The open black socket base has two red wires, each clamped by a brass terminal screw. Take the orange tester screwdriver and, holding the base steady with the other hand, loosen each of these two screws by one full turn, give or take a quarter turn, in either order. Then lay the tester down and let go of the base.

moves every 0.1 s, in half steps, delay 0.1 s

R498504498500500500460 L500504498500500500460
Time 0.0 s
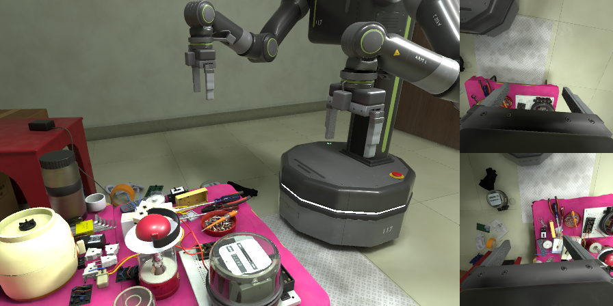C522 R478547477500600500538500407110e526518524 L562562407500600500538500407110e630532413

R498500492498500500460 L490498499498504504460
R497496482496498500460 L474488500496510508460
R496490464490494503500 L446472503491520517500
R495484444482492505500 L418454505484530527500
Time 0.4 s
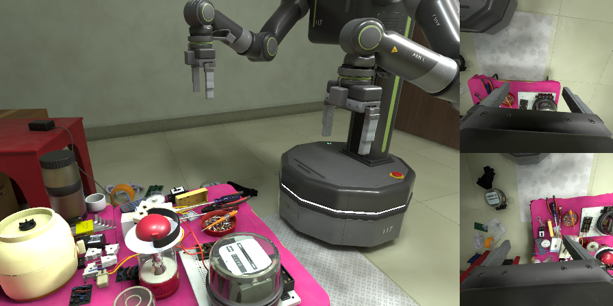C522 R478546473499600496540497408099e525516523 L556558407493600496530499405099e627533413

R494478430476490505460 L400438508478538533460
R495472420474490506460 L396426510474540536460
R499466418474490504474 L399414514470540538464
R503462418472492504500 L403406518468538538500
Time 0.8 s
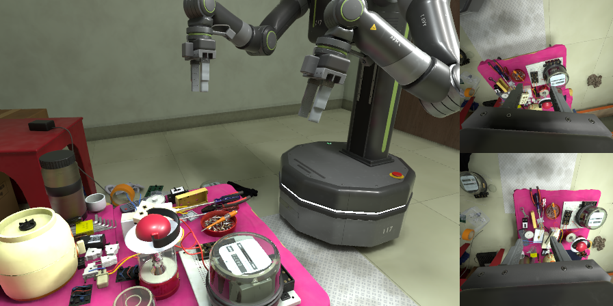C522 R477540458496598480546484413049e524512521 L537544409467593485506486401049e616535414

R505460418472492504500 L411400519466536536500
R505460420472492502500 L419396521466534536500
R507456421472494502500 L427390524464530534500
R509454423472494502500 L436384528462528534500
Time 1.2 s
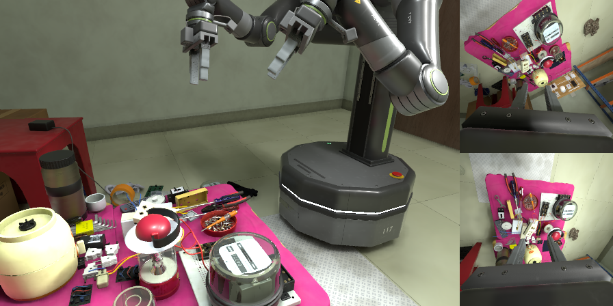C522 R479531441496591460551467421044e523504517 L518520414438575476487460409034e601534416

R512454429474494500500 L448384527462524534500
R512458437476496499500 L460390526462520532500
R509468451480498499500 L471412522469514526500
R506480468488498499500 L481442515481510517500
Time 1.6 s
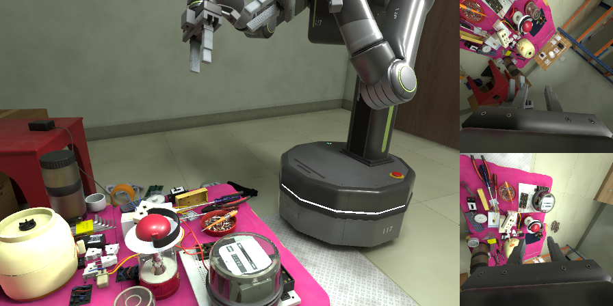C522 R482519426498581442554452431044e522497514 L506493421417547469486430430034e583531421

R501490482494500500500 L488470507490506509500
R499498490
hold
L500504496500500500500
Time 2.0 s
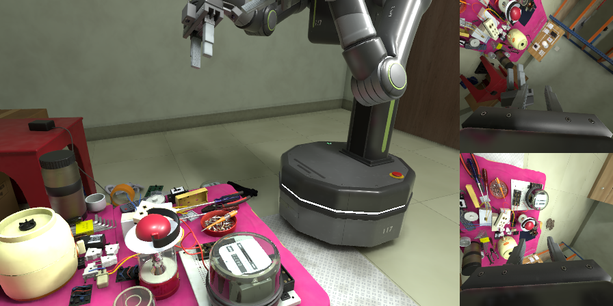C522 R482518424498580440554450432044e522496513 L505488423415542470487426433034e581530421

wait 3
R498508494 L500508494
R496508494
hold
hold
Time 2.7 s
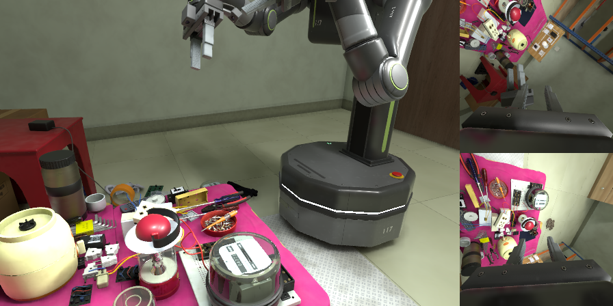C522 R482518424498580440554450432044e522495513 L505489422415542470487426433034e582531421

hold
hold
R498508496 L498508496
R498516496e498520504 L500516496e488514509
R500524496e498530504 L500522496e488522507
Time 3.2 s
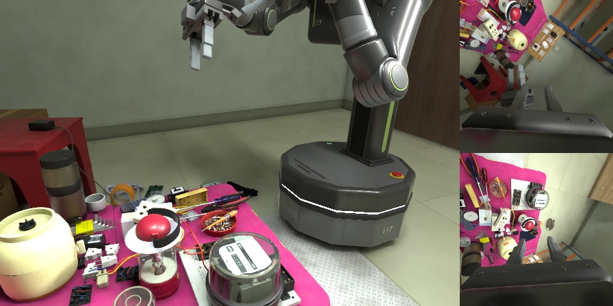C522 R482519424498580440554450432044e522495513 L505490422415542470487426433034e582531421

R500528496e498534504 L498528496e486526507
R498534498e498538504 L500534496e488532509
R498542498e498546504 L500542498e491540511
R498548496e500548504 L500548498e493544512
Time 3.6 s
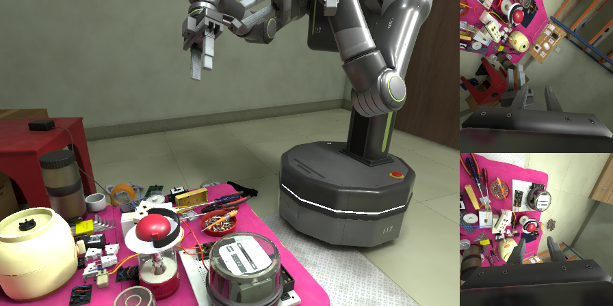C522 R482527424498580440554450432044e522504513 L505497422415542470487426433034e582539421

R500554496e500550504 L500554496e497550514
R500550496e500550504 L500550496e495546512
R498542496e498546504 L500542498e488540509
R498544498e498546504 L500542498e488542509
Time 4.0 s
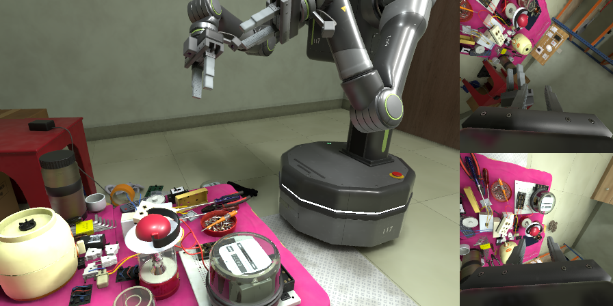C522 R482536424498580440554450432044e523511513 L505507422415542470487426433034e583547422

R498544498e498548504 L498544496e490542509
R498544496e498546504 L498546496e490542509
R498544496e498546504 L500544498e490542509
R498542498e498546504 L500542498e490540507
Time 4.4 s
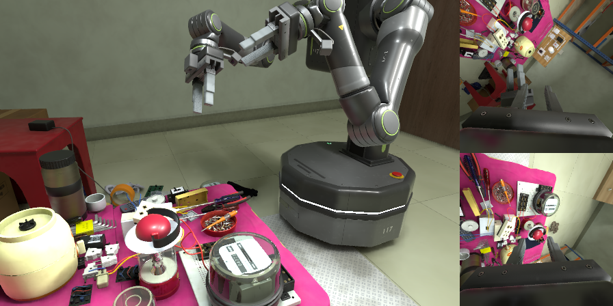C522 R482546424498580440554450432044e523522513 L505517422415542470487426433034e583558422

R500540498e498546504 L500540498e488538507
R500544496e500546504 L500542496e490540507
R500544496e498546504 L500544496e490540507
R498546498e498548504 L500546496e490544509
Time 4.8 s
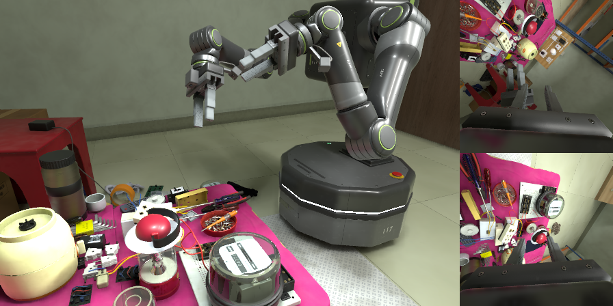C522 R482554424498580440554450432044e523529513 L505524422415542470487426433034e582565422

R498544498e498546504 L500544498e490542509
R498542498e498544504 L500542498e490540507
R500540496e498544502 L500540498e490538507
R500540496e498544502 L500540498e490538507
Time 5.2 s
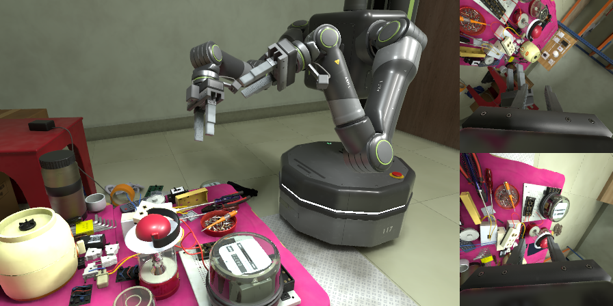C522 R482564424498580440554450432044e523540513 L505534422415542470487426433034e582576422

R500542498e498544502 L500542498e490538507
R498546498e498546504 L500544498e492542508
R498544498e498544504 L500544496e492540508
R498542498e498542502 L500542496e490538507
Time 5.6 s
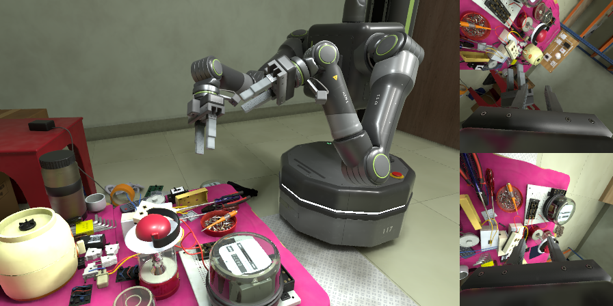C522 R482572424498580440554450432044e523547513 L505542422415542470487426433034e582583422

R500540498e498542502 L500540498e488538505
R500542496e498544502 L498542498e490540507
R500544496e498544502 L500544498e492542506
R498544498e498546504 L500544498e492542506
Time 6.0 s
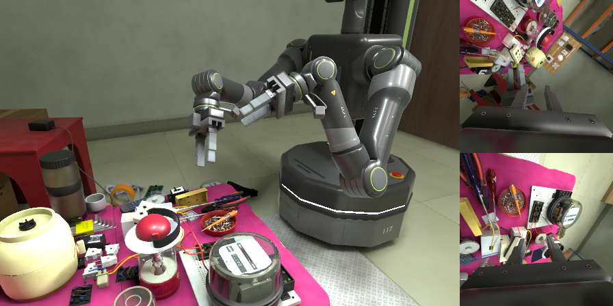C522 R482582423498580440554450432044e523558513 L505552422415542470487426433034e582594422

R498544498e498546504 L500544498e492540506
R498542498e498544502 L500542498e490540507
R500544498e498544502 L500544498e492540506
R500542498e498544502 L500542498e490538505
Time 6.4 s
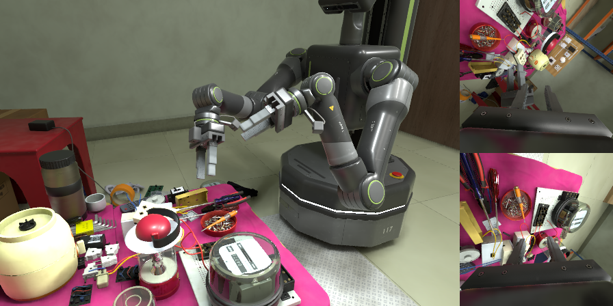C522 R482589423498580440554450432044e523565513 L505560422415542470487426433034e582601422

R500544498e498544502 L500542496e490540505
R500542498e498544502 L500542496e492540504
R498544498e498544502 L500544498e492540506
R498544498e498544502 L500544498e490540507
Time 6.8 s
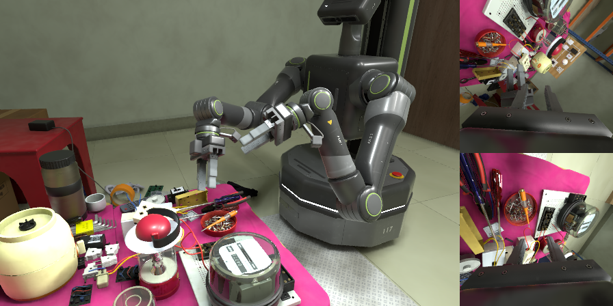C522 R482598423498580440554450432044e523574513 L505569422415542470487426433034e582609422

R498538498e498542502 L500538498e488536503
R500532498e496538502 L500532498e484530499
R500526498e498532502 L500526498e486524499
R500520498e498522502 L498518498e490516503
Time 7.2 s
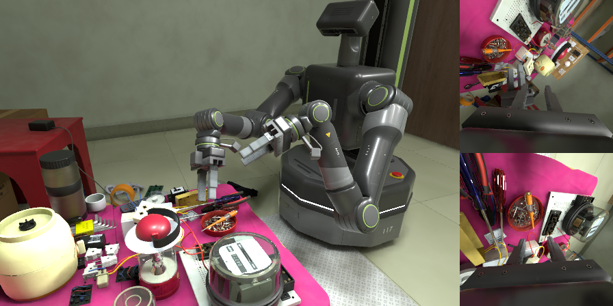C522 R482606423498580440554450432044e522582513 L505576422415542470487427433034e581618422

L500510498e492508506
hold
hold
hold
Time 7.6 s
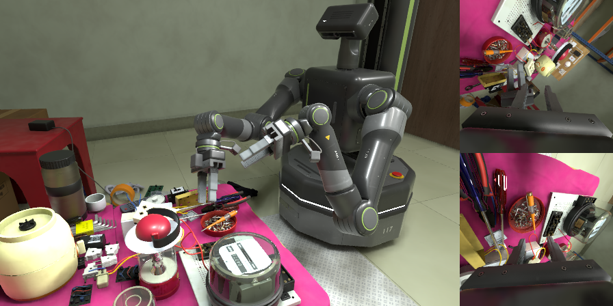C522 R482607423498580440554450432044e522584513 L505577422415542470487426433034e581620421

R502516494500498498469
R504526492
R505532488500500500500
R507538486
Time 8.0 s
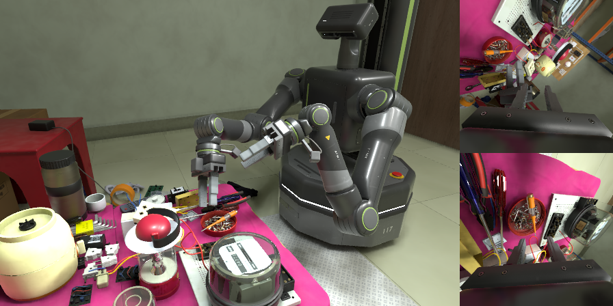C522 R483611422499580440554450433029e523585513 L505577422415542470487427433034e581620421

R505540486
R505538486
R503530486
R501524486
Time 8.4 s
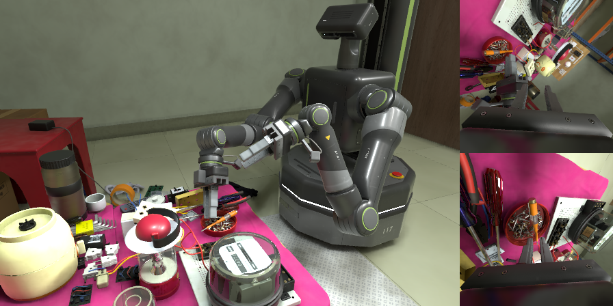C522 R484618419499580440555450433013e524585512 L505578422415542470487426433034e581620421

R499520486
R499520486
R499518486
R499516488
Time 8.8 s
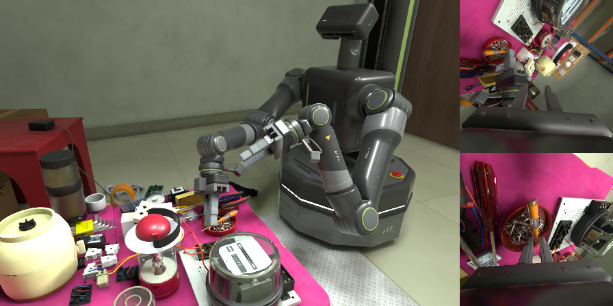C522 R484621417499580439555450433013e524580510 L505577422415542470487426433034e581620421

hold
R498514496500500498487
hold
hold
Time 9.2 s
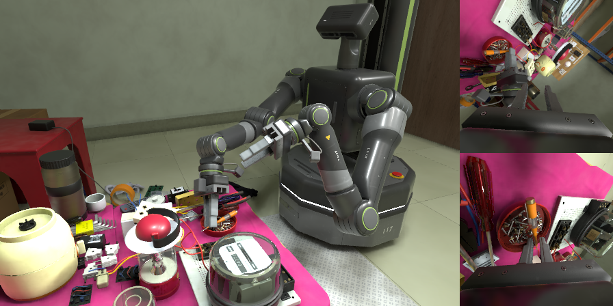C522 R484621416499579439554449433013e524578510 L505577422415542470487426433034e581620421

R500516498502500500500
hold
hold
hold
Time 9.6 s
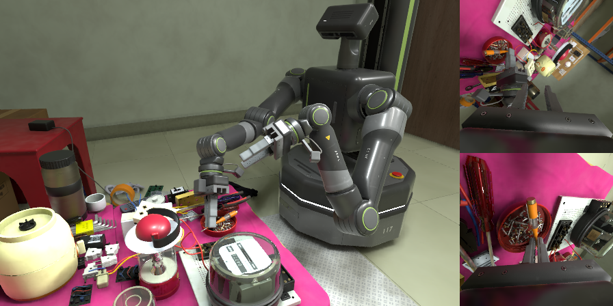C522 R484621416499579439555450433004e524578510 L505578422415542470487426433034e581620421

R500512496
hold
hold
R500512498
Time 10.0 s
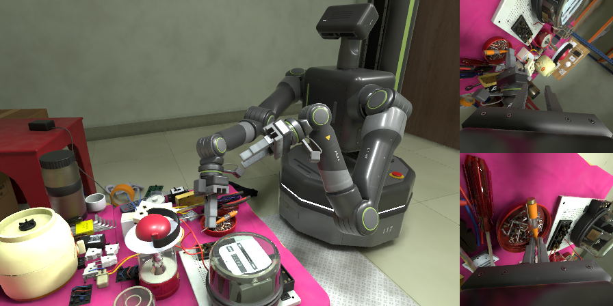C522 R484621416499579439555450433004e524578510 L505577422415542470487426433034e581620421

R500508498
R500496500
R500484504
R498472504
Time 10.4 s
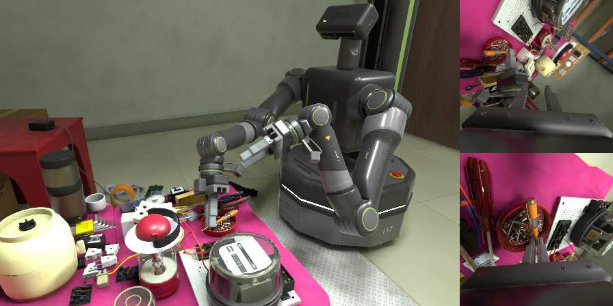C522 R484620416499580440555450433004e524579510 L505578422415542470487427433034e581620421

R494464506
R490452507
R487442509
R483430509
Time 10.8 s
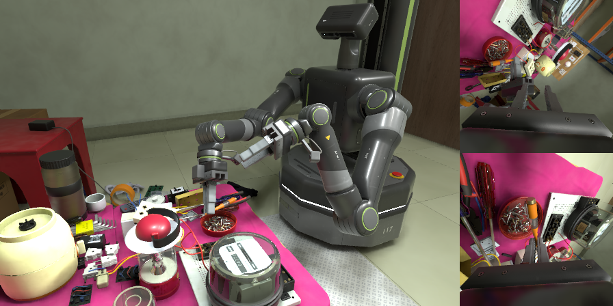C522 R483610418499580439554450433004e523579511 L505577422415542470487426433034e581620421

R481434509500504496500
R484448505497514490500
R486462503497522486500
R488468503497526482500
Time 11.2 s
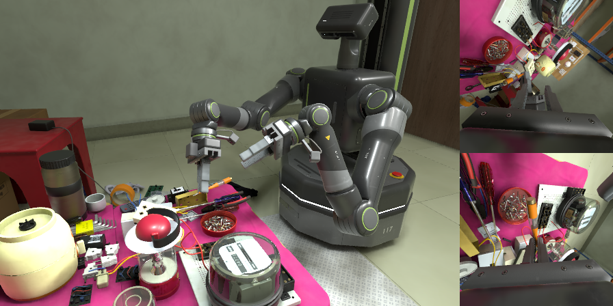C522 R480596420498579439547446430004e519573511 L505578422415542470487426433034e581620421

R488470503497526482500
R486468503495528482500
R486468503495528480500 L496502500498502502500
R486470503497528480500 L490498507496504504500
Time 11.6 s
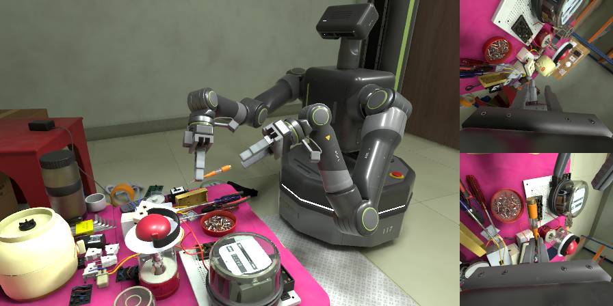C522 R477588422496577436520438424004e517570513 L505577422414542470487426434034e581620422

R488472501497526482500 L485494515494506508500
R490476501497522486500 L477490523493512512500
R492486500497514490500 L477488525491512513500
R494496498 L481490521493510510500
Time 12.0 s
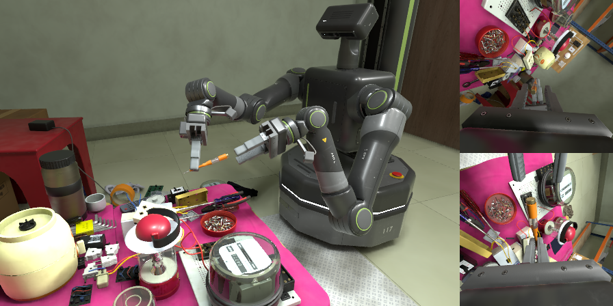C522 R475582422494576436501436424004e516567513 L501575426410534474488422438034e580622426

R496502498500502498500 L487494513496508508500
hold
hold
hold
hold
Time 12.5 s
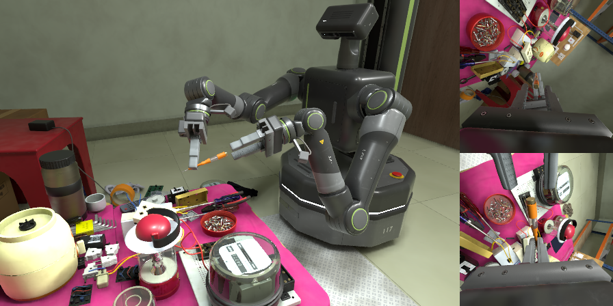C522 R474582422494576435499435424004e516567513 L499574429407529477489420441034e579624429

L500504500
hold
L500504500
hold
hold
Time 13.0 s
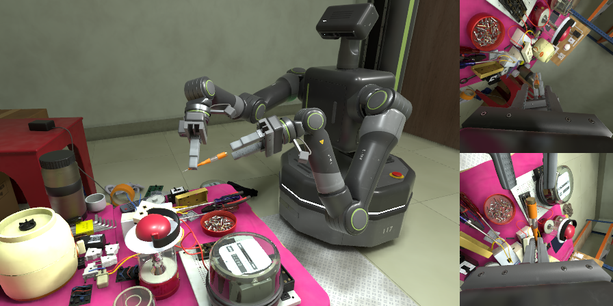C522 R474582422494576435499435424004e516567513 L499574429407529477489420441034e579624429

L488508495498500498500
L473512492496500498500
L457516489496500498500
L447518487494500496500
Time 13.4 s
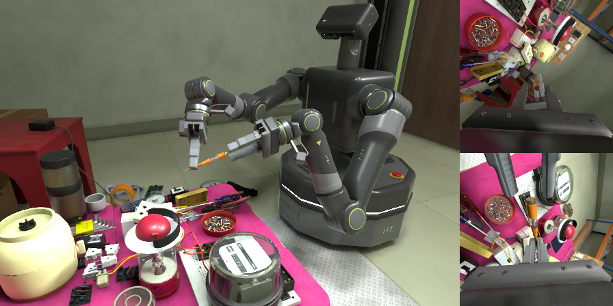C522 R474582422494576435499435424004e516567513 L495575428408530476489419443034e576625433

L445520487494502496500
L449520487496502496500
L461516488
L471512492498500500500
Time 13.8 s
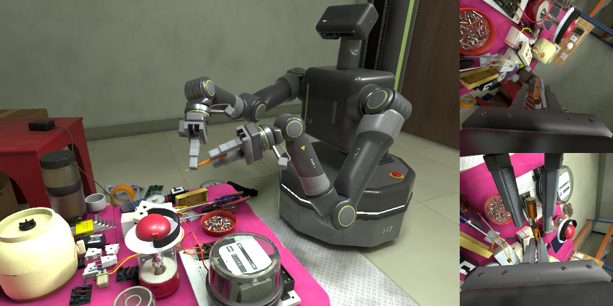C522 R474582422494576435499435424004e516567513 L484578426408532476486417446034e572624436

L477510491
L482510493
L490508497
hold
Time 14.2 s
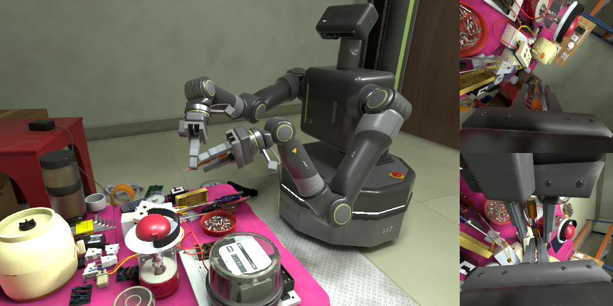C522 R474582422494576435499435424004e516567513 L479580424408531476486417447034e570624437

R500502496
L500504498500500500466
hold
R500504498
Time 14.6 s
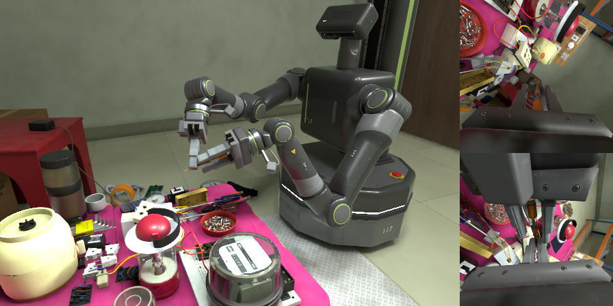C522 R474582422494576435499435424004e516566513 L479580424408531476486417447034e570624438

hold
hold
hold
R500502496500498502516
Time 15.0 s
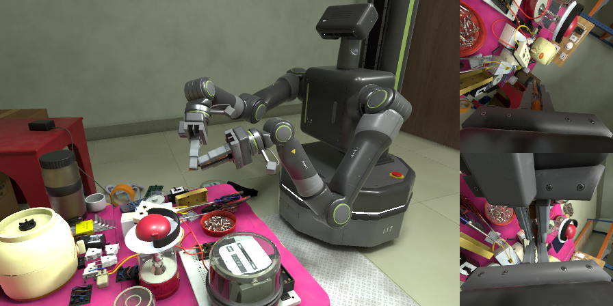C522 R474582422494576435498435424004e516567513 L479580424408530475487416447012e570624438

hold
hold
hold
hold
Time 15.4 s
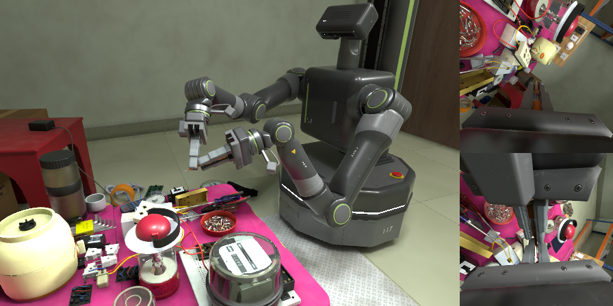C522 R474582422494576436499435424013e516567513 L479580424408531475486416447012e570624438

R500502498
hold
hold
R500490508 L498504498
R501478520 L498504496
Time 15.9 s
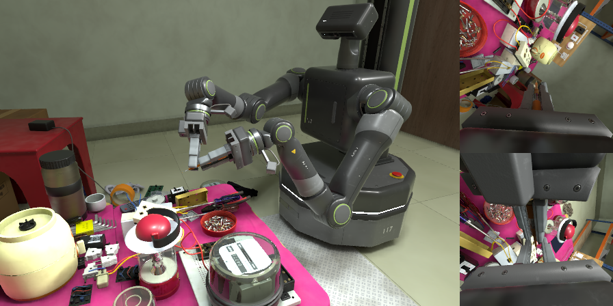C522 R474581423494576435499435424020e516567513 L479580424408531476486416447012e570624438

R502472530 L501504484
R502478536 L502506470498500494500
R498492534 L492516460487502477500
R498508528500500498497 L479534451475504457500
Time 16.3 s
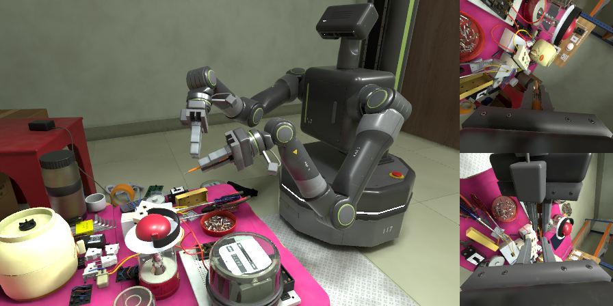C522 R475575430494576435499435424020e514572516 L478581419411537475479416451012e570620432

R501520514498504492500 L475540447471510448500
R506528496493508484500 L479538445469514444500
R513536475488514475500 L485532445468520442500
R518540461486518467500 L489528449472524442500
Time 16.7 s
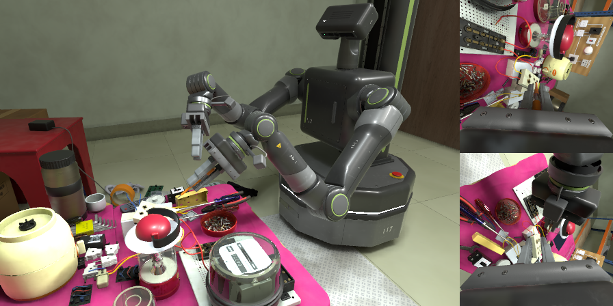C522 R476581430498573431487432428017e515579517 L474589407430565471440424475012e561608427

R519540457484518463500 L493522452477528443500
R518538459484520463500 L497514454479534445500
R518538461486520463500 L501510458483540449500
R518536463488520463500 L504506466487544451500
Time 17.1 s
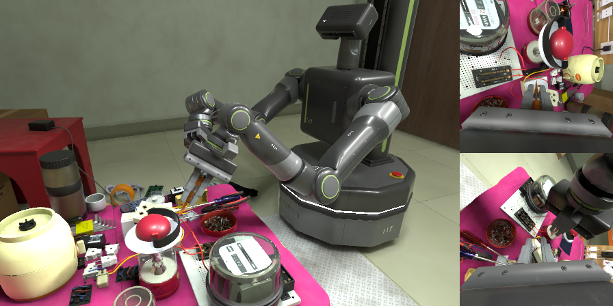C522 R480588422506565424461431439017e517582517 L473592398452584474413450501012e554596424

R516536465488520461500 L506506470491548452500
R516536465488520461500 L509506475495550456500
R516534467490520463500 L513510481502554460500
R514534471492520462500 L517512487506556462500
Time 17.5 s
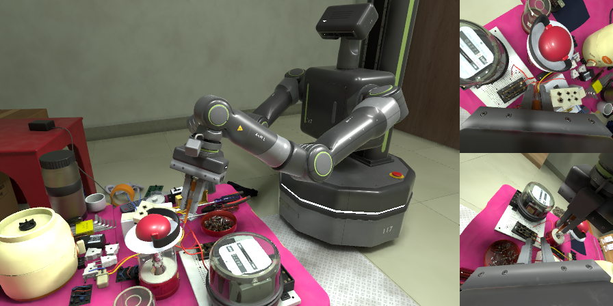C522 R484595415512555417433443453017e519585516 L475593392476595483409484537012e547580423

R512534473492520460500 L522520493510556465500
R512534473492522460500 L524528499512554471500
R511534475492522462500 L520528501513540479500
R511534477492520462500 L514522501509526485500
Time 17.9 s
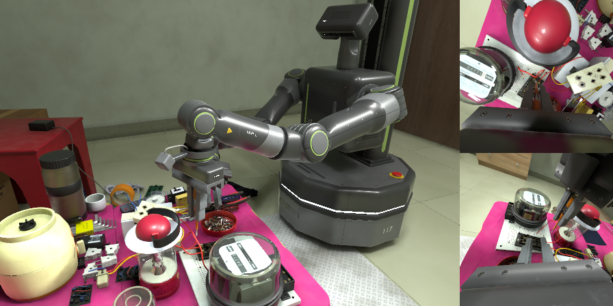C522 R487602409513545412412464469017e522588515 L480597391496600497430499571012e543567423

R509534479494520462500 L506514500
R507532482494518466500
R505526486496514472500 L500504498500500500500
R505522490497512478500
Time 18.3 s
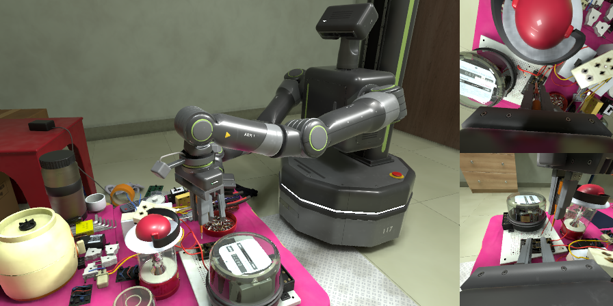C522 R489608405511537408402488483017e525591514 L481599391500600500435500576012e543564424

R502514492
R500508496500502496500
hold
hold
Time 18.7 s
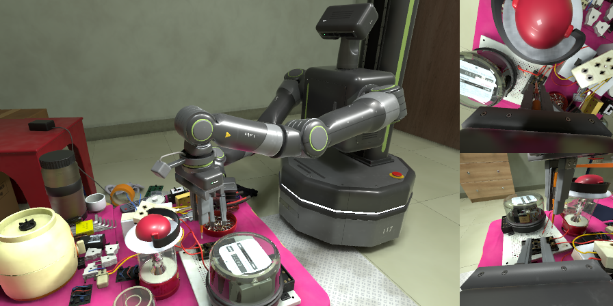C522 R490610404510535407401496488017e526592514 L481599391500600500435500576012e543564424

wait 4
R500504498
hold
hold
hold
R500512498e500514502 L498512500e498508502
R500524498e500526502 L498524500e498520502
R498528498e500528502 L500528498e498524502
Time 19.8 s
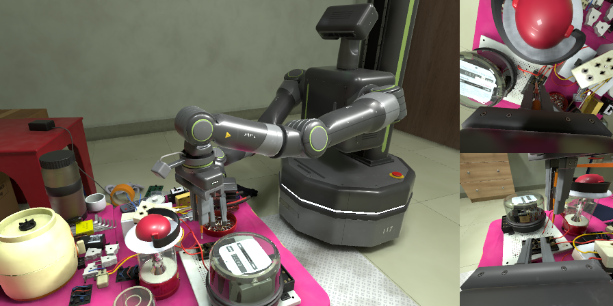C522 R490611404510535407401496488017e526593514 L481599391500600500435500576012e543565424

R498516498e500518502 L500516498
hold
hold
hold
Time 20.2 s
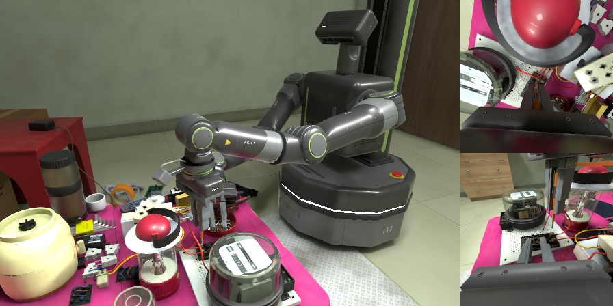C522 R490614404510535407401496488017e526596514 L481603391500600500435500576012e543568424

R502514492
R505520486500498502500
R505522484
R501522488
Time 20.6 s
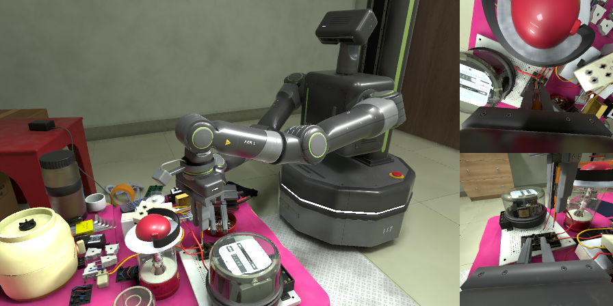C522 R491616403511535407401495487017e526594513 L481603391500600500435500576012e543568424

R500520494502500500500
R498516498
hold
hold
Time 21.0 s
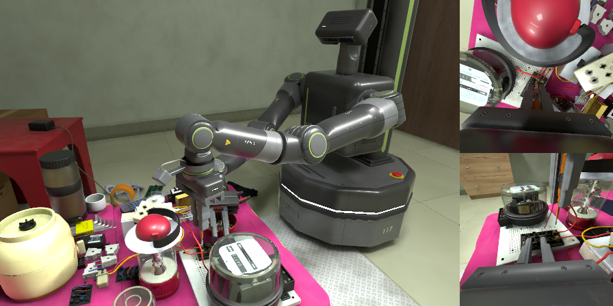C522 R491619402511536407401495487017e525591512 L481603391500600500435500576012e543568424

R498508496500500500483
hold
hold
hold
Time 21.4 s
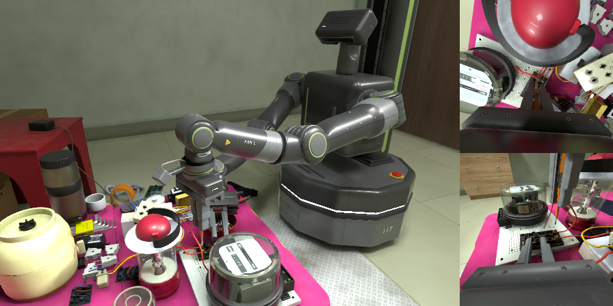C522 R491619401511535407401495487017e525590512 L481603391500600500435500576012e543568424

R500506498
hold
R500506498
hold
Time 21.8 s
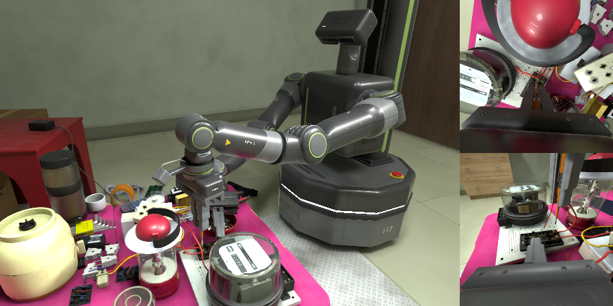C522 R491619402511536407401495487000e525590512 L481603391500600500435500576012e543568424

hold
R502500498502498498512
R508494500502494498500
R520492501504488498500
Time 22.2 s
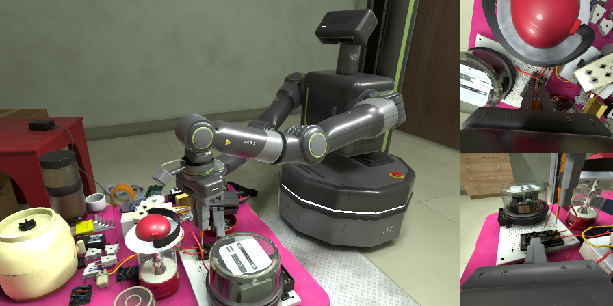C522 R492619402512536407401495486000e525591512 L481603391500600500435500576012e543568424

R532500502506484496500
R534502504504482496500
R530504504504482496500
R520510501504488498500
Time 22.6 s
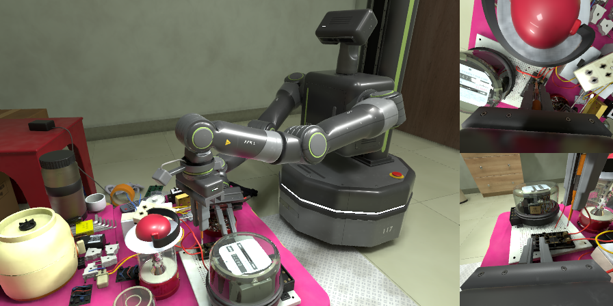C522 R498618403522538410403498475012e525590512 L481603391500600500435500576012e543568424

R508514500
R502516498
R498514498
R498512498
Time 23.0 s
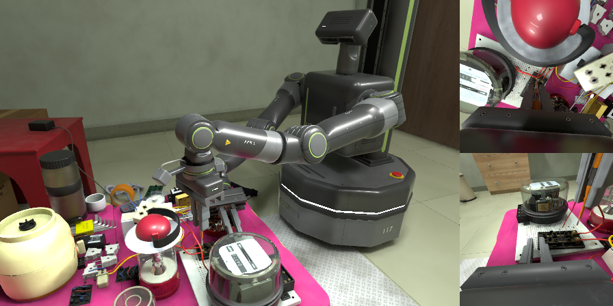C522 R501619403527539412405500470012e525588511 L481603391500600500435500576012e543568424

hold
hold
R498512498502500498488
hold
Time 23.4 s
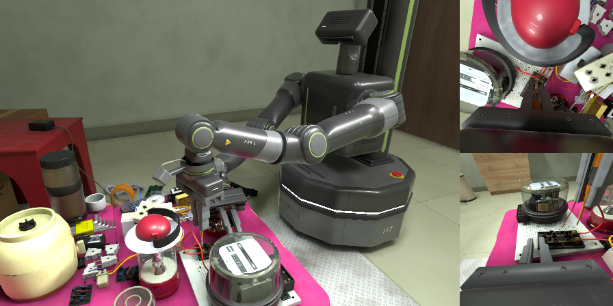C522 R501619403527539412405499470012e525588511 L481603391500600500435500576012e543568424

R500512498502500500500
hold
hold
hold
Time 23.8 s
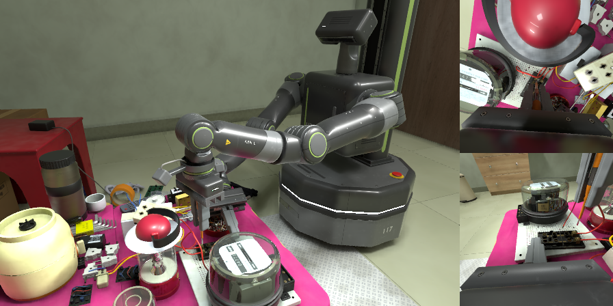C522 R501619403528538412405499470000e525588511 L481603391500600500435500576012e543568424

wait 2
R498506498502500500517
R498500498
R494500498500498508500
R492500498497496518500
R490502499495496520500
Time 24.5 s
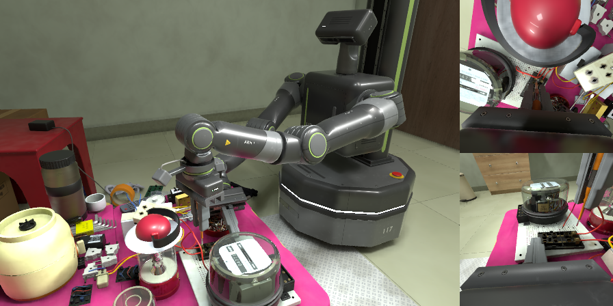C522 R500619403527539412405497469006e525588511 L481603391500600500435500576012e543568424

R492508498497496516500
R494512498498498508500
R496512498
R498512498
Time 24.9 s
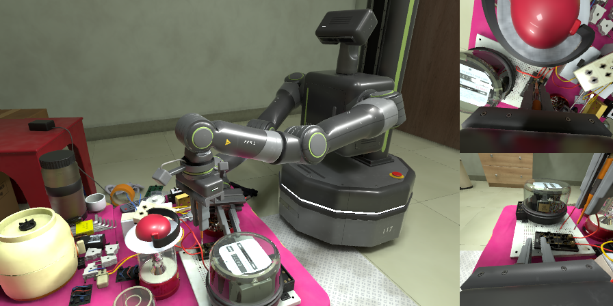C522 R499620404525540412407485467017e525589512 L481603391500600500435500576012e543568424

R500512498500500500500
R500514498
hold
hold
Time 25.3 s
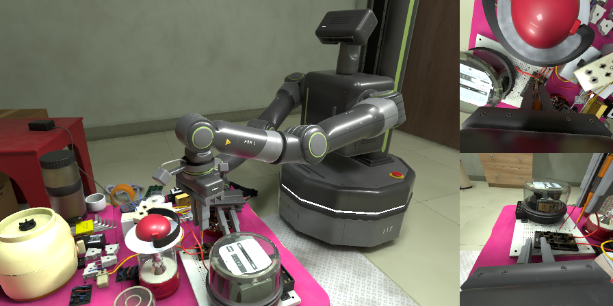C522 R499620403525539411407484467017e525589512 L481603391500600500435500576012e543568424

R500512498502500500497
hold
hold
hold
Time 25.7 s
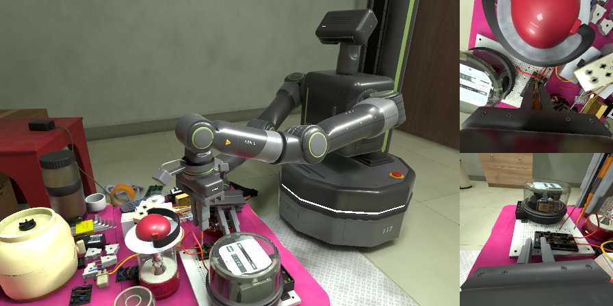C522 R499620403525539411407484467017e525590512 L481603391500600500435500576012e543568424

R500512498504500498497
hold
R498514500502500500497
hold
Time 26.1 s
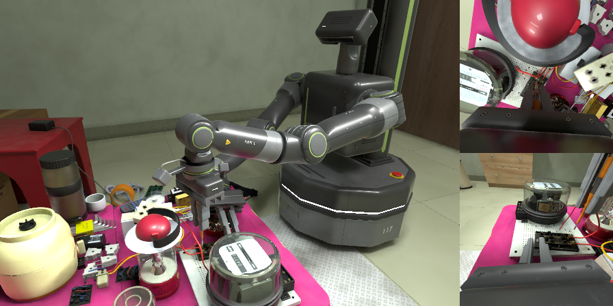C522 R499620403525539411407484467008e525589512 L481603391500600500435500576012e543568424

R498514498504500500497
hold
hold
R498514500
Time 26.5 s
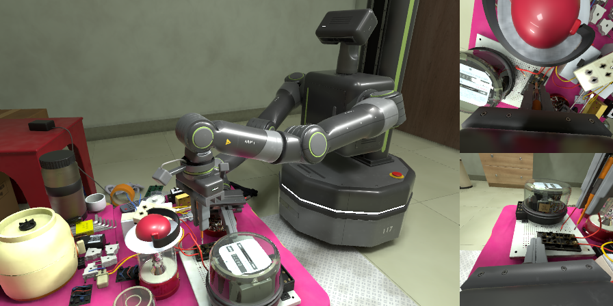C522 R499619403525539411407484467000e525589511 L481603391500600500435500576012e543568424

hold
hold
hold
hold
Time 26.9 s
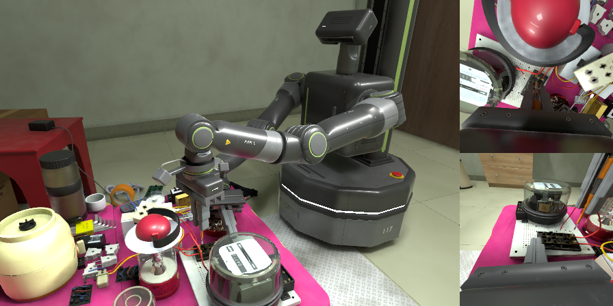C522 R499619403525539411407484467000e525589512 L481603392500600500435500576012e543568424

hold
L498510498498502502500
L498514498496504504500
L498516498496504504500
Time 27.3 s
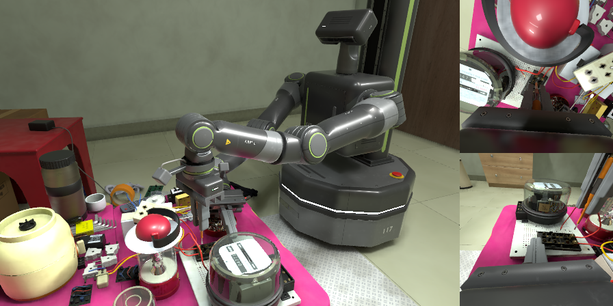C522 R499619403525539411407484467000e525589512 L481603392499600498436500577012e543571423

L498514498496504506500
L498516498496506506500
L498516498496504504500
L498510500498502502500
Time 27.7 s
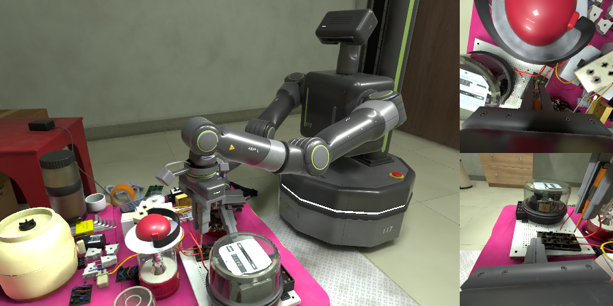C522 R499619403525539411407484467000e525589512 L481605391495600496439500579012e545577423

hold
hold
L498506498
L498508496
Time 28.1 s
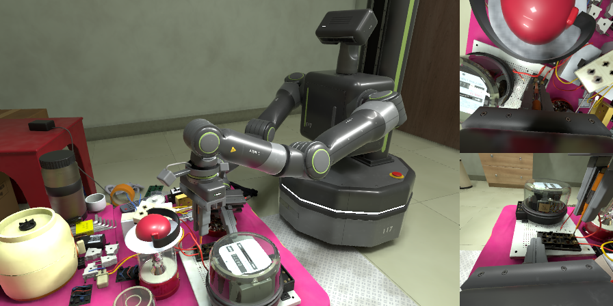C522 R499619403525539411407484467000e525589512 L481606391494600495439500580012e545578423

L498510498
L498508498
hold
hold
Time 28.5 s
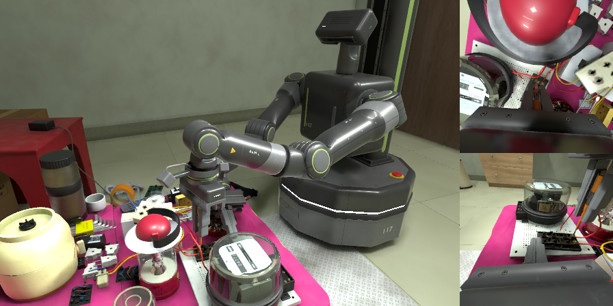C522 R499619403525539411407484467000e525589512 L480607391494600495439501580012e545578423

L498512498500500500508
L498516498
L498520498
L498526498
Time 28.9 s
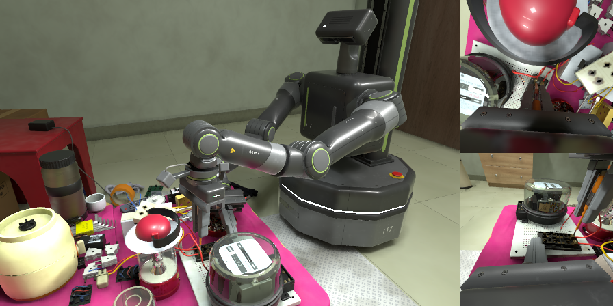C522 R499619403525539411407484467000e525589512 L480607391494600494440501580013e545578423

L500526498500500500508
L500526498
hold
hold
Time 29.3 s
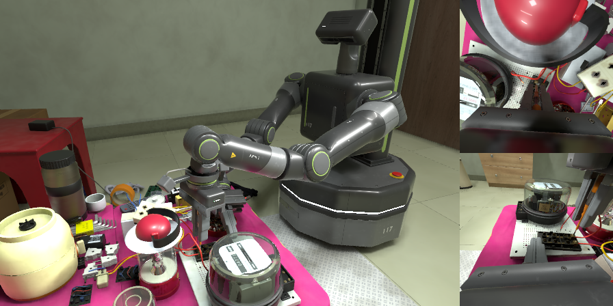C522 R499619403525539411407484467000e525589512 L480610391493600494439501580013e546580423

L500518500
L498522500
L498526498
R496514498 L500530498
L500536498
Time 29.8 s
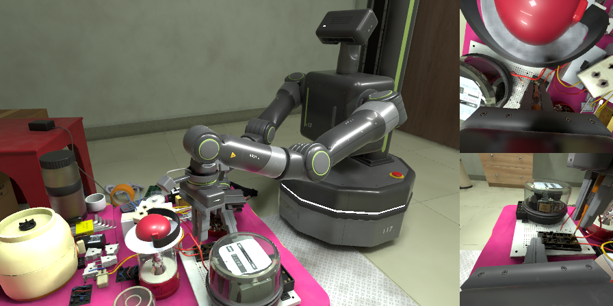C522 R499619404525540412407484467000e525589511 L480610391493600494439501580013e546580423

R496514496 L500540498
hold
R496514496502500498500 L500540500
hold
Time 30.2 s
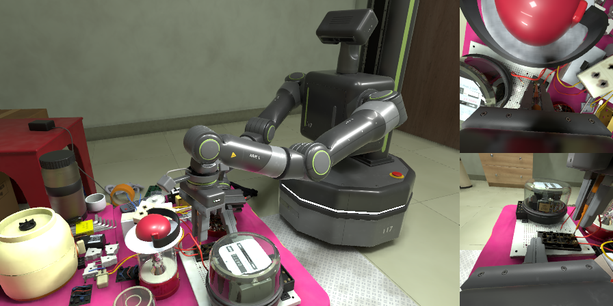C522 R499619404525540412407484467000e525588511 L480610391493599493439501580013e546580423

hold
L500542500504500498490
hold
L502544500
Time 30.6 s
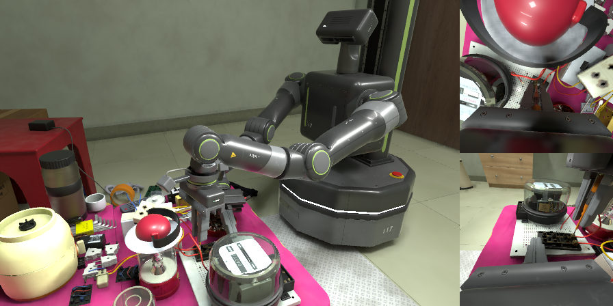C522 R499619404525539411407484467000e525588511 L480610391493600493439501580013e546580423

L502544500502496498500
L502546500504478498500
L502546500506456500500
L502546500508436502500
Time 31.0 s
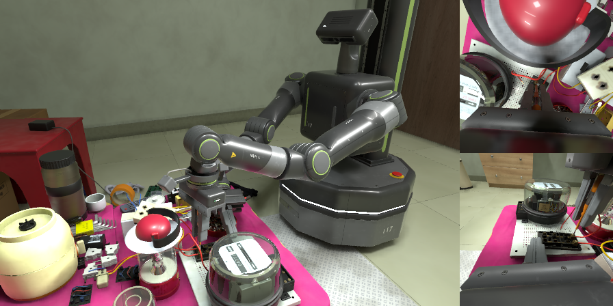C522 R499619404525539411407484467000e525588511 L480610391493599493434500575012e546580423

L502546500510420503500
L502546500510410503500
L504546498510408501500
L504546498508414502500
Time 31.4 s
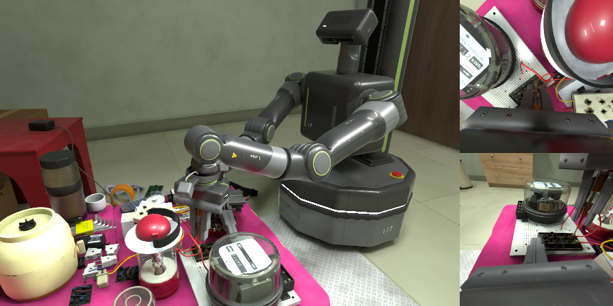C522 R499620404525539412407485467000e525588511 L480610391492599494405494530013e546581423

L504546498508424500500
L502546500506452500500
hold
hold
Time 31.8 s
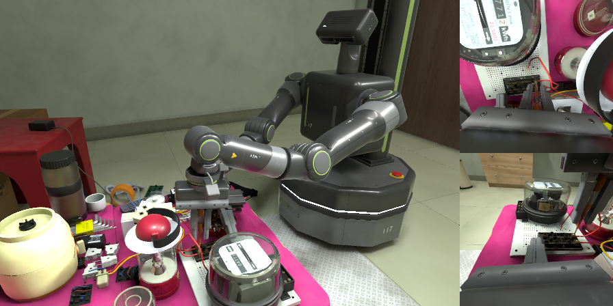C522 R499620404525539412407484467000e525588511 L480610391492599494402491480014e546581423

hold
L502546498502500496508
L502546498502504496500
L502546498502504496500
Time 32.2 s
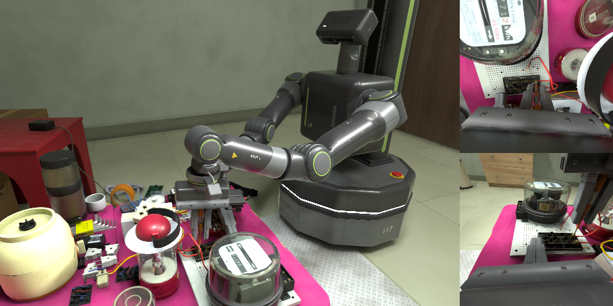C522 R499620404525539412407484467000e525588511 L480610391492599494402491480014e546581423

hold
L504546498502502496500
L504544498502512496500
R498506494 L502544498500542494508
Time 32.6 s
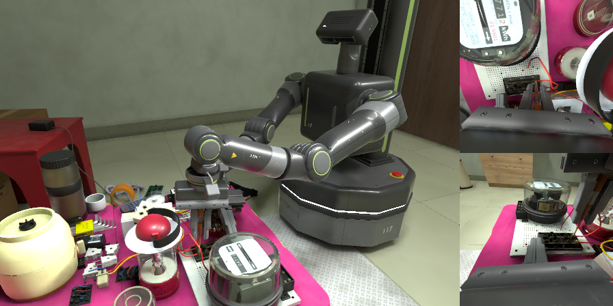C522 R499620404525539412407484467000e525588511 L480610391492599494402491484014e546581423

R496500494 L502544498496574492500
R492498494504506492500 L502546498495592490500
R484502495505514484500 L502544498495592490500
R482508495507516482500 L502544500498558494500
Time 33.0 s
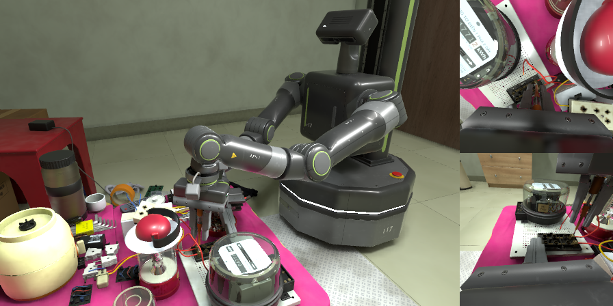C522 R498618404524540411405489470000e525589512 L480610391492600494408495539014e546580423

R482508495507516482500 L504544500500520496500
R488508495
R494510496502504496500
hold
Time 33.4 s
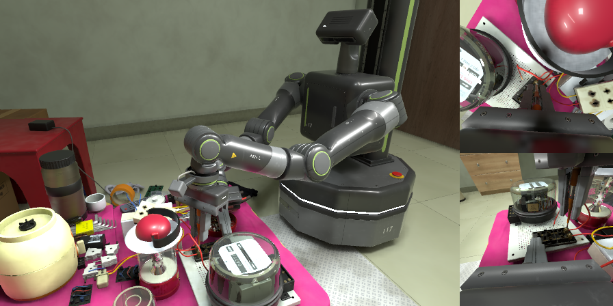C522 R495618404519541411402499478000e525589512 L480610391492599494416496554014e546580423

hold
hold
hold
hold
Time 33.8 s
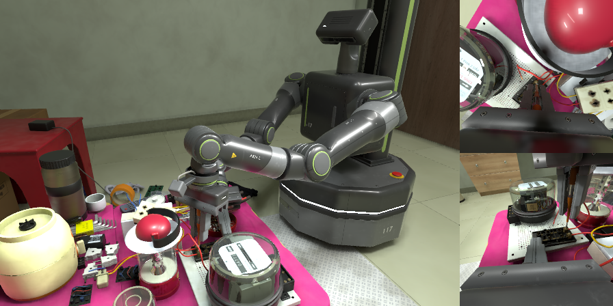C522 R495619404519541411402500479000e525590512 L480610391492599494416496554014e546580423

R496510494
hold
R496510494
hold
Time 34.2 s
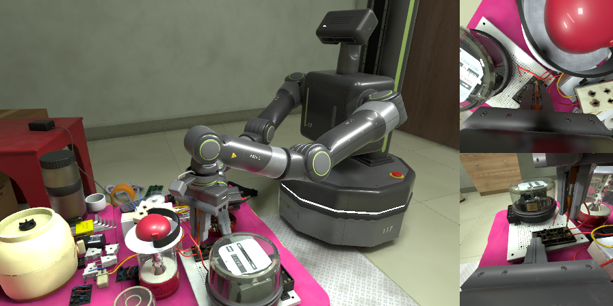C522 R495619404519541411402500479000e525589512 L480610391492599494416496554014e546580423

hold
R496510496 L504548500502500496490
R498514496 L506550500
R498516496 L508554500
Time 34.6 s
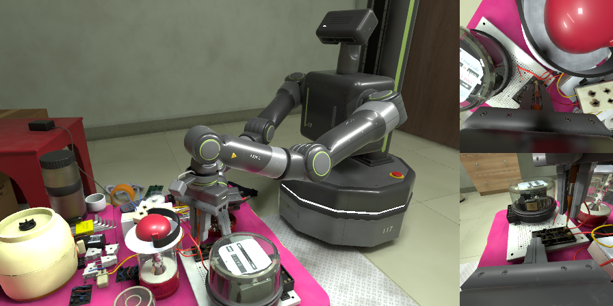C522 R495619404519541411402500479000e524588512 L480610391491599493416496554014e546581423

R500520496 L508556502
R498524496 L510562501
R498526496 L512564501
R498526498 L512566501
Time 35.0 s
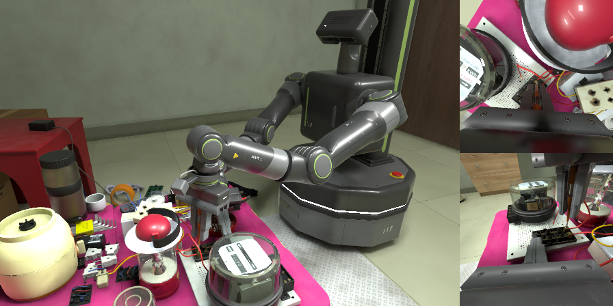C522 R495619404519540410402499479000e524588512 L480610391490599492416496554013e547583423

hold
hold
L508564500507500488500
L508564500507500486500
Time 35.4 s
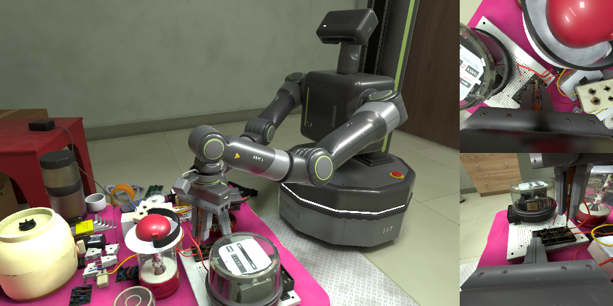C522 R495619404519539410402499479000e525589512 L480610392489599492416495554013e547584422

L508564500507500484500
L508564498507496486500
L508566498507472490500
L510566497508444494500
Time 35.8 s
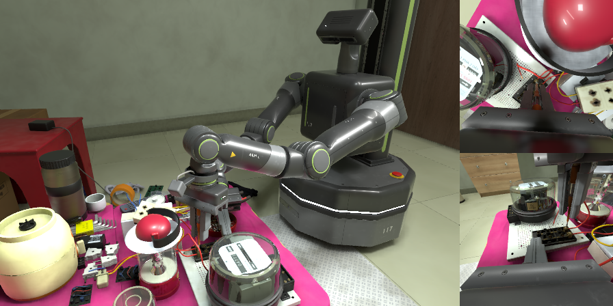C522 R495619404519539410402499479000e525589512 L480610391494600494414497551013e545579423

L510566497508422496500
L510566497508406496500
L512566497508396496500
L512566497508394496500
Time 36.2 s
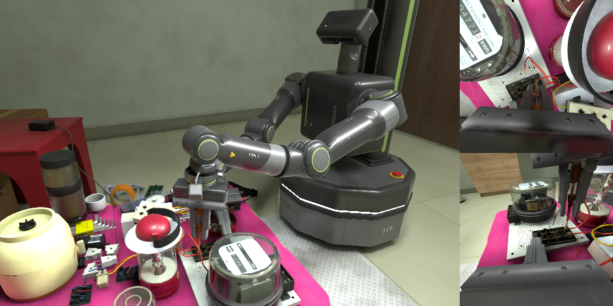C522 R495619404519539410402499479000e525589512 L480610392494600494400493494013e545579423

L512566497510394495500
L512566497510402495500
L514566499508438492500
L514566499505476490500
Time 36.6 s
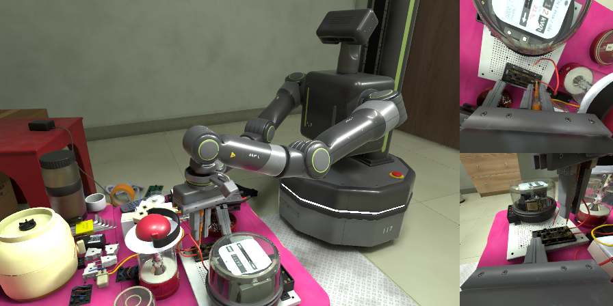C522 R495619404519539410402499479000e525589512 L480610392493600495425491434013e545579423

R498526496
hold
hold
hold
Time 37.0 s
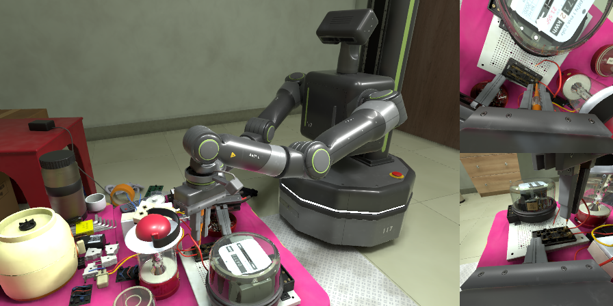C522 R495619404519539410402499479000e525589512 L480610392493600494432491428013e545580423

L514566497
hold
hold
hold
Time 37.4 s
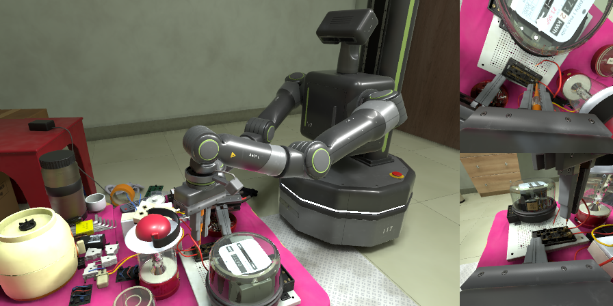C522 R495619404519539410402499479000e525589512 L480610392493600495432491427013e545579423

L514564499506456492500
L514564499508414494500
R498526496 L514564499510402493500
L516562499510400493500
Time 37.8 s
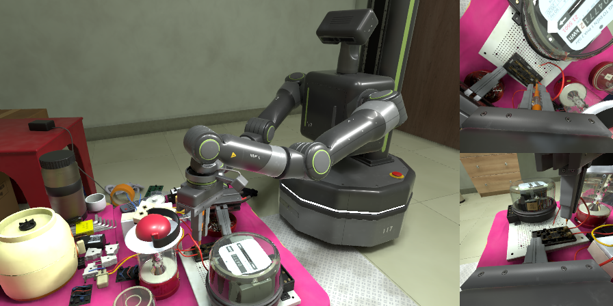C522 R495619404519539410402499479000e525589512 L480610391493600494466492406013e546580423

L514562501510400493500
R498526496 L512560501510400493500
L512560501510400495500
L512558501510400495500
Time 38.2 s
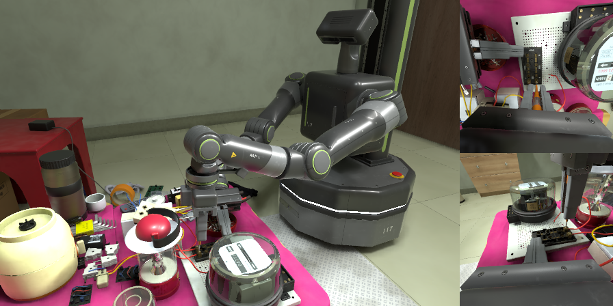C522 R495619404519539410402499479000e524588512 L481610392494600494539497408013e546581423

L512558499510400495500
L510558499510400495500
L512556497508400496500
L512558497508400494500
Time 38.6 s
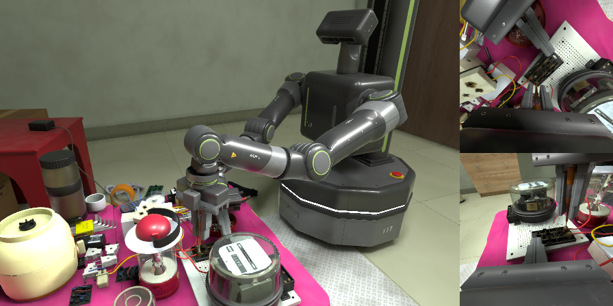C522 R495619404519539410402499479000e524588512 L480610392493600495591504459013e546581423

L512558497510400493500
R498526496 L512558497510400493500
L514558497510398493500
L514558497508398494500
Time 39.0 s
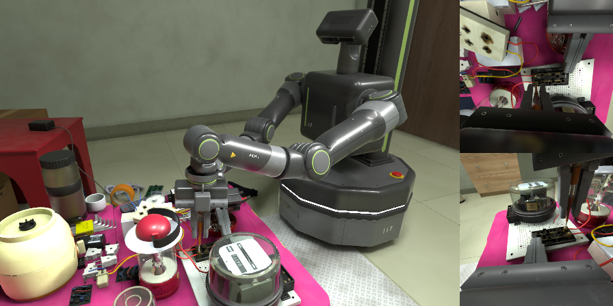C522 R495619404519539410402499479000e524587511 L480610392493600495594509532013e545580423

L516558497510400493500
L514558499510400493500
L512558501510400493500
L510558503510400495500
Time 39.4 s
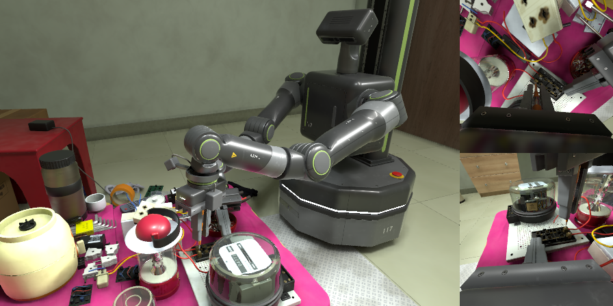C522 R495619403519539410402499479000e524588511 L480610391493600494554509584013e546580423

R498526496 L510558501512400495500
R500526496 L510558501512408495500
L508558502508442494500
hold
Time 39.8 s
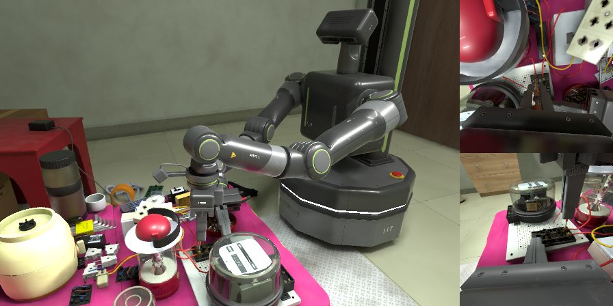C522 R495619403519539410402499479000e524588512 L481610392494600494479504598013e545580423

hold
hold
R498526496 L506548500504498494500
L504538500504498496500
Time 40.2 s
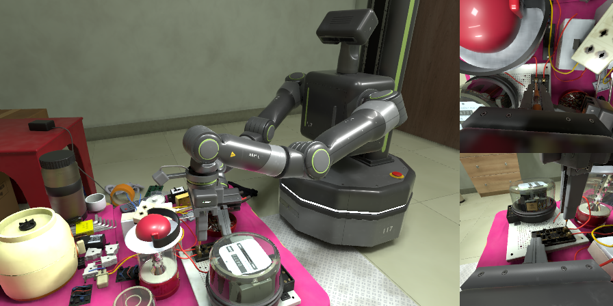C522 R495619403519539410402499479000e524588512 L481610392495600494476505597013e545580423

L502530500
L500520500502500498500
L500512498
L498506498500500500500
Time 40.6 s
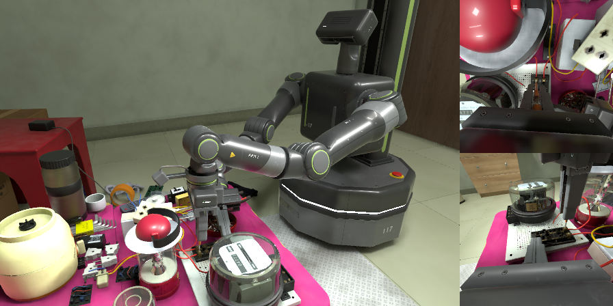C522 R495619403519539410402499479000e524588511 L481610392495600494475504597013e545580423

L498500498
L498496500500508500500
L498494500498544498500
L496500502496582494500
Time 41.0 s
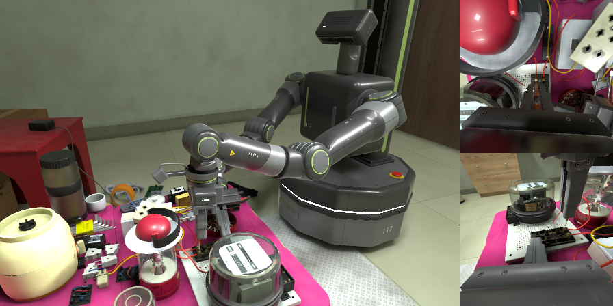C522 R495619403519539410402499479000e524588511 L480608392495600494490505599013e545579423

L496504504496598494500
L494506504498602494500
L494506502496602494500
L494506504496602494500
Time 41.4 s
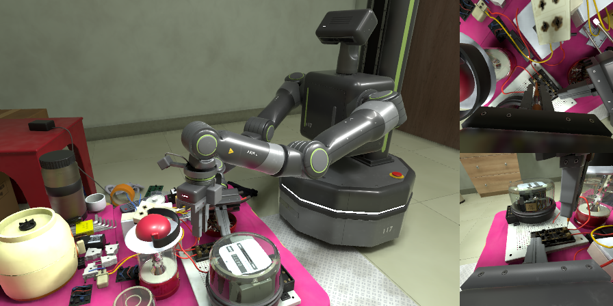C522 R495619403519539410402499479000e524588511 L480607393494600494562508578013e545578424

L496508504496602494500
L494506502496602494500
R502526502 L494506502496602494500
L494506504496602494500
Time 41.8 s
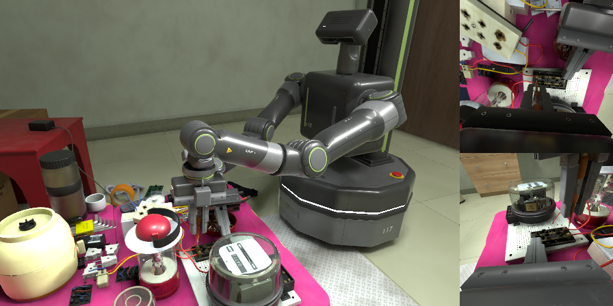C522 R495619403519539410402499479000e524588511 L479608394495600495598506521013e544578424

L494508506496602494500
L494506504496602494500
L494506502496600494500
L496506500496600494500
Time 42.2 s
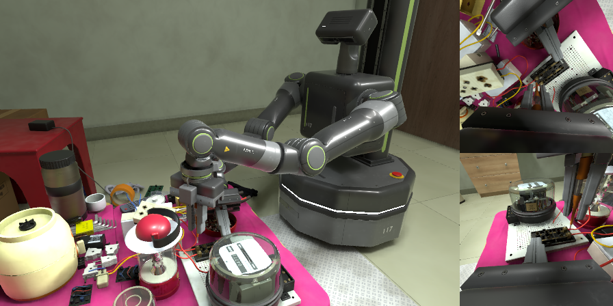C522 R495619403519539410402499479000e525589512 L478608395495600495578501438013e543577425

L498506500496602494500
L498506500496602494500
L498506500496602494500
L498506500496602494500
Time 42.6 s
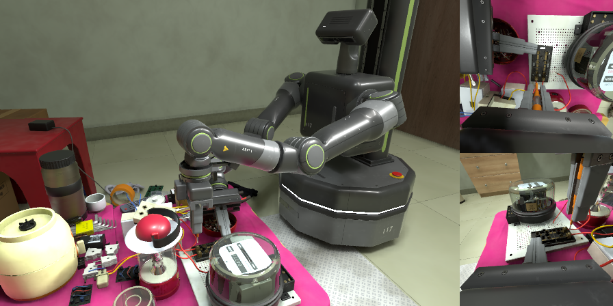C522 R495619403519539410402499479000e525589512 L478608396496600495521496402013e543577426

L498506500498602496500
L498506500498602496500
L500506498496602496500
L500506500496602496500
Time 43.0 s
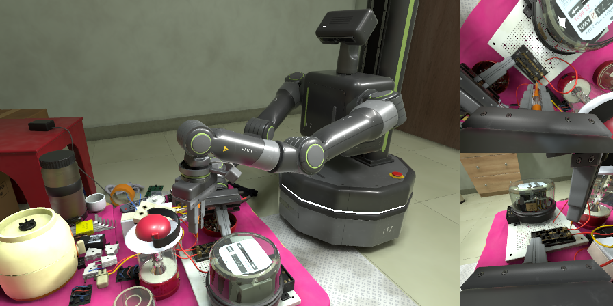C522 R495619403519539410402499479000e525589512 L478608396495600496437494422013e543577426

L500506500496602494500
L500506500496602494500
L500506498496602496500
L500506498498602496500
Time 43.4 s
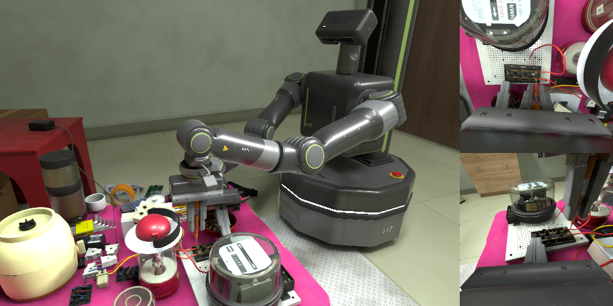C522 R495619403519539410402499479000e525589512 L478608396496600496401495489013e543577426

L500508498498602496500
L500510498496602496500
L502510498496602496500
L500510498498596496500
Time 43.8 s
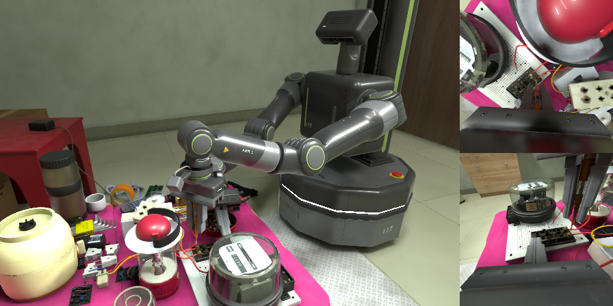C522 R495619403519539410402499479000e525589512 L478608396496600496417499555013e543577426

L500508496498558498500
hold
L498506498500502500500
hold
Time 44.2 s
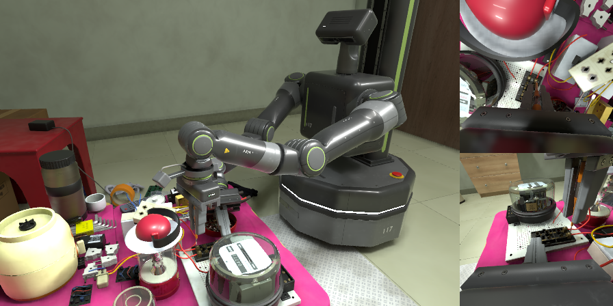C522 R495619403519539410402499479000e525589512 L478609396496600496441500581013e543578425

hold
L502508498
L504510498
L502510498
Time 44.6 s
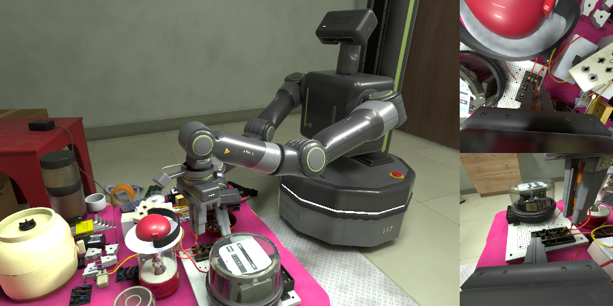C522 R495619403519539410402499479000e525589512 L479609396496600496441500581013e544579425

L500510498
L500510498502500498500
L500510498
L500516500
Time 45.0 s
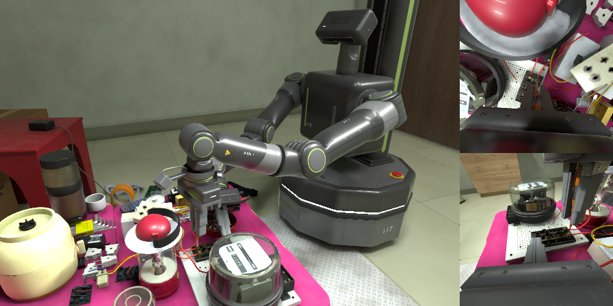C522 R495619403519539410402499479000e525589512 L479610396496600497441500581013e544579425

L502524500502500498500
L502534500502500496500
L504542500504500494500
L506550500504500492500
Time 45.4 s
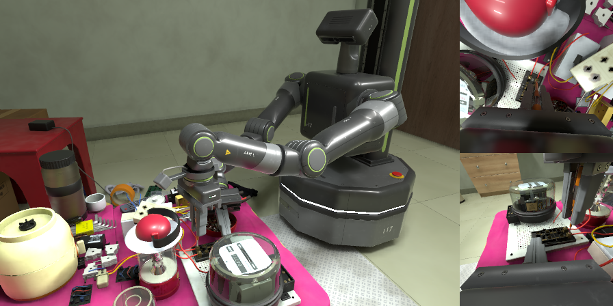C522 R495619403519539410402499479000e525589512 L479610396496600496441501581013e544579425

L506558500
L506562500
L508566500506500492500
hold
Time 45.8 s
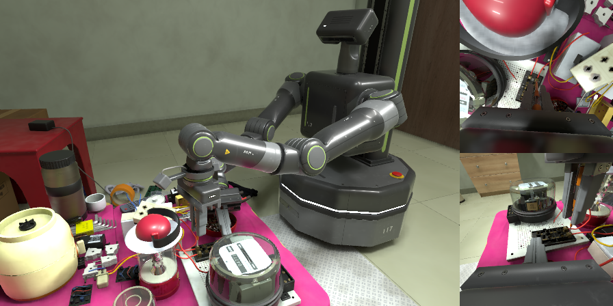C522 R495619404519539410402499479000e525589512 L479610396497600496442501581013e543578426

R496512494502500500500 L498512496500500500500
hold
L498512498
hold
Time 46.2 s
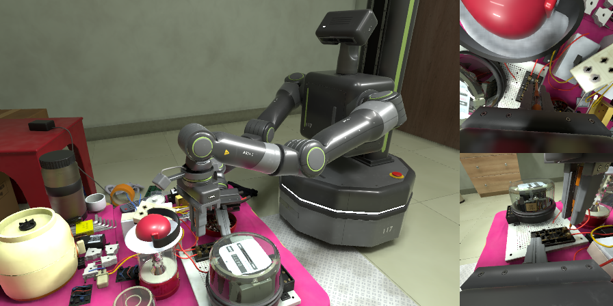C522 R495619403519539410402499479000e525590512 L479610396496600496442501581013e543578425

hold
L500510498
L500508498502500500500
hold
L498510500
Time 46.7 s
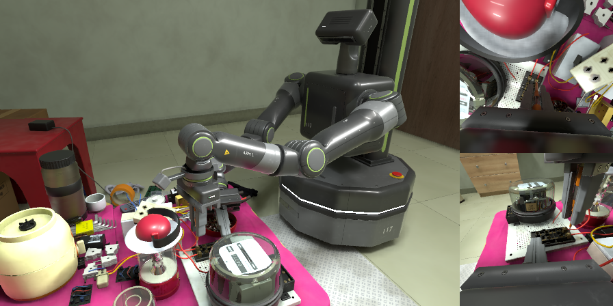C522 R495619403519539410402499479000e525590512 L479610396496600497442501581013e544578425

L498512500
L500514500
L500520500
L502528500502500498500
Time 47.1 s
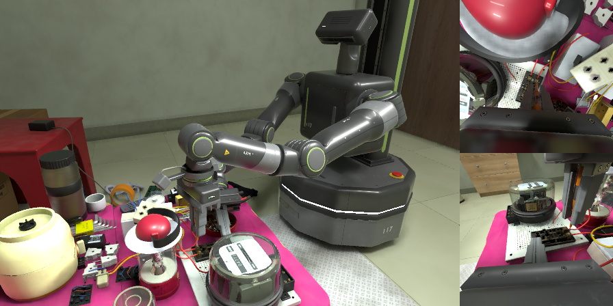C522 R495619403519539410402499479000e525590512 L479610396496600496442501581013e544579425

L502536500504500496500
L504542500504500494500
L504544502
hold
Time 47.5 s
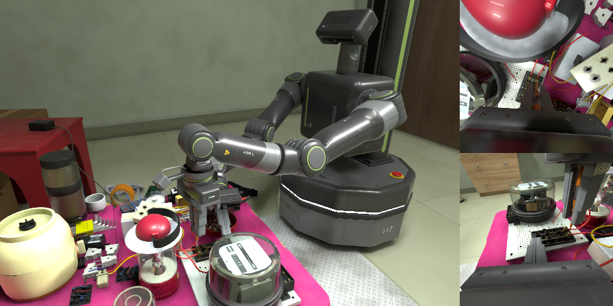C522 R495619404519539410402499479000e525590512 L479610396496600496442501581013e543578425

hold
L504550502
L506556502
L506560504506500494500
L508566504506496492500
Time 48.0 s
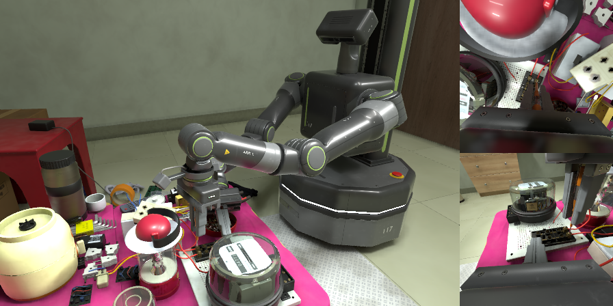C522 R495619404519539410402499479000e525590512 L479610396496600496442501581013e543578426

L506566504506480492500
L506566504508460494500
L506568504508438494500
R496512494 L498510496500516498500
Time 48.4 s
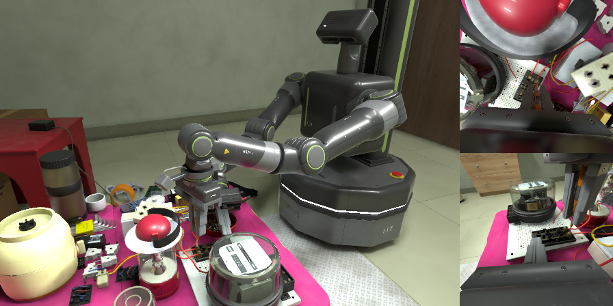C522 R495619404519539410402499479000e525589512 L479610396497600496431501572013e543578426

hold
hold
hold
hold
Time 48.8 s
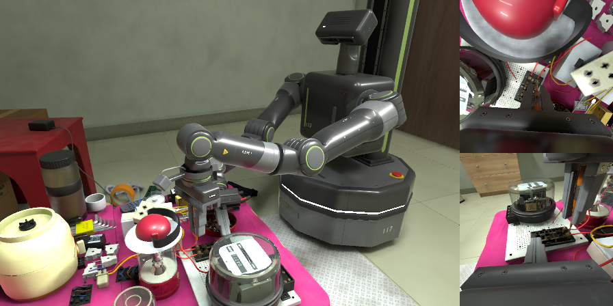C522 R495619403519539410402499479000e525590512 L478610396497600496436502577013e543578426

L500508500
hold
L500506502502508500500
L502506502502514502500
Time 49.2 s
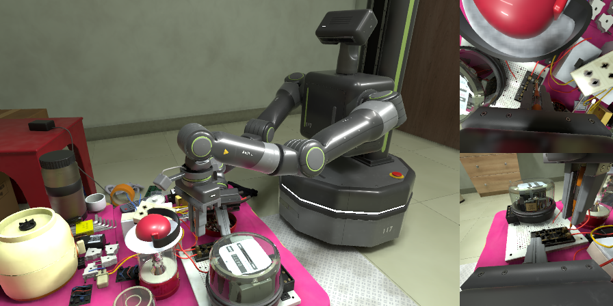C522 R495619403519539410402499479000e525589512 L478610396497600496438501578013e543578426

L502506500502510502500
hold
hold
R500514498 L500510500
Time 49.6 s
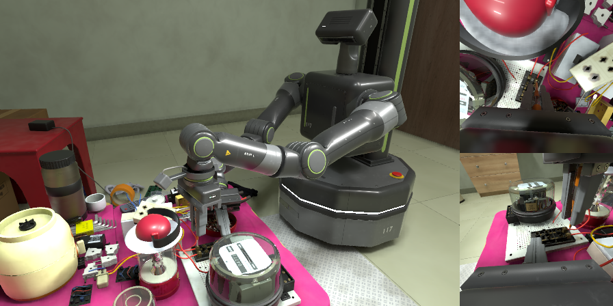C522 R495619403519539410402499479000e525589512 L479610396495600497442500581013e544579425

R500516498 L500516500500500498500
R500518498 L500522500502500496500
R500520498504500498500 L502530500
R500522498 L504538500504500496500
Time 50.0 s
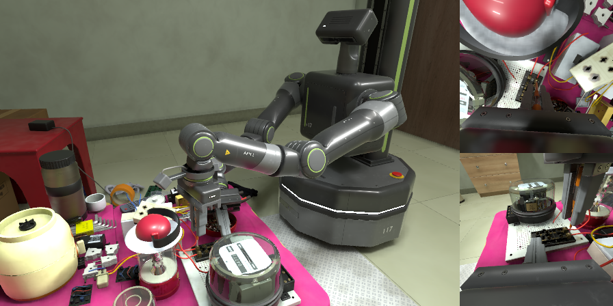C522 R495619403519539410402499479000e525589512 L479610396496600496442501581013e544579425

R498524498 L504544500
hold
R498524498506500500500
hold
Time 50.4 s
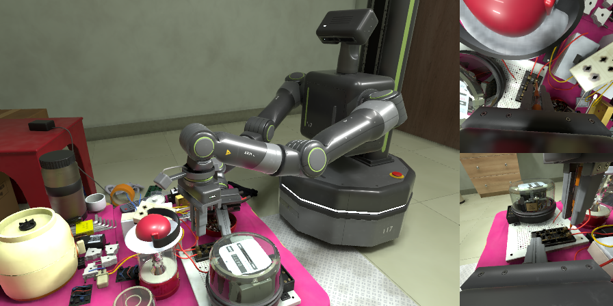C522 R495619403519539410402499479000e524588512 L479610396495600496442500581013e544579425

hold
L504548500504500494500
L506552500
L506556500
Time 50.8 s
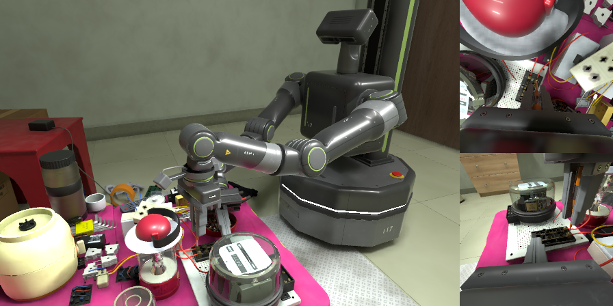C522 R495619403519539410402499479000e524588512 L479610396496600496442500581013e544579425

L506560500504498492500
L506562500
L508564502
hold
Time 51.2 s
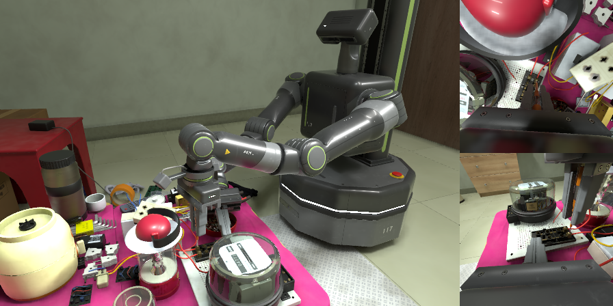C522 R495619404519539410402499479000e524588512 L479610396496600496442501581013e543579426

hold
L506564502508476492500
L504564502508450492500
L504564502508428492500
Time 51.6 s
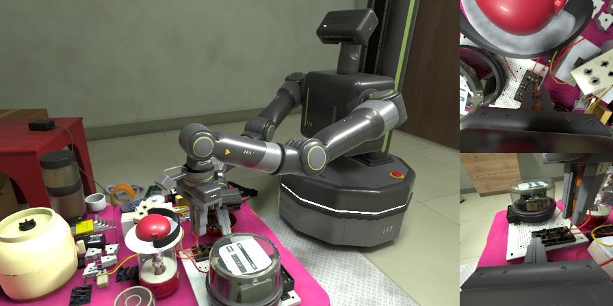C522 R495619404519539410402499479000e524588512 L479610396496600496432500574013e543579426

L502564502508414494500
L502564502506404496500
L502564500506396496500
L500564500506394496500
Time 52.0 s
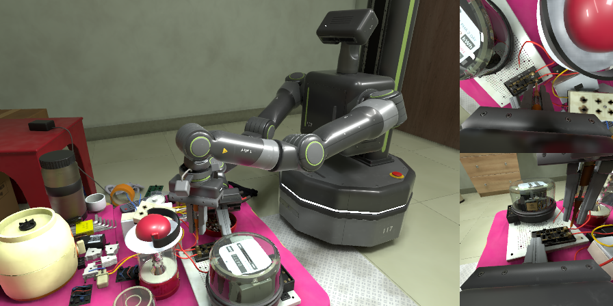C522 R495619404519539410402499479000e524588512 L478610396498600497402499518013e542576426

L500564500506402496500
L502564500504440496500
L504564500504478496500
hold
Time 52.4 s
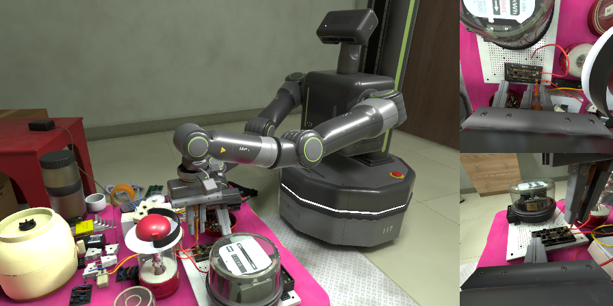C522 R495619404519539410402499479000e524588512 L478610396499600497407498464013e541574427

hold
hold
hold
hold
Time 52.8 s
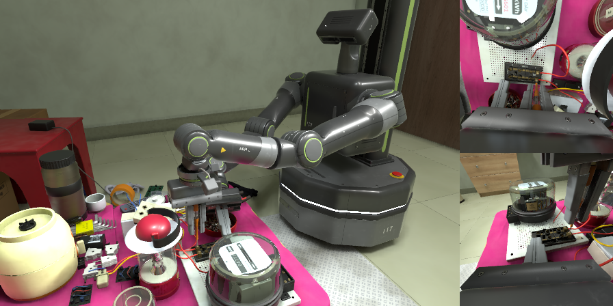C522 R495619404519539410402499479000e524588512 L478610396499600497407498463013e541574427

hold
hold
hold
L504564498504456498500
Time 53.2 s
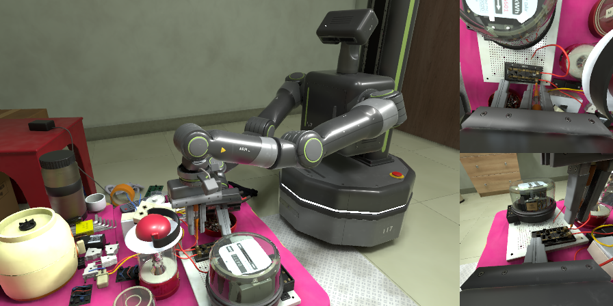C522 R495619404519539410402499479000e524588512 L478610396499600497407498463013e541574427

L502564496504414500500
L502562496506400500500
R496526494 L502562496506398500500
L504560494504398502500
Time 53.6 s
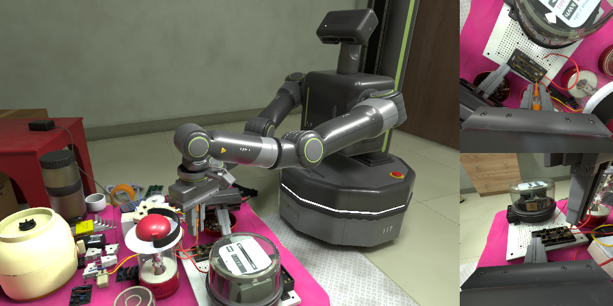C522 R495619404519539410402499479000e524588512 L477610396498600497444496417013e542574427

L504560494504398502500
L504560494506398500500
L506558494506400498500
L506558494504400498500
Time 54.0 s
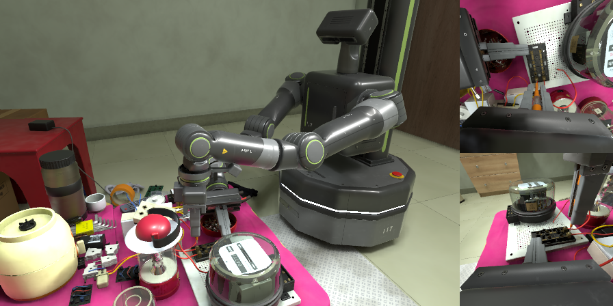C522 R495619403519539410402499479000e524587511 L477610395496600497517498402013e542575426

L508558494504398498500
L508556494506398498500
L510556493506398498500
L510558495504398498500
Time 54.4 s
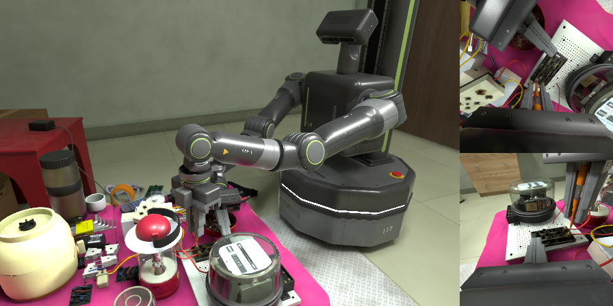C522 R495619403519539410402499479000e524586511 L477610395496600497580502441013e542575426

L510558495504398498500
L510558495506400498500
L510558497506400496500
L510558499506398496500
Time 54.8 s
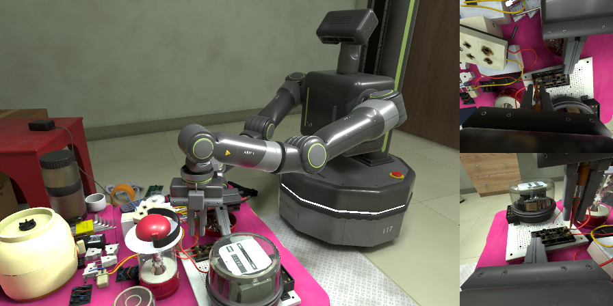C522 R495619403519539410402499479000e524587511 L478610395495600497599505513013e543577425

L510558499506398496500
L510558501506398496500
L510558501506398496500
L510556501506398496500
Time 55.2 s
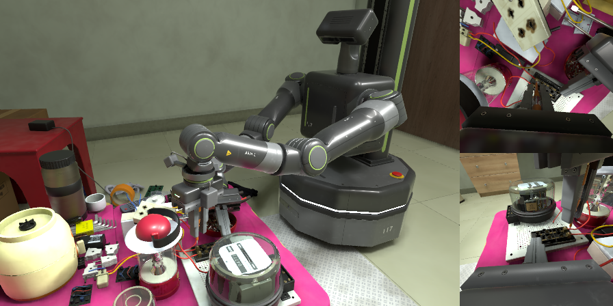C522 R495619403519539410402499479000e524587511 L479610395495600497562506578013e544578425

L508556504506400496500
L506556504506400496500
L506556504508406496500
L506556502506440496500
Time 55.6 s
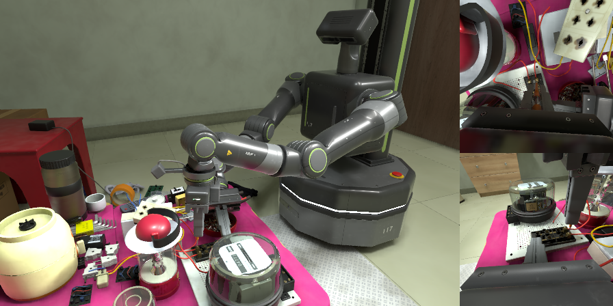C522 R495619403519539410402499479000e524587511 L479610396495600496492504600013e544580425

hold
hold
hold
L504546500
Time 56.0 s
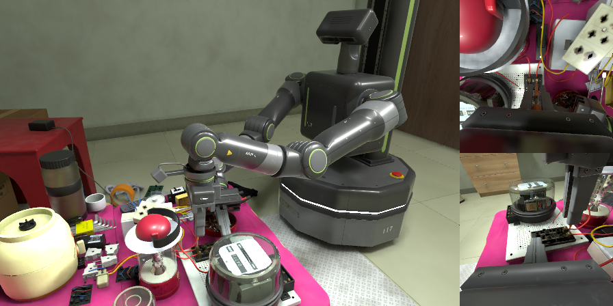C522 R495619403519539410402499479000e524587511 L479610396495600496475503597013e544580425

L504536500504498496500
L502526500502498498500
L500516498500500498500
L500510498500500500500
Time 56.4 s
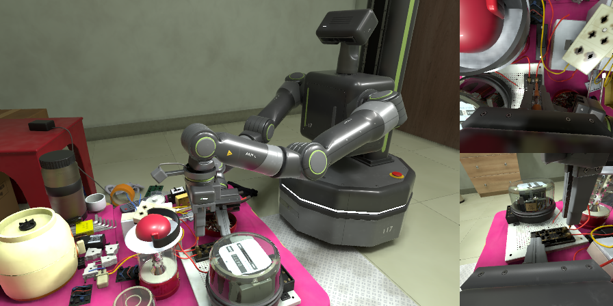C522 R495619403519539410402499479000e524587511 L479610396495600496474503597013e544580425

R500524500 L498502498
R500514502 L500490498500502500500
R500500504 L502474500498508502500
R499484512 L504460502493526510500
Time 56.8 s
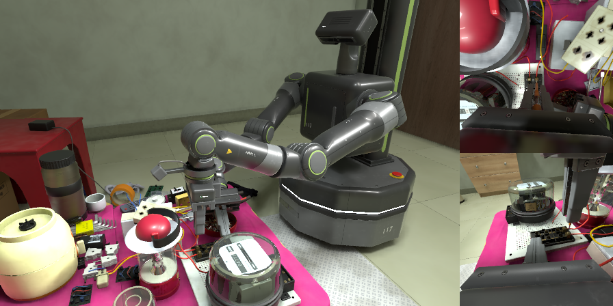C522 R494619404519540410402500479000e525590512 L479607396494600495477503597013e545580424

R493466522502498500520 L504452504487546517500
R484460541 L502462504481564517500
R475460558500500500500 L500476504473574516500
R470464570 L498484504467578516500
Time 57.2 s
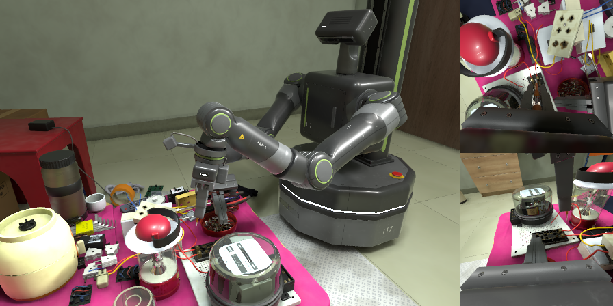C522 R492611411519541411402500479004e525597516 L480597397479597488515515598013e548585422

R468464574 L496486502461582516500
R466462572 L496486504457582515500
R466458568500498504500 L496488508455580513500
R467454554503490520500 L495488510451578511500
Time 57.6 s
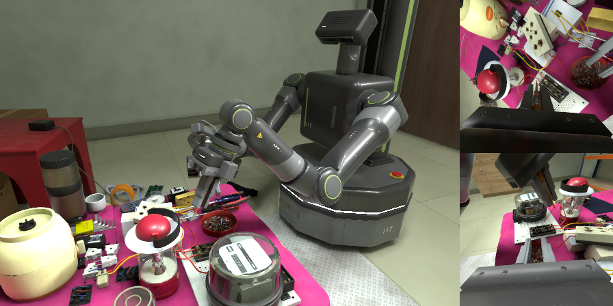C522 R484600429518541411402498479020e521606525 L479592398454586478567550555013e555597420

R470452536506482536500 L495488512446574509500
R473450522507478544500 L495486514442572509500
R477454511509478546500 L495488516440570508500
R478460505509478548500 L495488518436568506500
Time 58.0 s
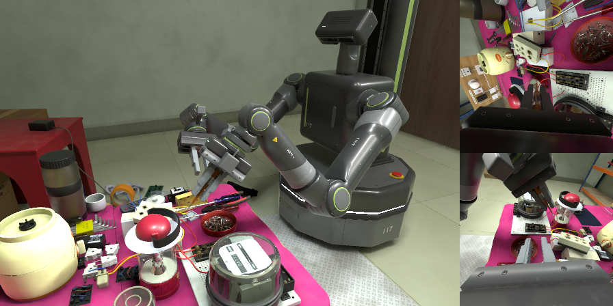C522 R479590435518550415409474466020e514600527 L479589401437573474577564496013e560603419

R478464501509476548500 L495488522432564506500
R480470497509474546500 L495490524430560504500
R484474493511474545500 L496490526426556504500
R485480489511474545500 L496492530424552503500
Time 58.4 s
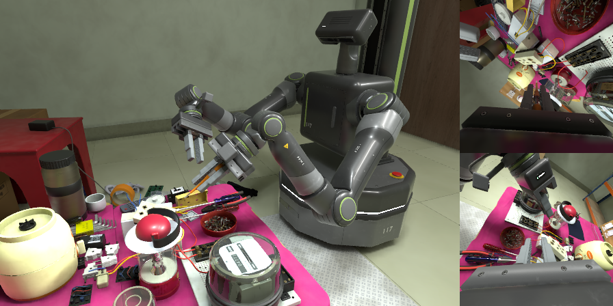C522 R474581435512562423436446446020e509583523 L478585408420554474552541425013e567613422

R485484485511474545500 L496492532422548503500
R487490479511474543500 L494492536418546501500
R488494475513472543500 L494494538416542499500
R492502472514472541500 L495496542422536499500
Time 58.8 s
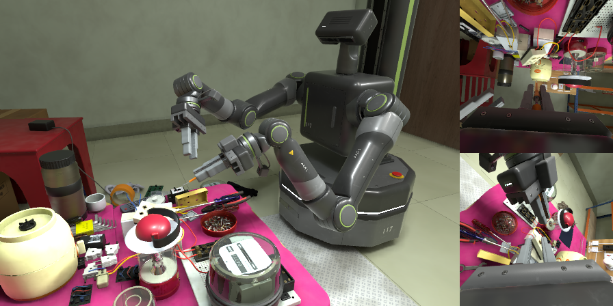C522 R471577431505572430470435430020e509570519 L477582416411537475521485403013e569621428

R494504470512474539500 L496498540432528498500
R494506474510480529500 L498502528450518497500
R495506482507486518500 L497502518470510498500
R497504490503494510500 L498504508486506499500
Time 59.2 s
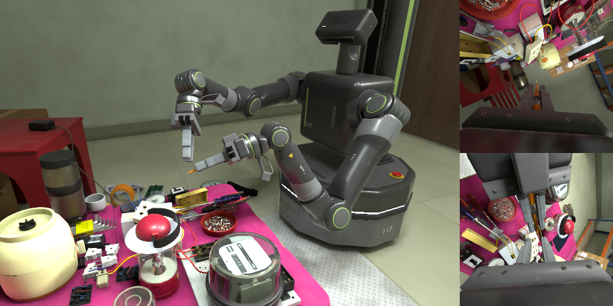C522 R470578426499577436495436423020e512561515 L476581422407529476507450414013e569625435

L500506500496502498500
R498506496500500500500
R498504496
hold
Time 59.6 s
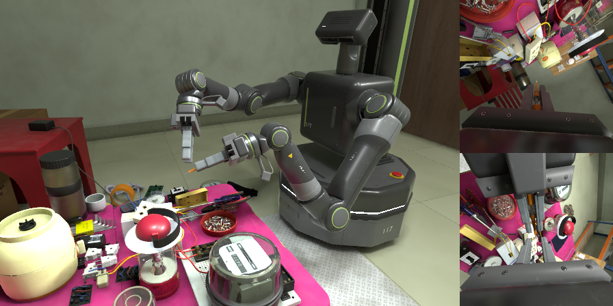C522 R470578426498577437498437423020e513560514 L476581423407529476505446416013e569626436

R498504496
R500512492
R503522486
R505528482
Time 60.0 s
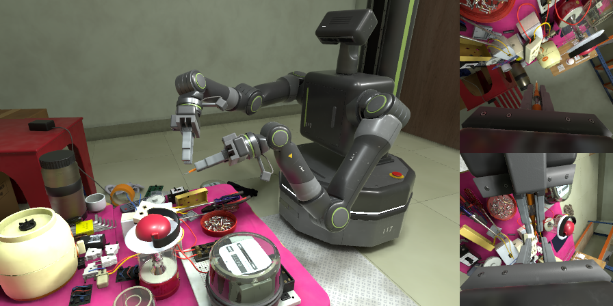C522 R471579425498577436498436423020e513559514 L476581423407529476505447416013e569626436

R503526482
R501520484
R499516488
R498512492
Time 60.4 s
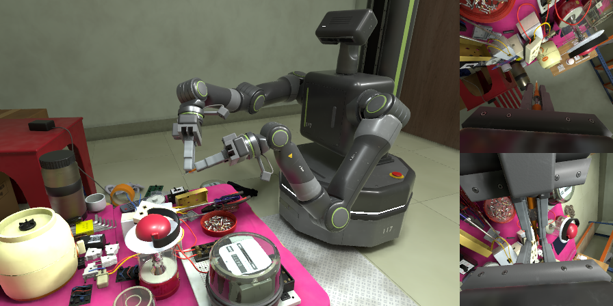C522 R472584421498577437498436423020e515557512 L476581423407529476505447416013e569626436

hold
hold
R498502496500500500480
hold
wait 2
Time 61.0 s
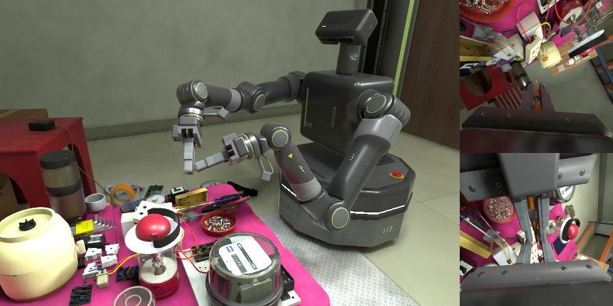C522 R472584421498577436498436423020e515557512 L476581423407529476505447416013e569626436

hold
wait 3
L498502498500500500523
hold
hold
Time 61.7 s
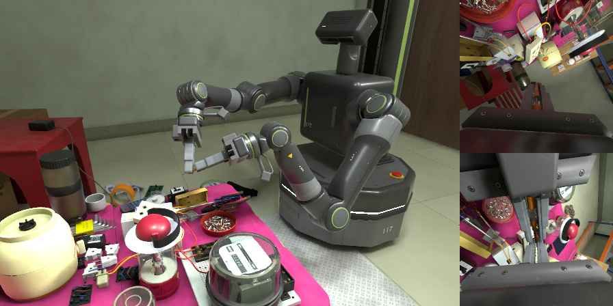C522 R471584421498577436498436423004e515557512 L476581423407529477504447416013e569626436

hold
hold
hold
hold
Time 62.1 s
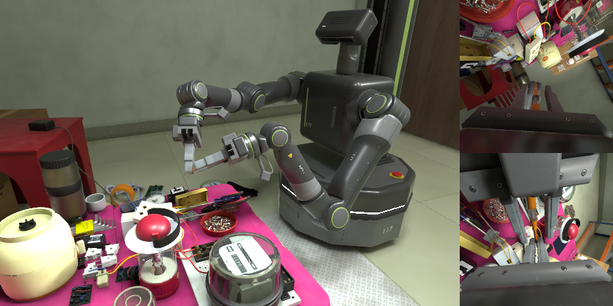C522 R472584421498577436498436423004e515557512 L476581423407529476505447416036e569626436

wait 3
L508502502
L522498505
L545490509
L565482514
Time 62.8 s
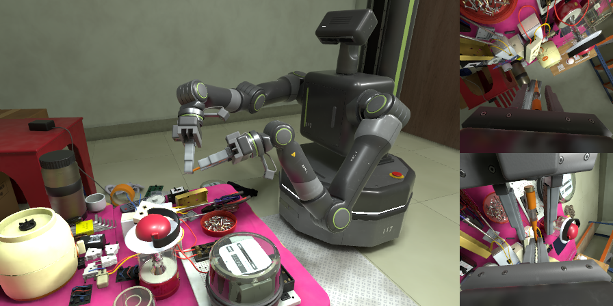C522 R472584421498577436498436423004e515557512 L480580424407529476505447416036e569626435

R498510496 L575478516
R496524494 L579476511
R498538492502498502500 L574470494
R504548492502494504500 L564464468
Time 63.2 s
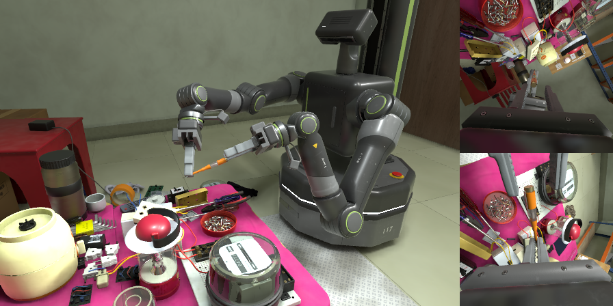C522 R471587421498577437499437423004e515558512 L496574427407529476505447416036e575626429

R510548491503484512500 L550466459
R515538491503472522500 L536474466
R521530491504464528500 L521484479
R526530492504462528500
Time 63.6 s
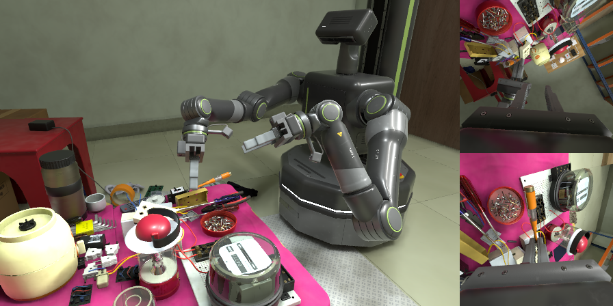C522 R475596419498579438523440423004e517567511 L507567420407529476505446416036e590611405

R524530493506462528500
R522532493506464526500 L500504498
R520540495503474520500
R518554495
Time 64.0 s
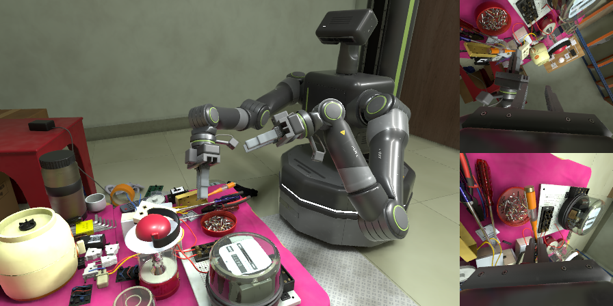C522 R481603419499580440553450432004e520575510 L507567420407529477505447416036e590611405

R514554493
R506544496
R504530498
hold
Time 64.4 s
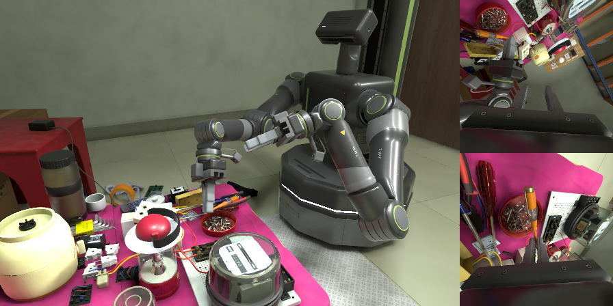C522 R483612418499580440554450432004e522580510 L507567420407529476505447416036e590611405

hold
hold
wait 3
R498500498
R498500500
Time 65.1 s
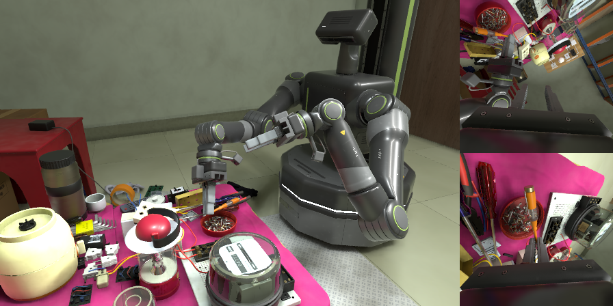C522 R483613418499580440554450432004e522582511 L507567420407529476505447416036e590611405

hold
R500504498
hold
hold
R498510496
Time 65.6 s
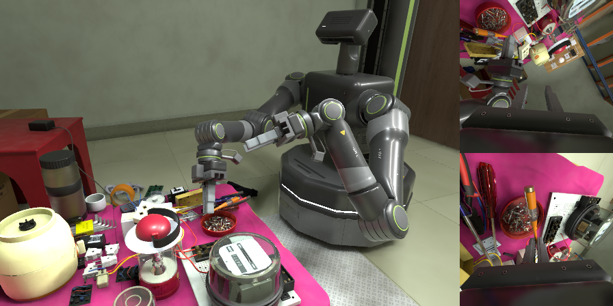C522 R483612418498580440554450432004e522582511 L507567420407529476505447416036e590611405

R496520496502498498500
R496530494
R496536494502500498500
R498532494
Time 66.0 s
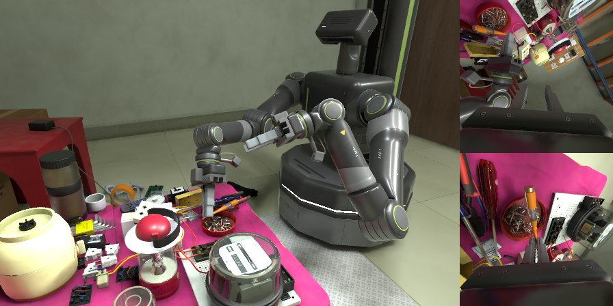C522 R482615418500581441554450432004e522580510 L507567420407529476505447416036e590611405

R498520496
R498516496
R498514496
R498510496
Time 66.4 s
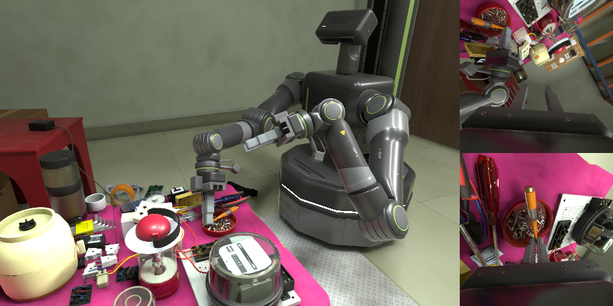C522 R482620418500581441553450432004e522579510 L507567420407529476505447416036e590611405

R498508498502500500510
R498508498502500500508
hold
hold
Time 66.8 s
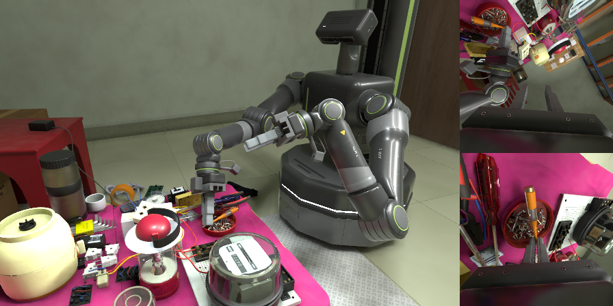C522 R482621417500581441554451431004e522578510 L507567420407529476505447416036e590611405

hold
hold
hold
hold
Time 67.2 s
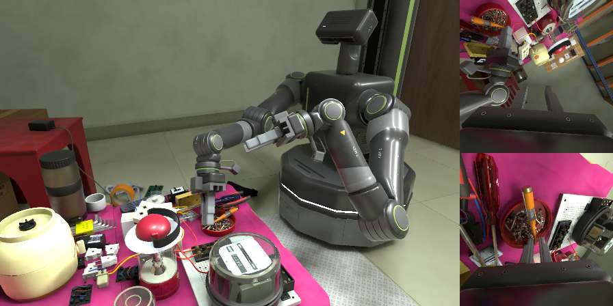C522 R482620417500581441554451432011e522578510 L507567420407529476505447416036e590611405

hold
hold
hold
hold
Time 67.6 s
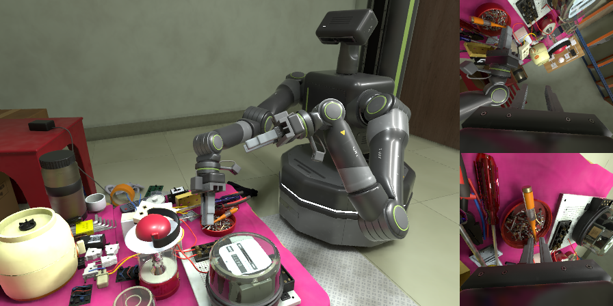C522 R482620417500581441554451432011e522578510 L507567420407529476505447416036e590611405

R498500506
R499490514500500498529
R499478518
R501466522
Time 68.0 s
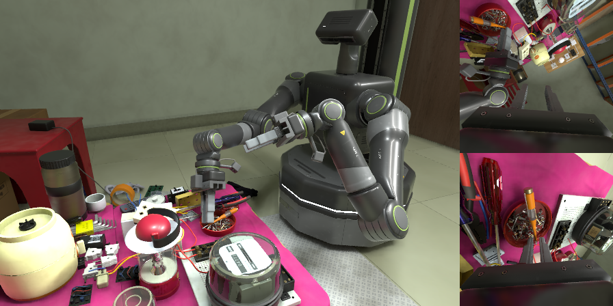C522 R482618420500581441553450432012e522584512 L507567420407529477505447416036e590611405

R506454528
R510446533502500500500
R514436535
R514432537
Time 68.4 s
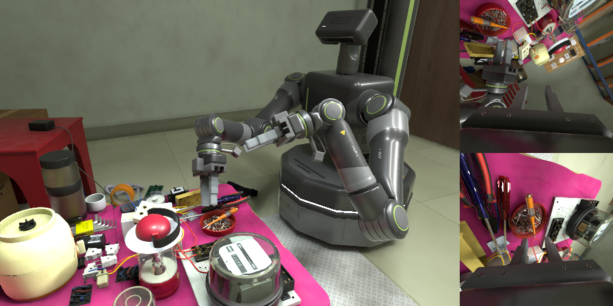C522 R483608426500581441553450432040e522589513 L507567420407529477505447416036e590611405

R514432539
R514436535
R512450525
R507470516
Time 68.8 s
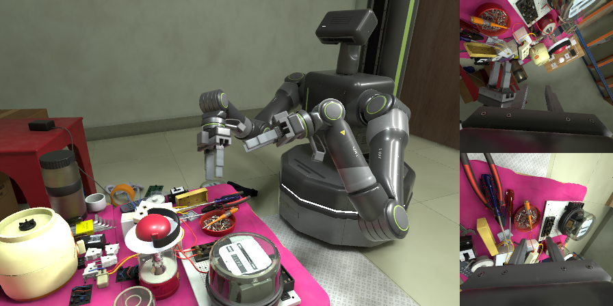C522 R487593434500581441553450431040e521590515 L507567420407529476505447416036e590611405

R502488508
hold
hold
hold
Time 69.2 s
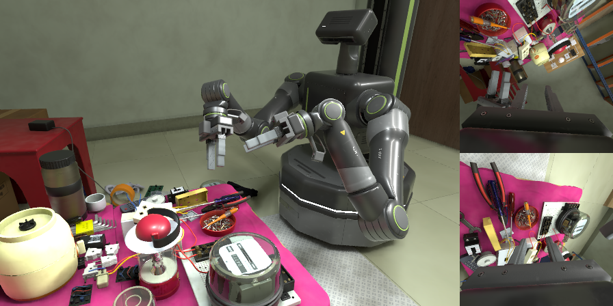C522 R488588437500581441553451431040e520589515 L507567420407529476505447416036e590611405

hold
hold
hold
hold
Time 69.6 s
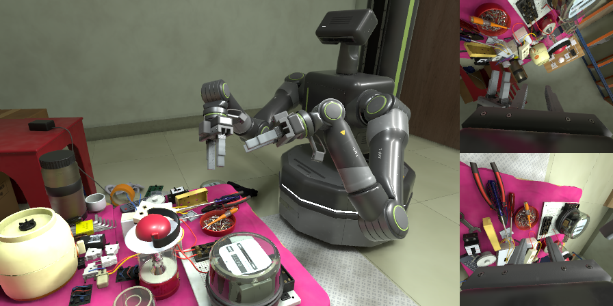C522 R488588437500581441553450431040e520589515 L507567420407529476505447416036e590611405

hold
R500502498
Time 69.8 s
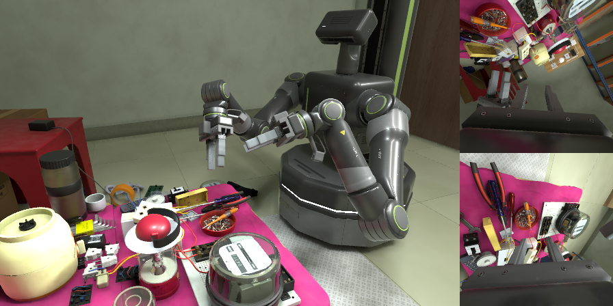C522 R488588437500581441553450431040e520589515 L507567420407529476505447416036e590611405

done
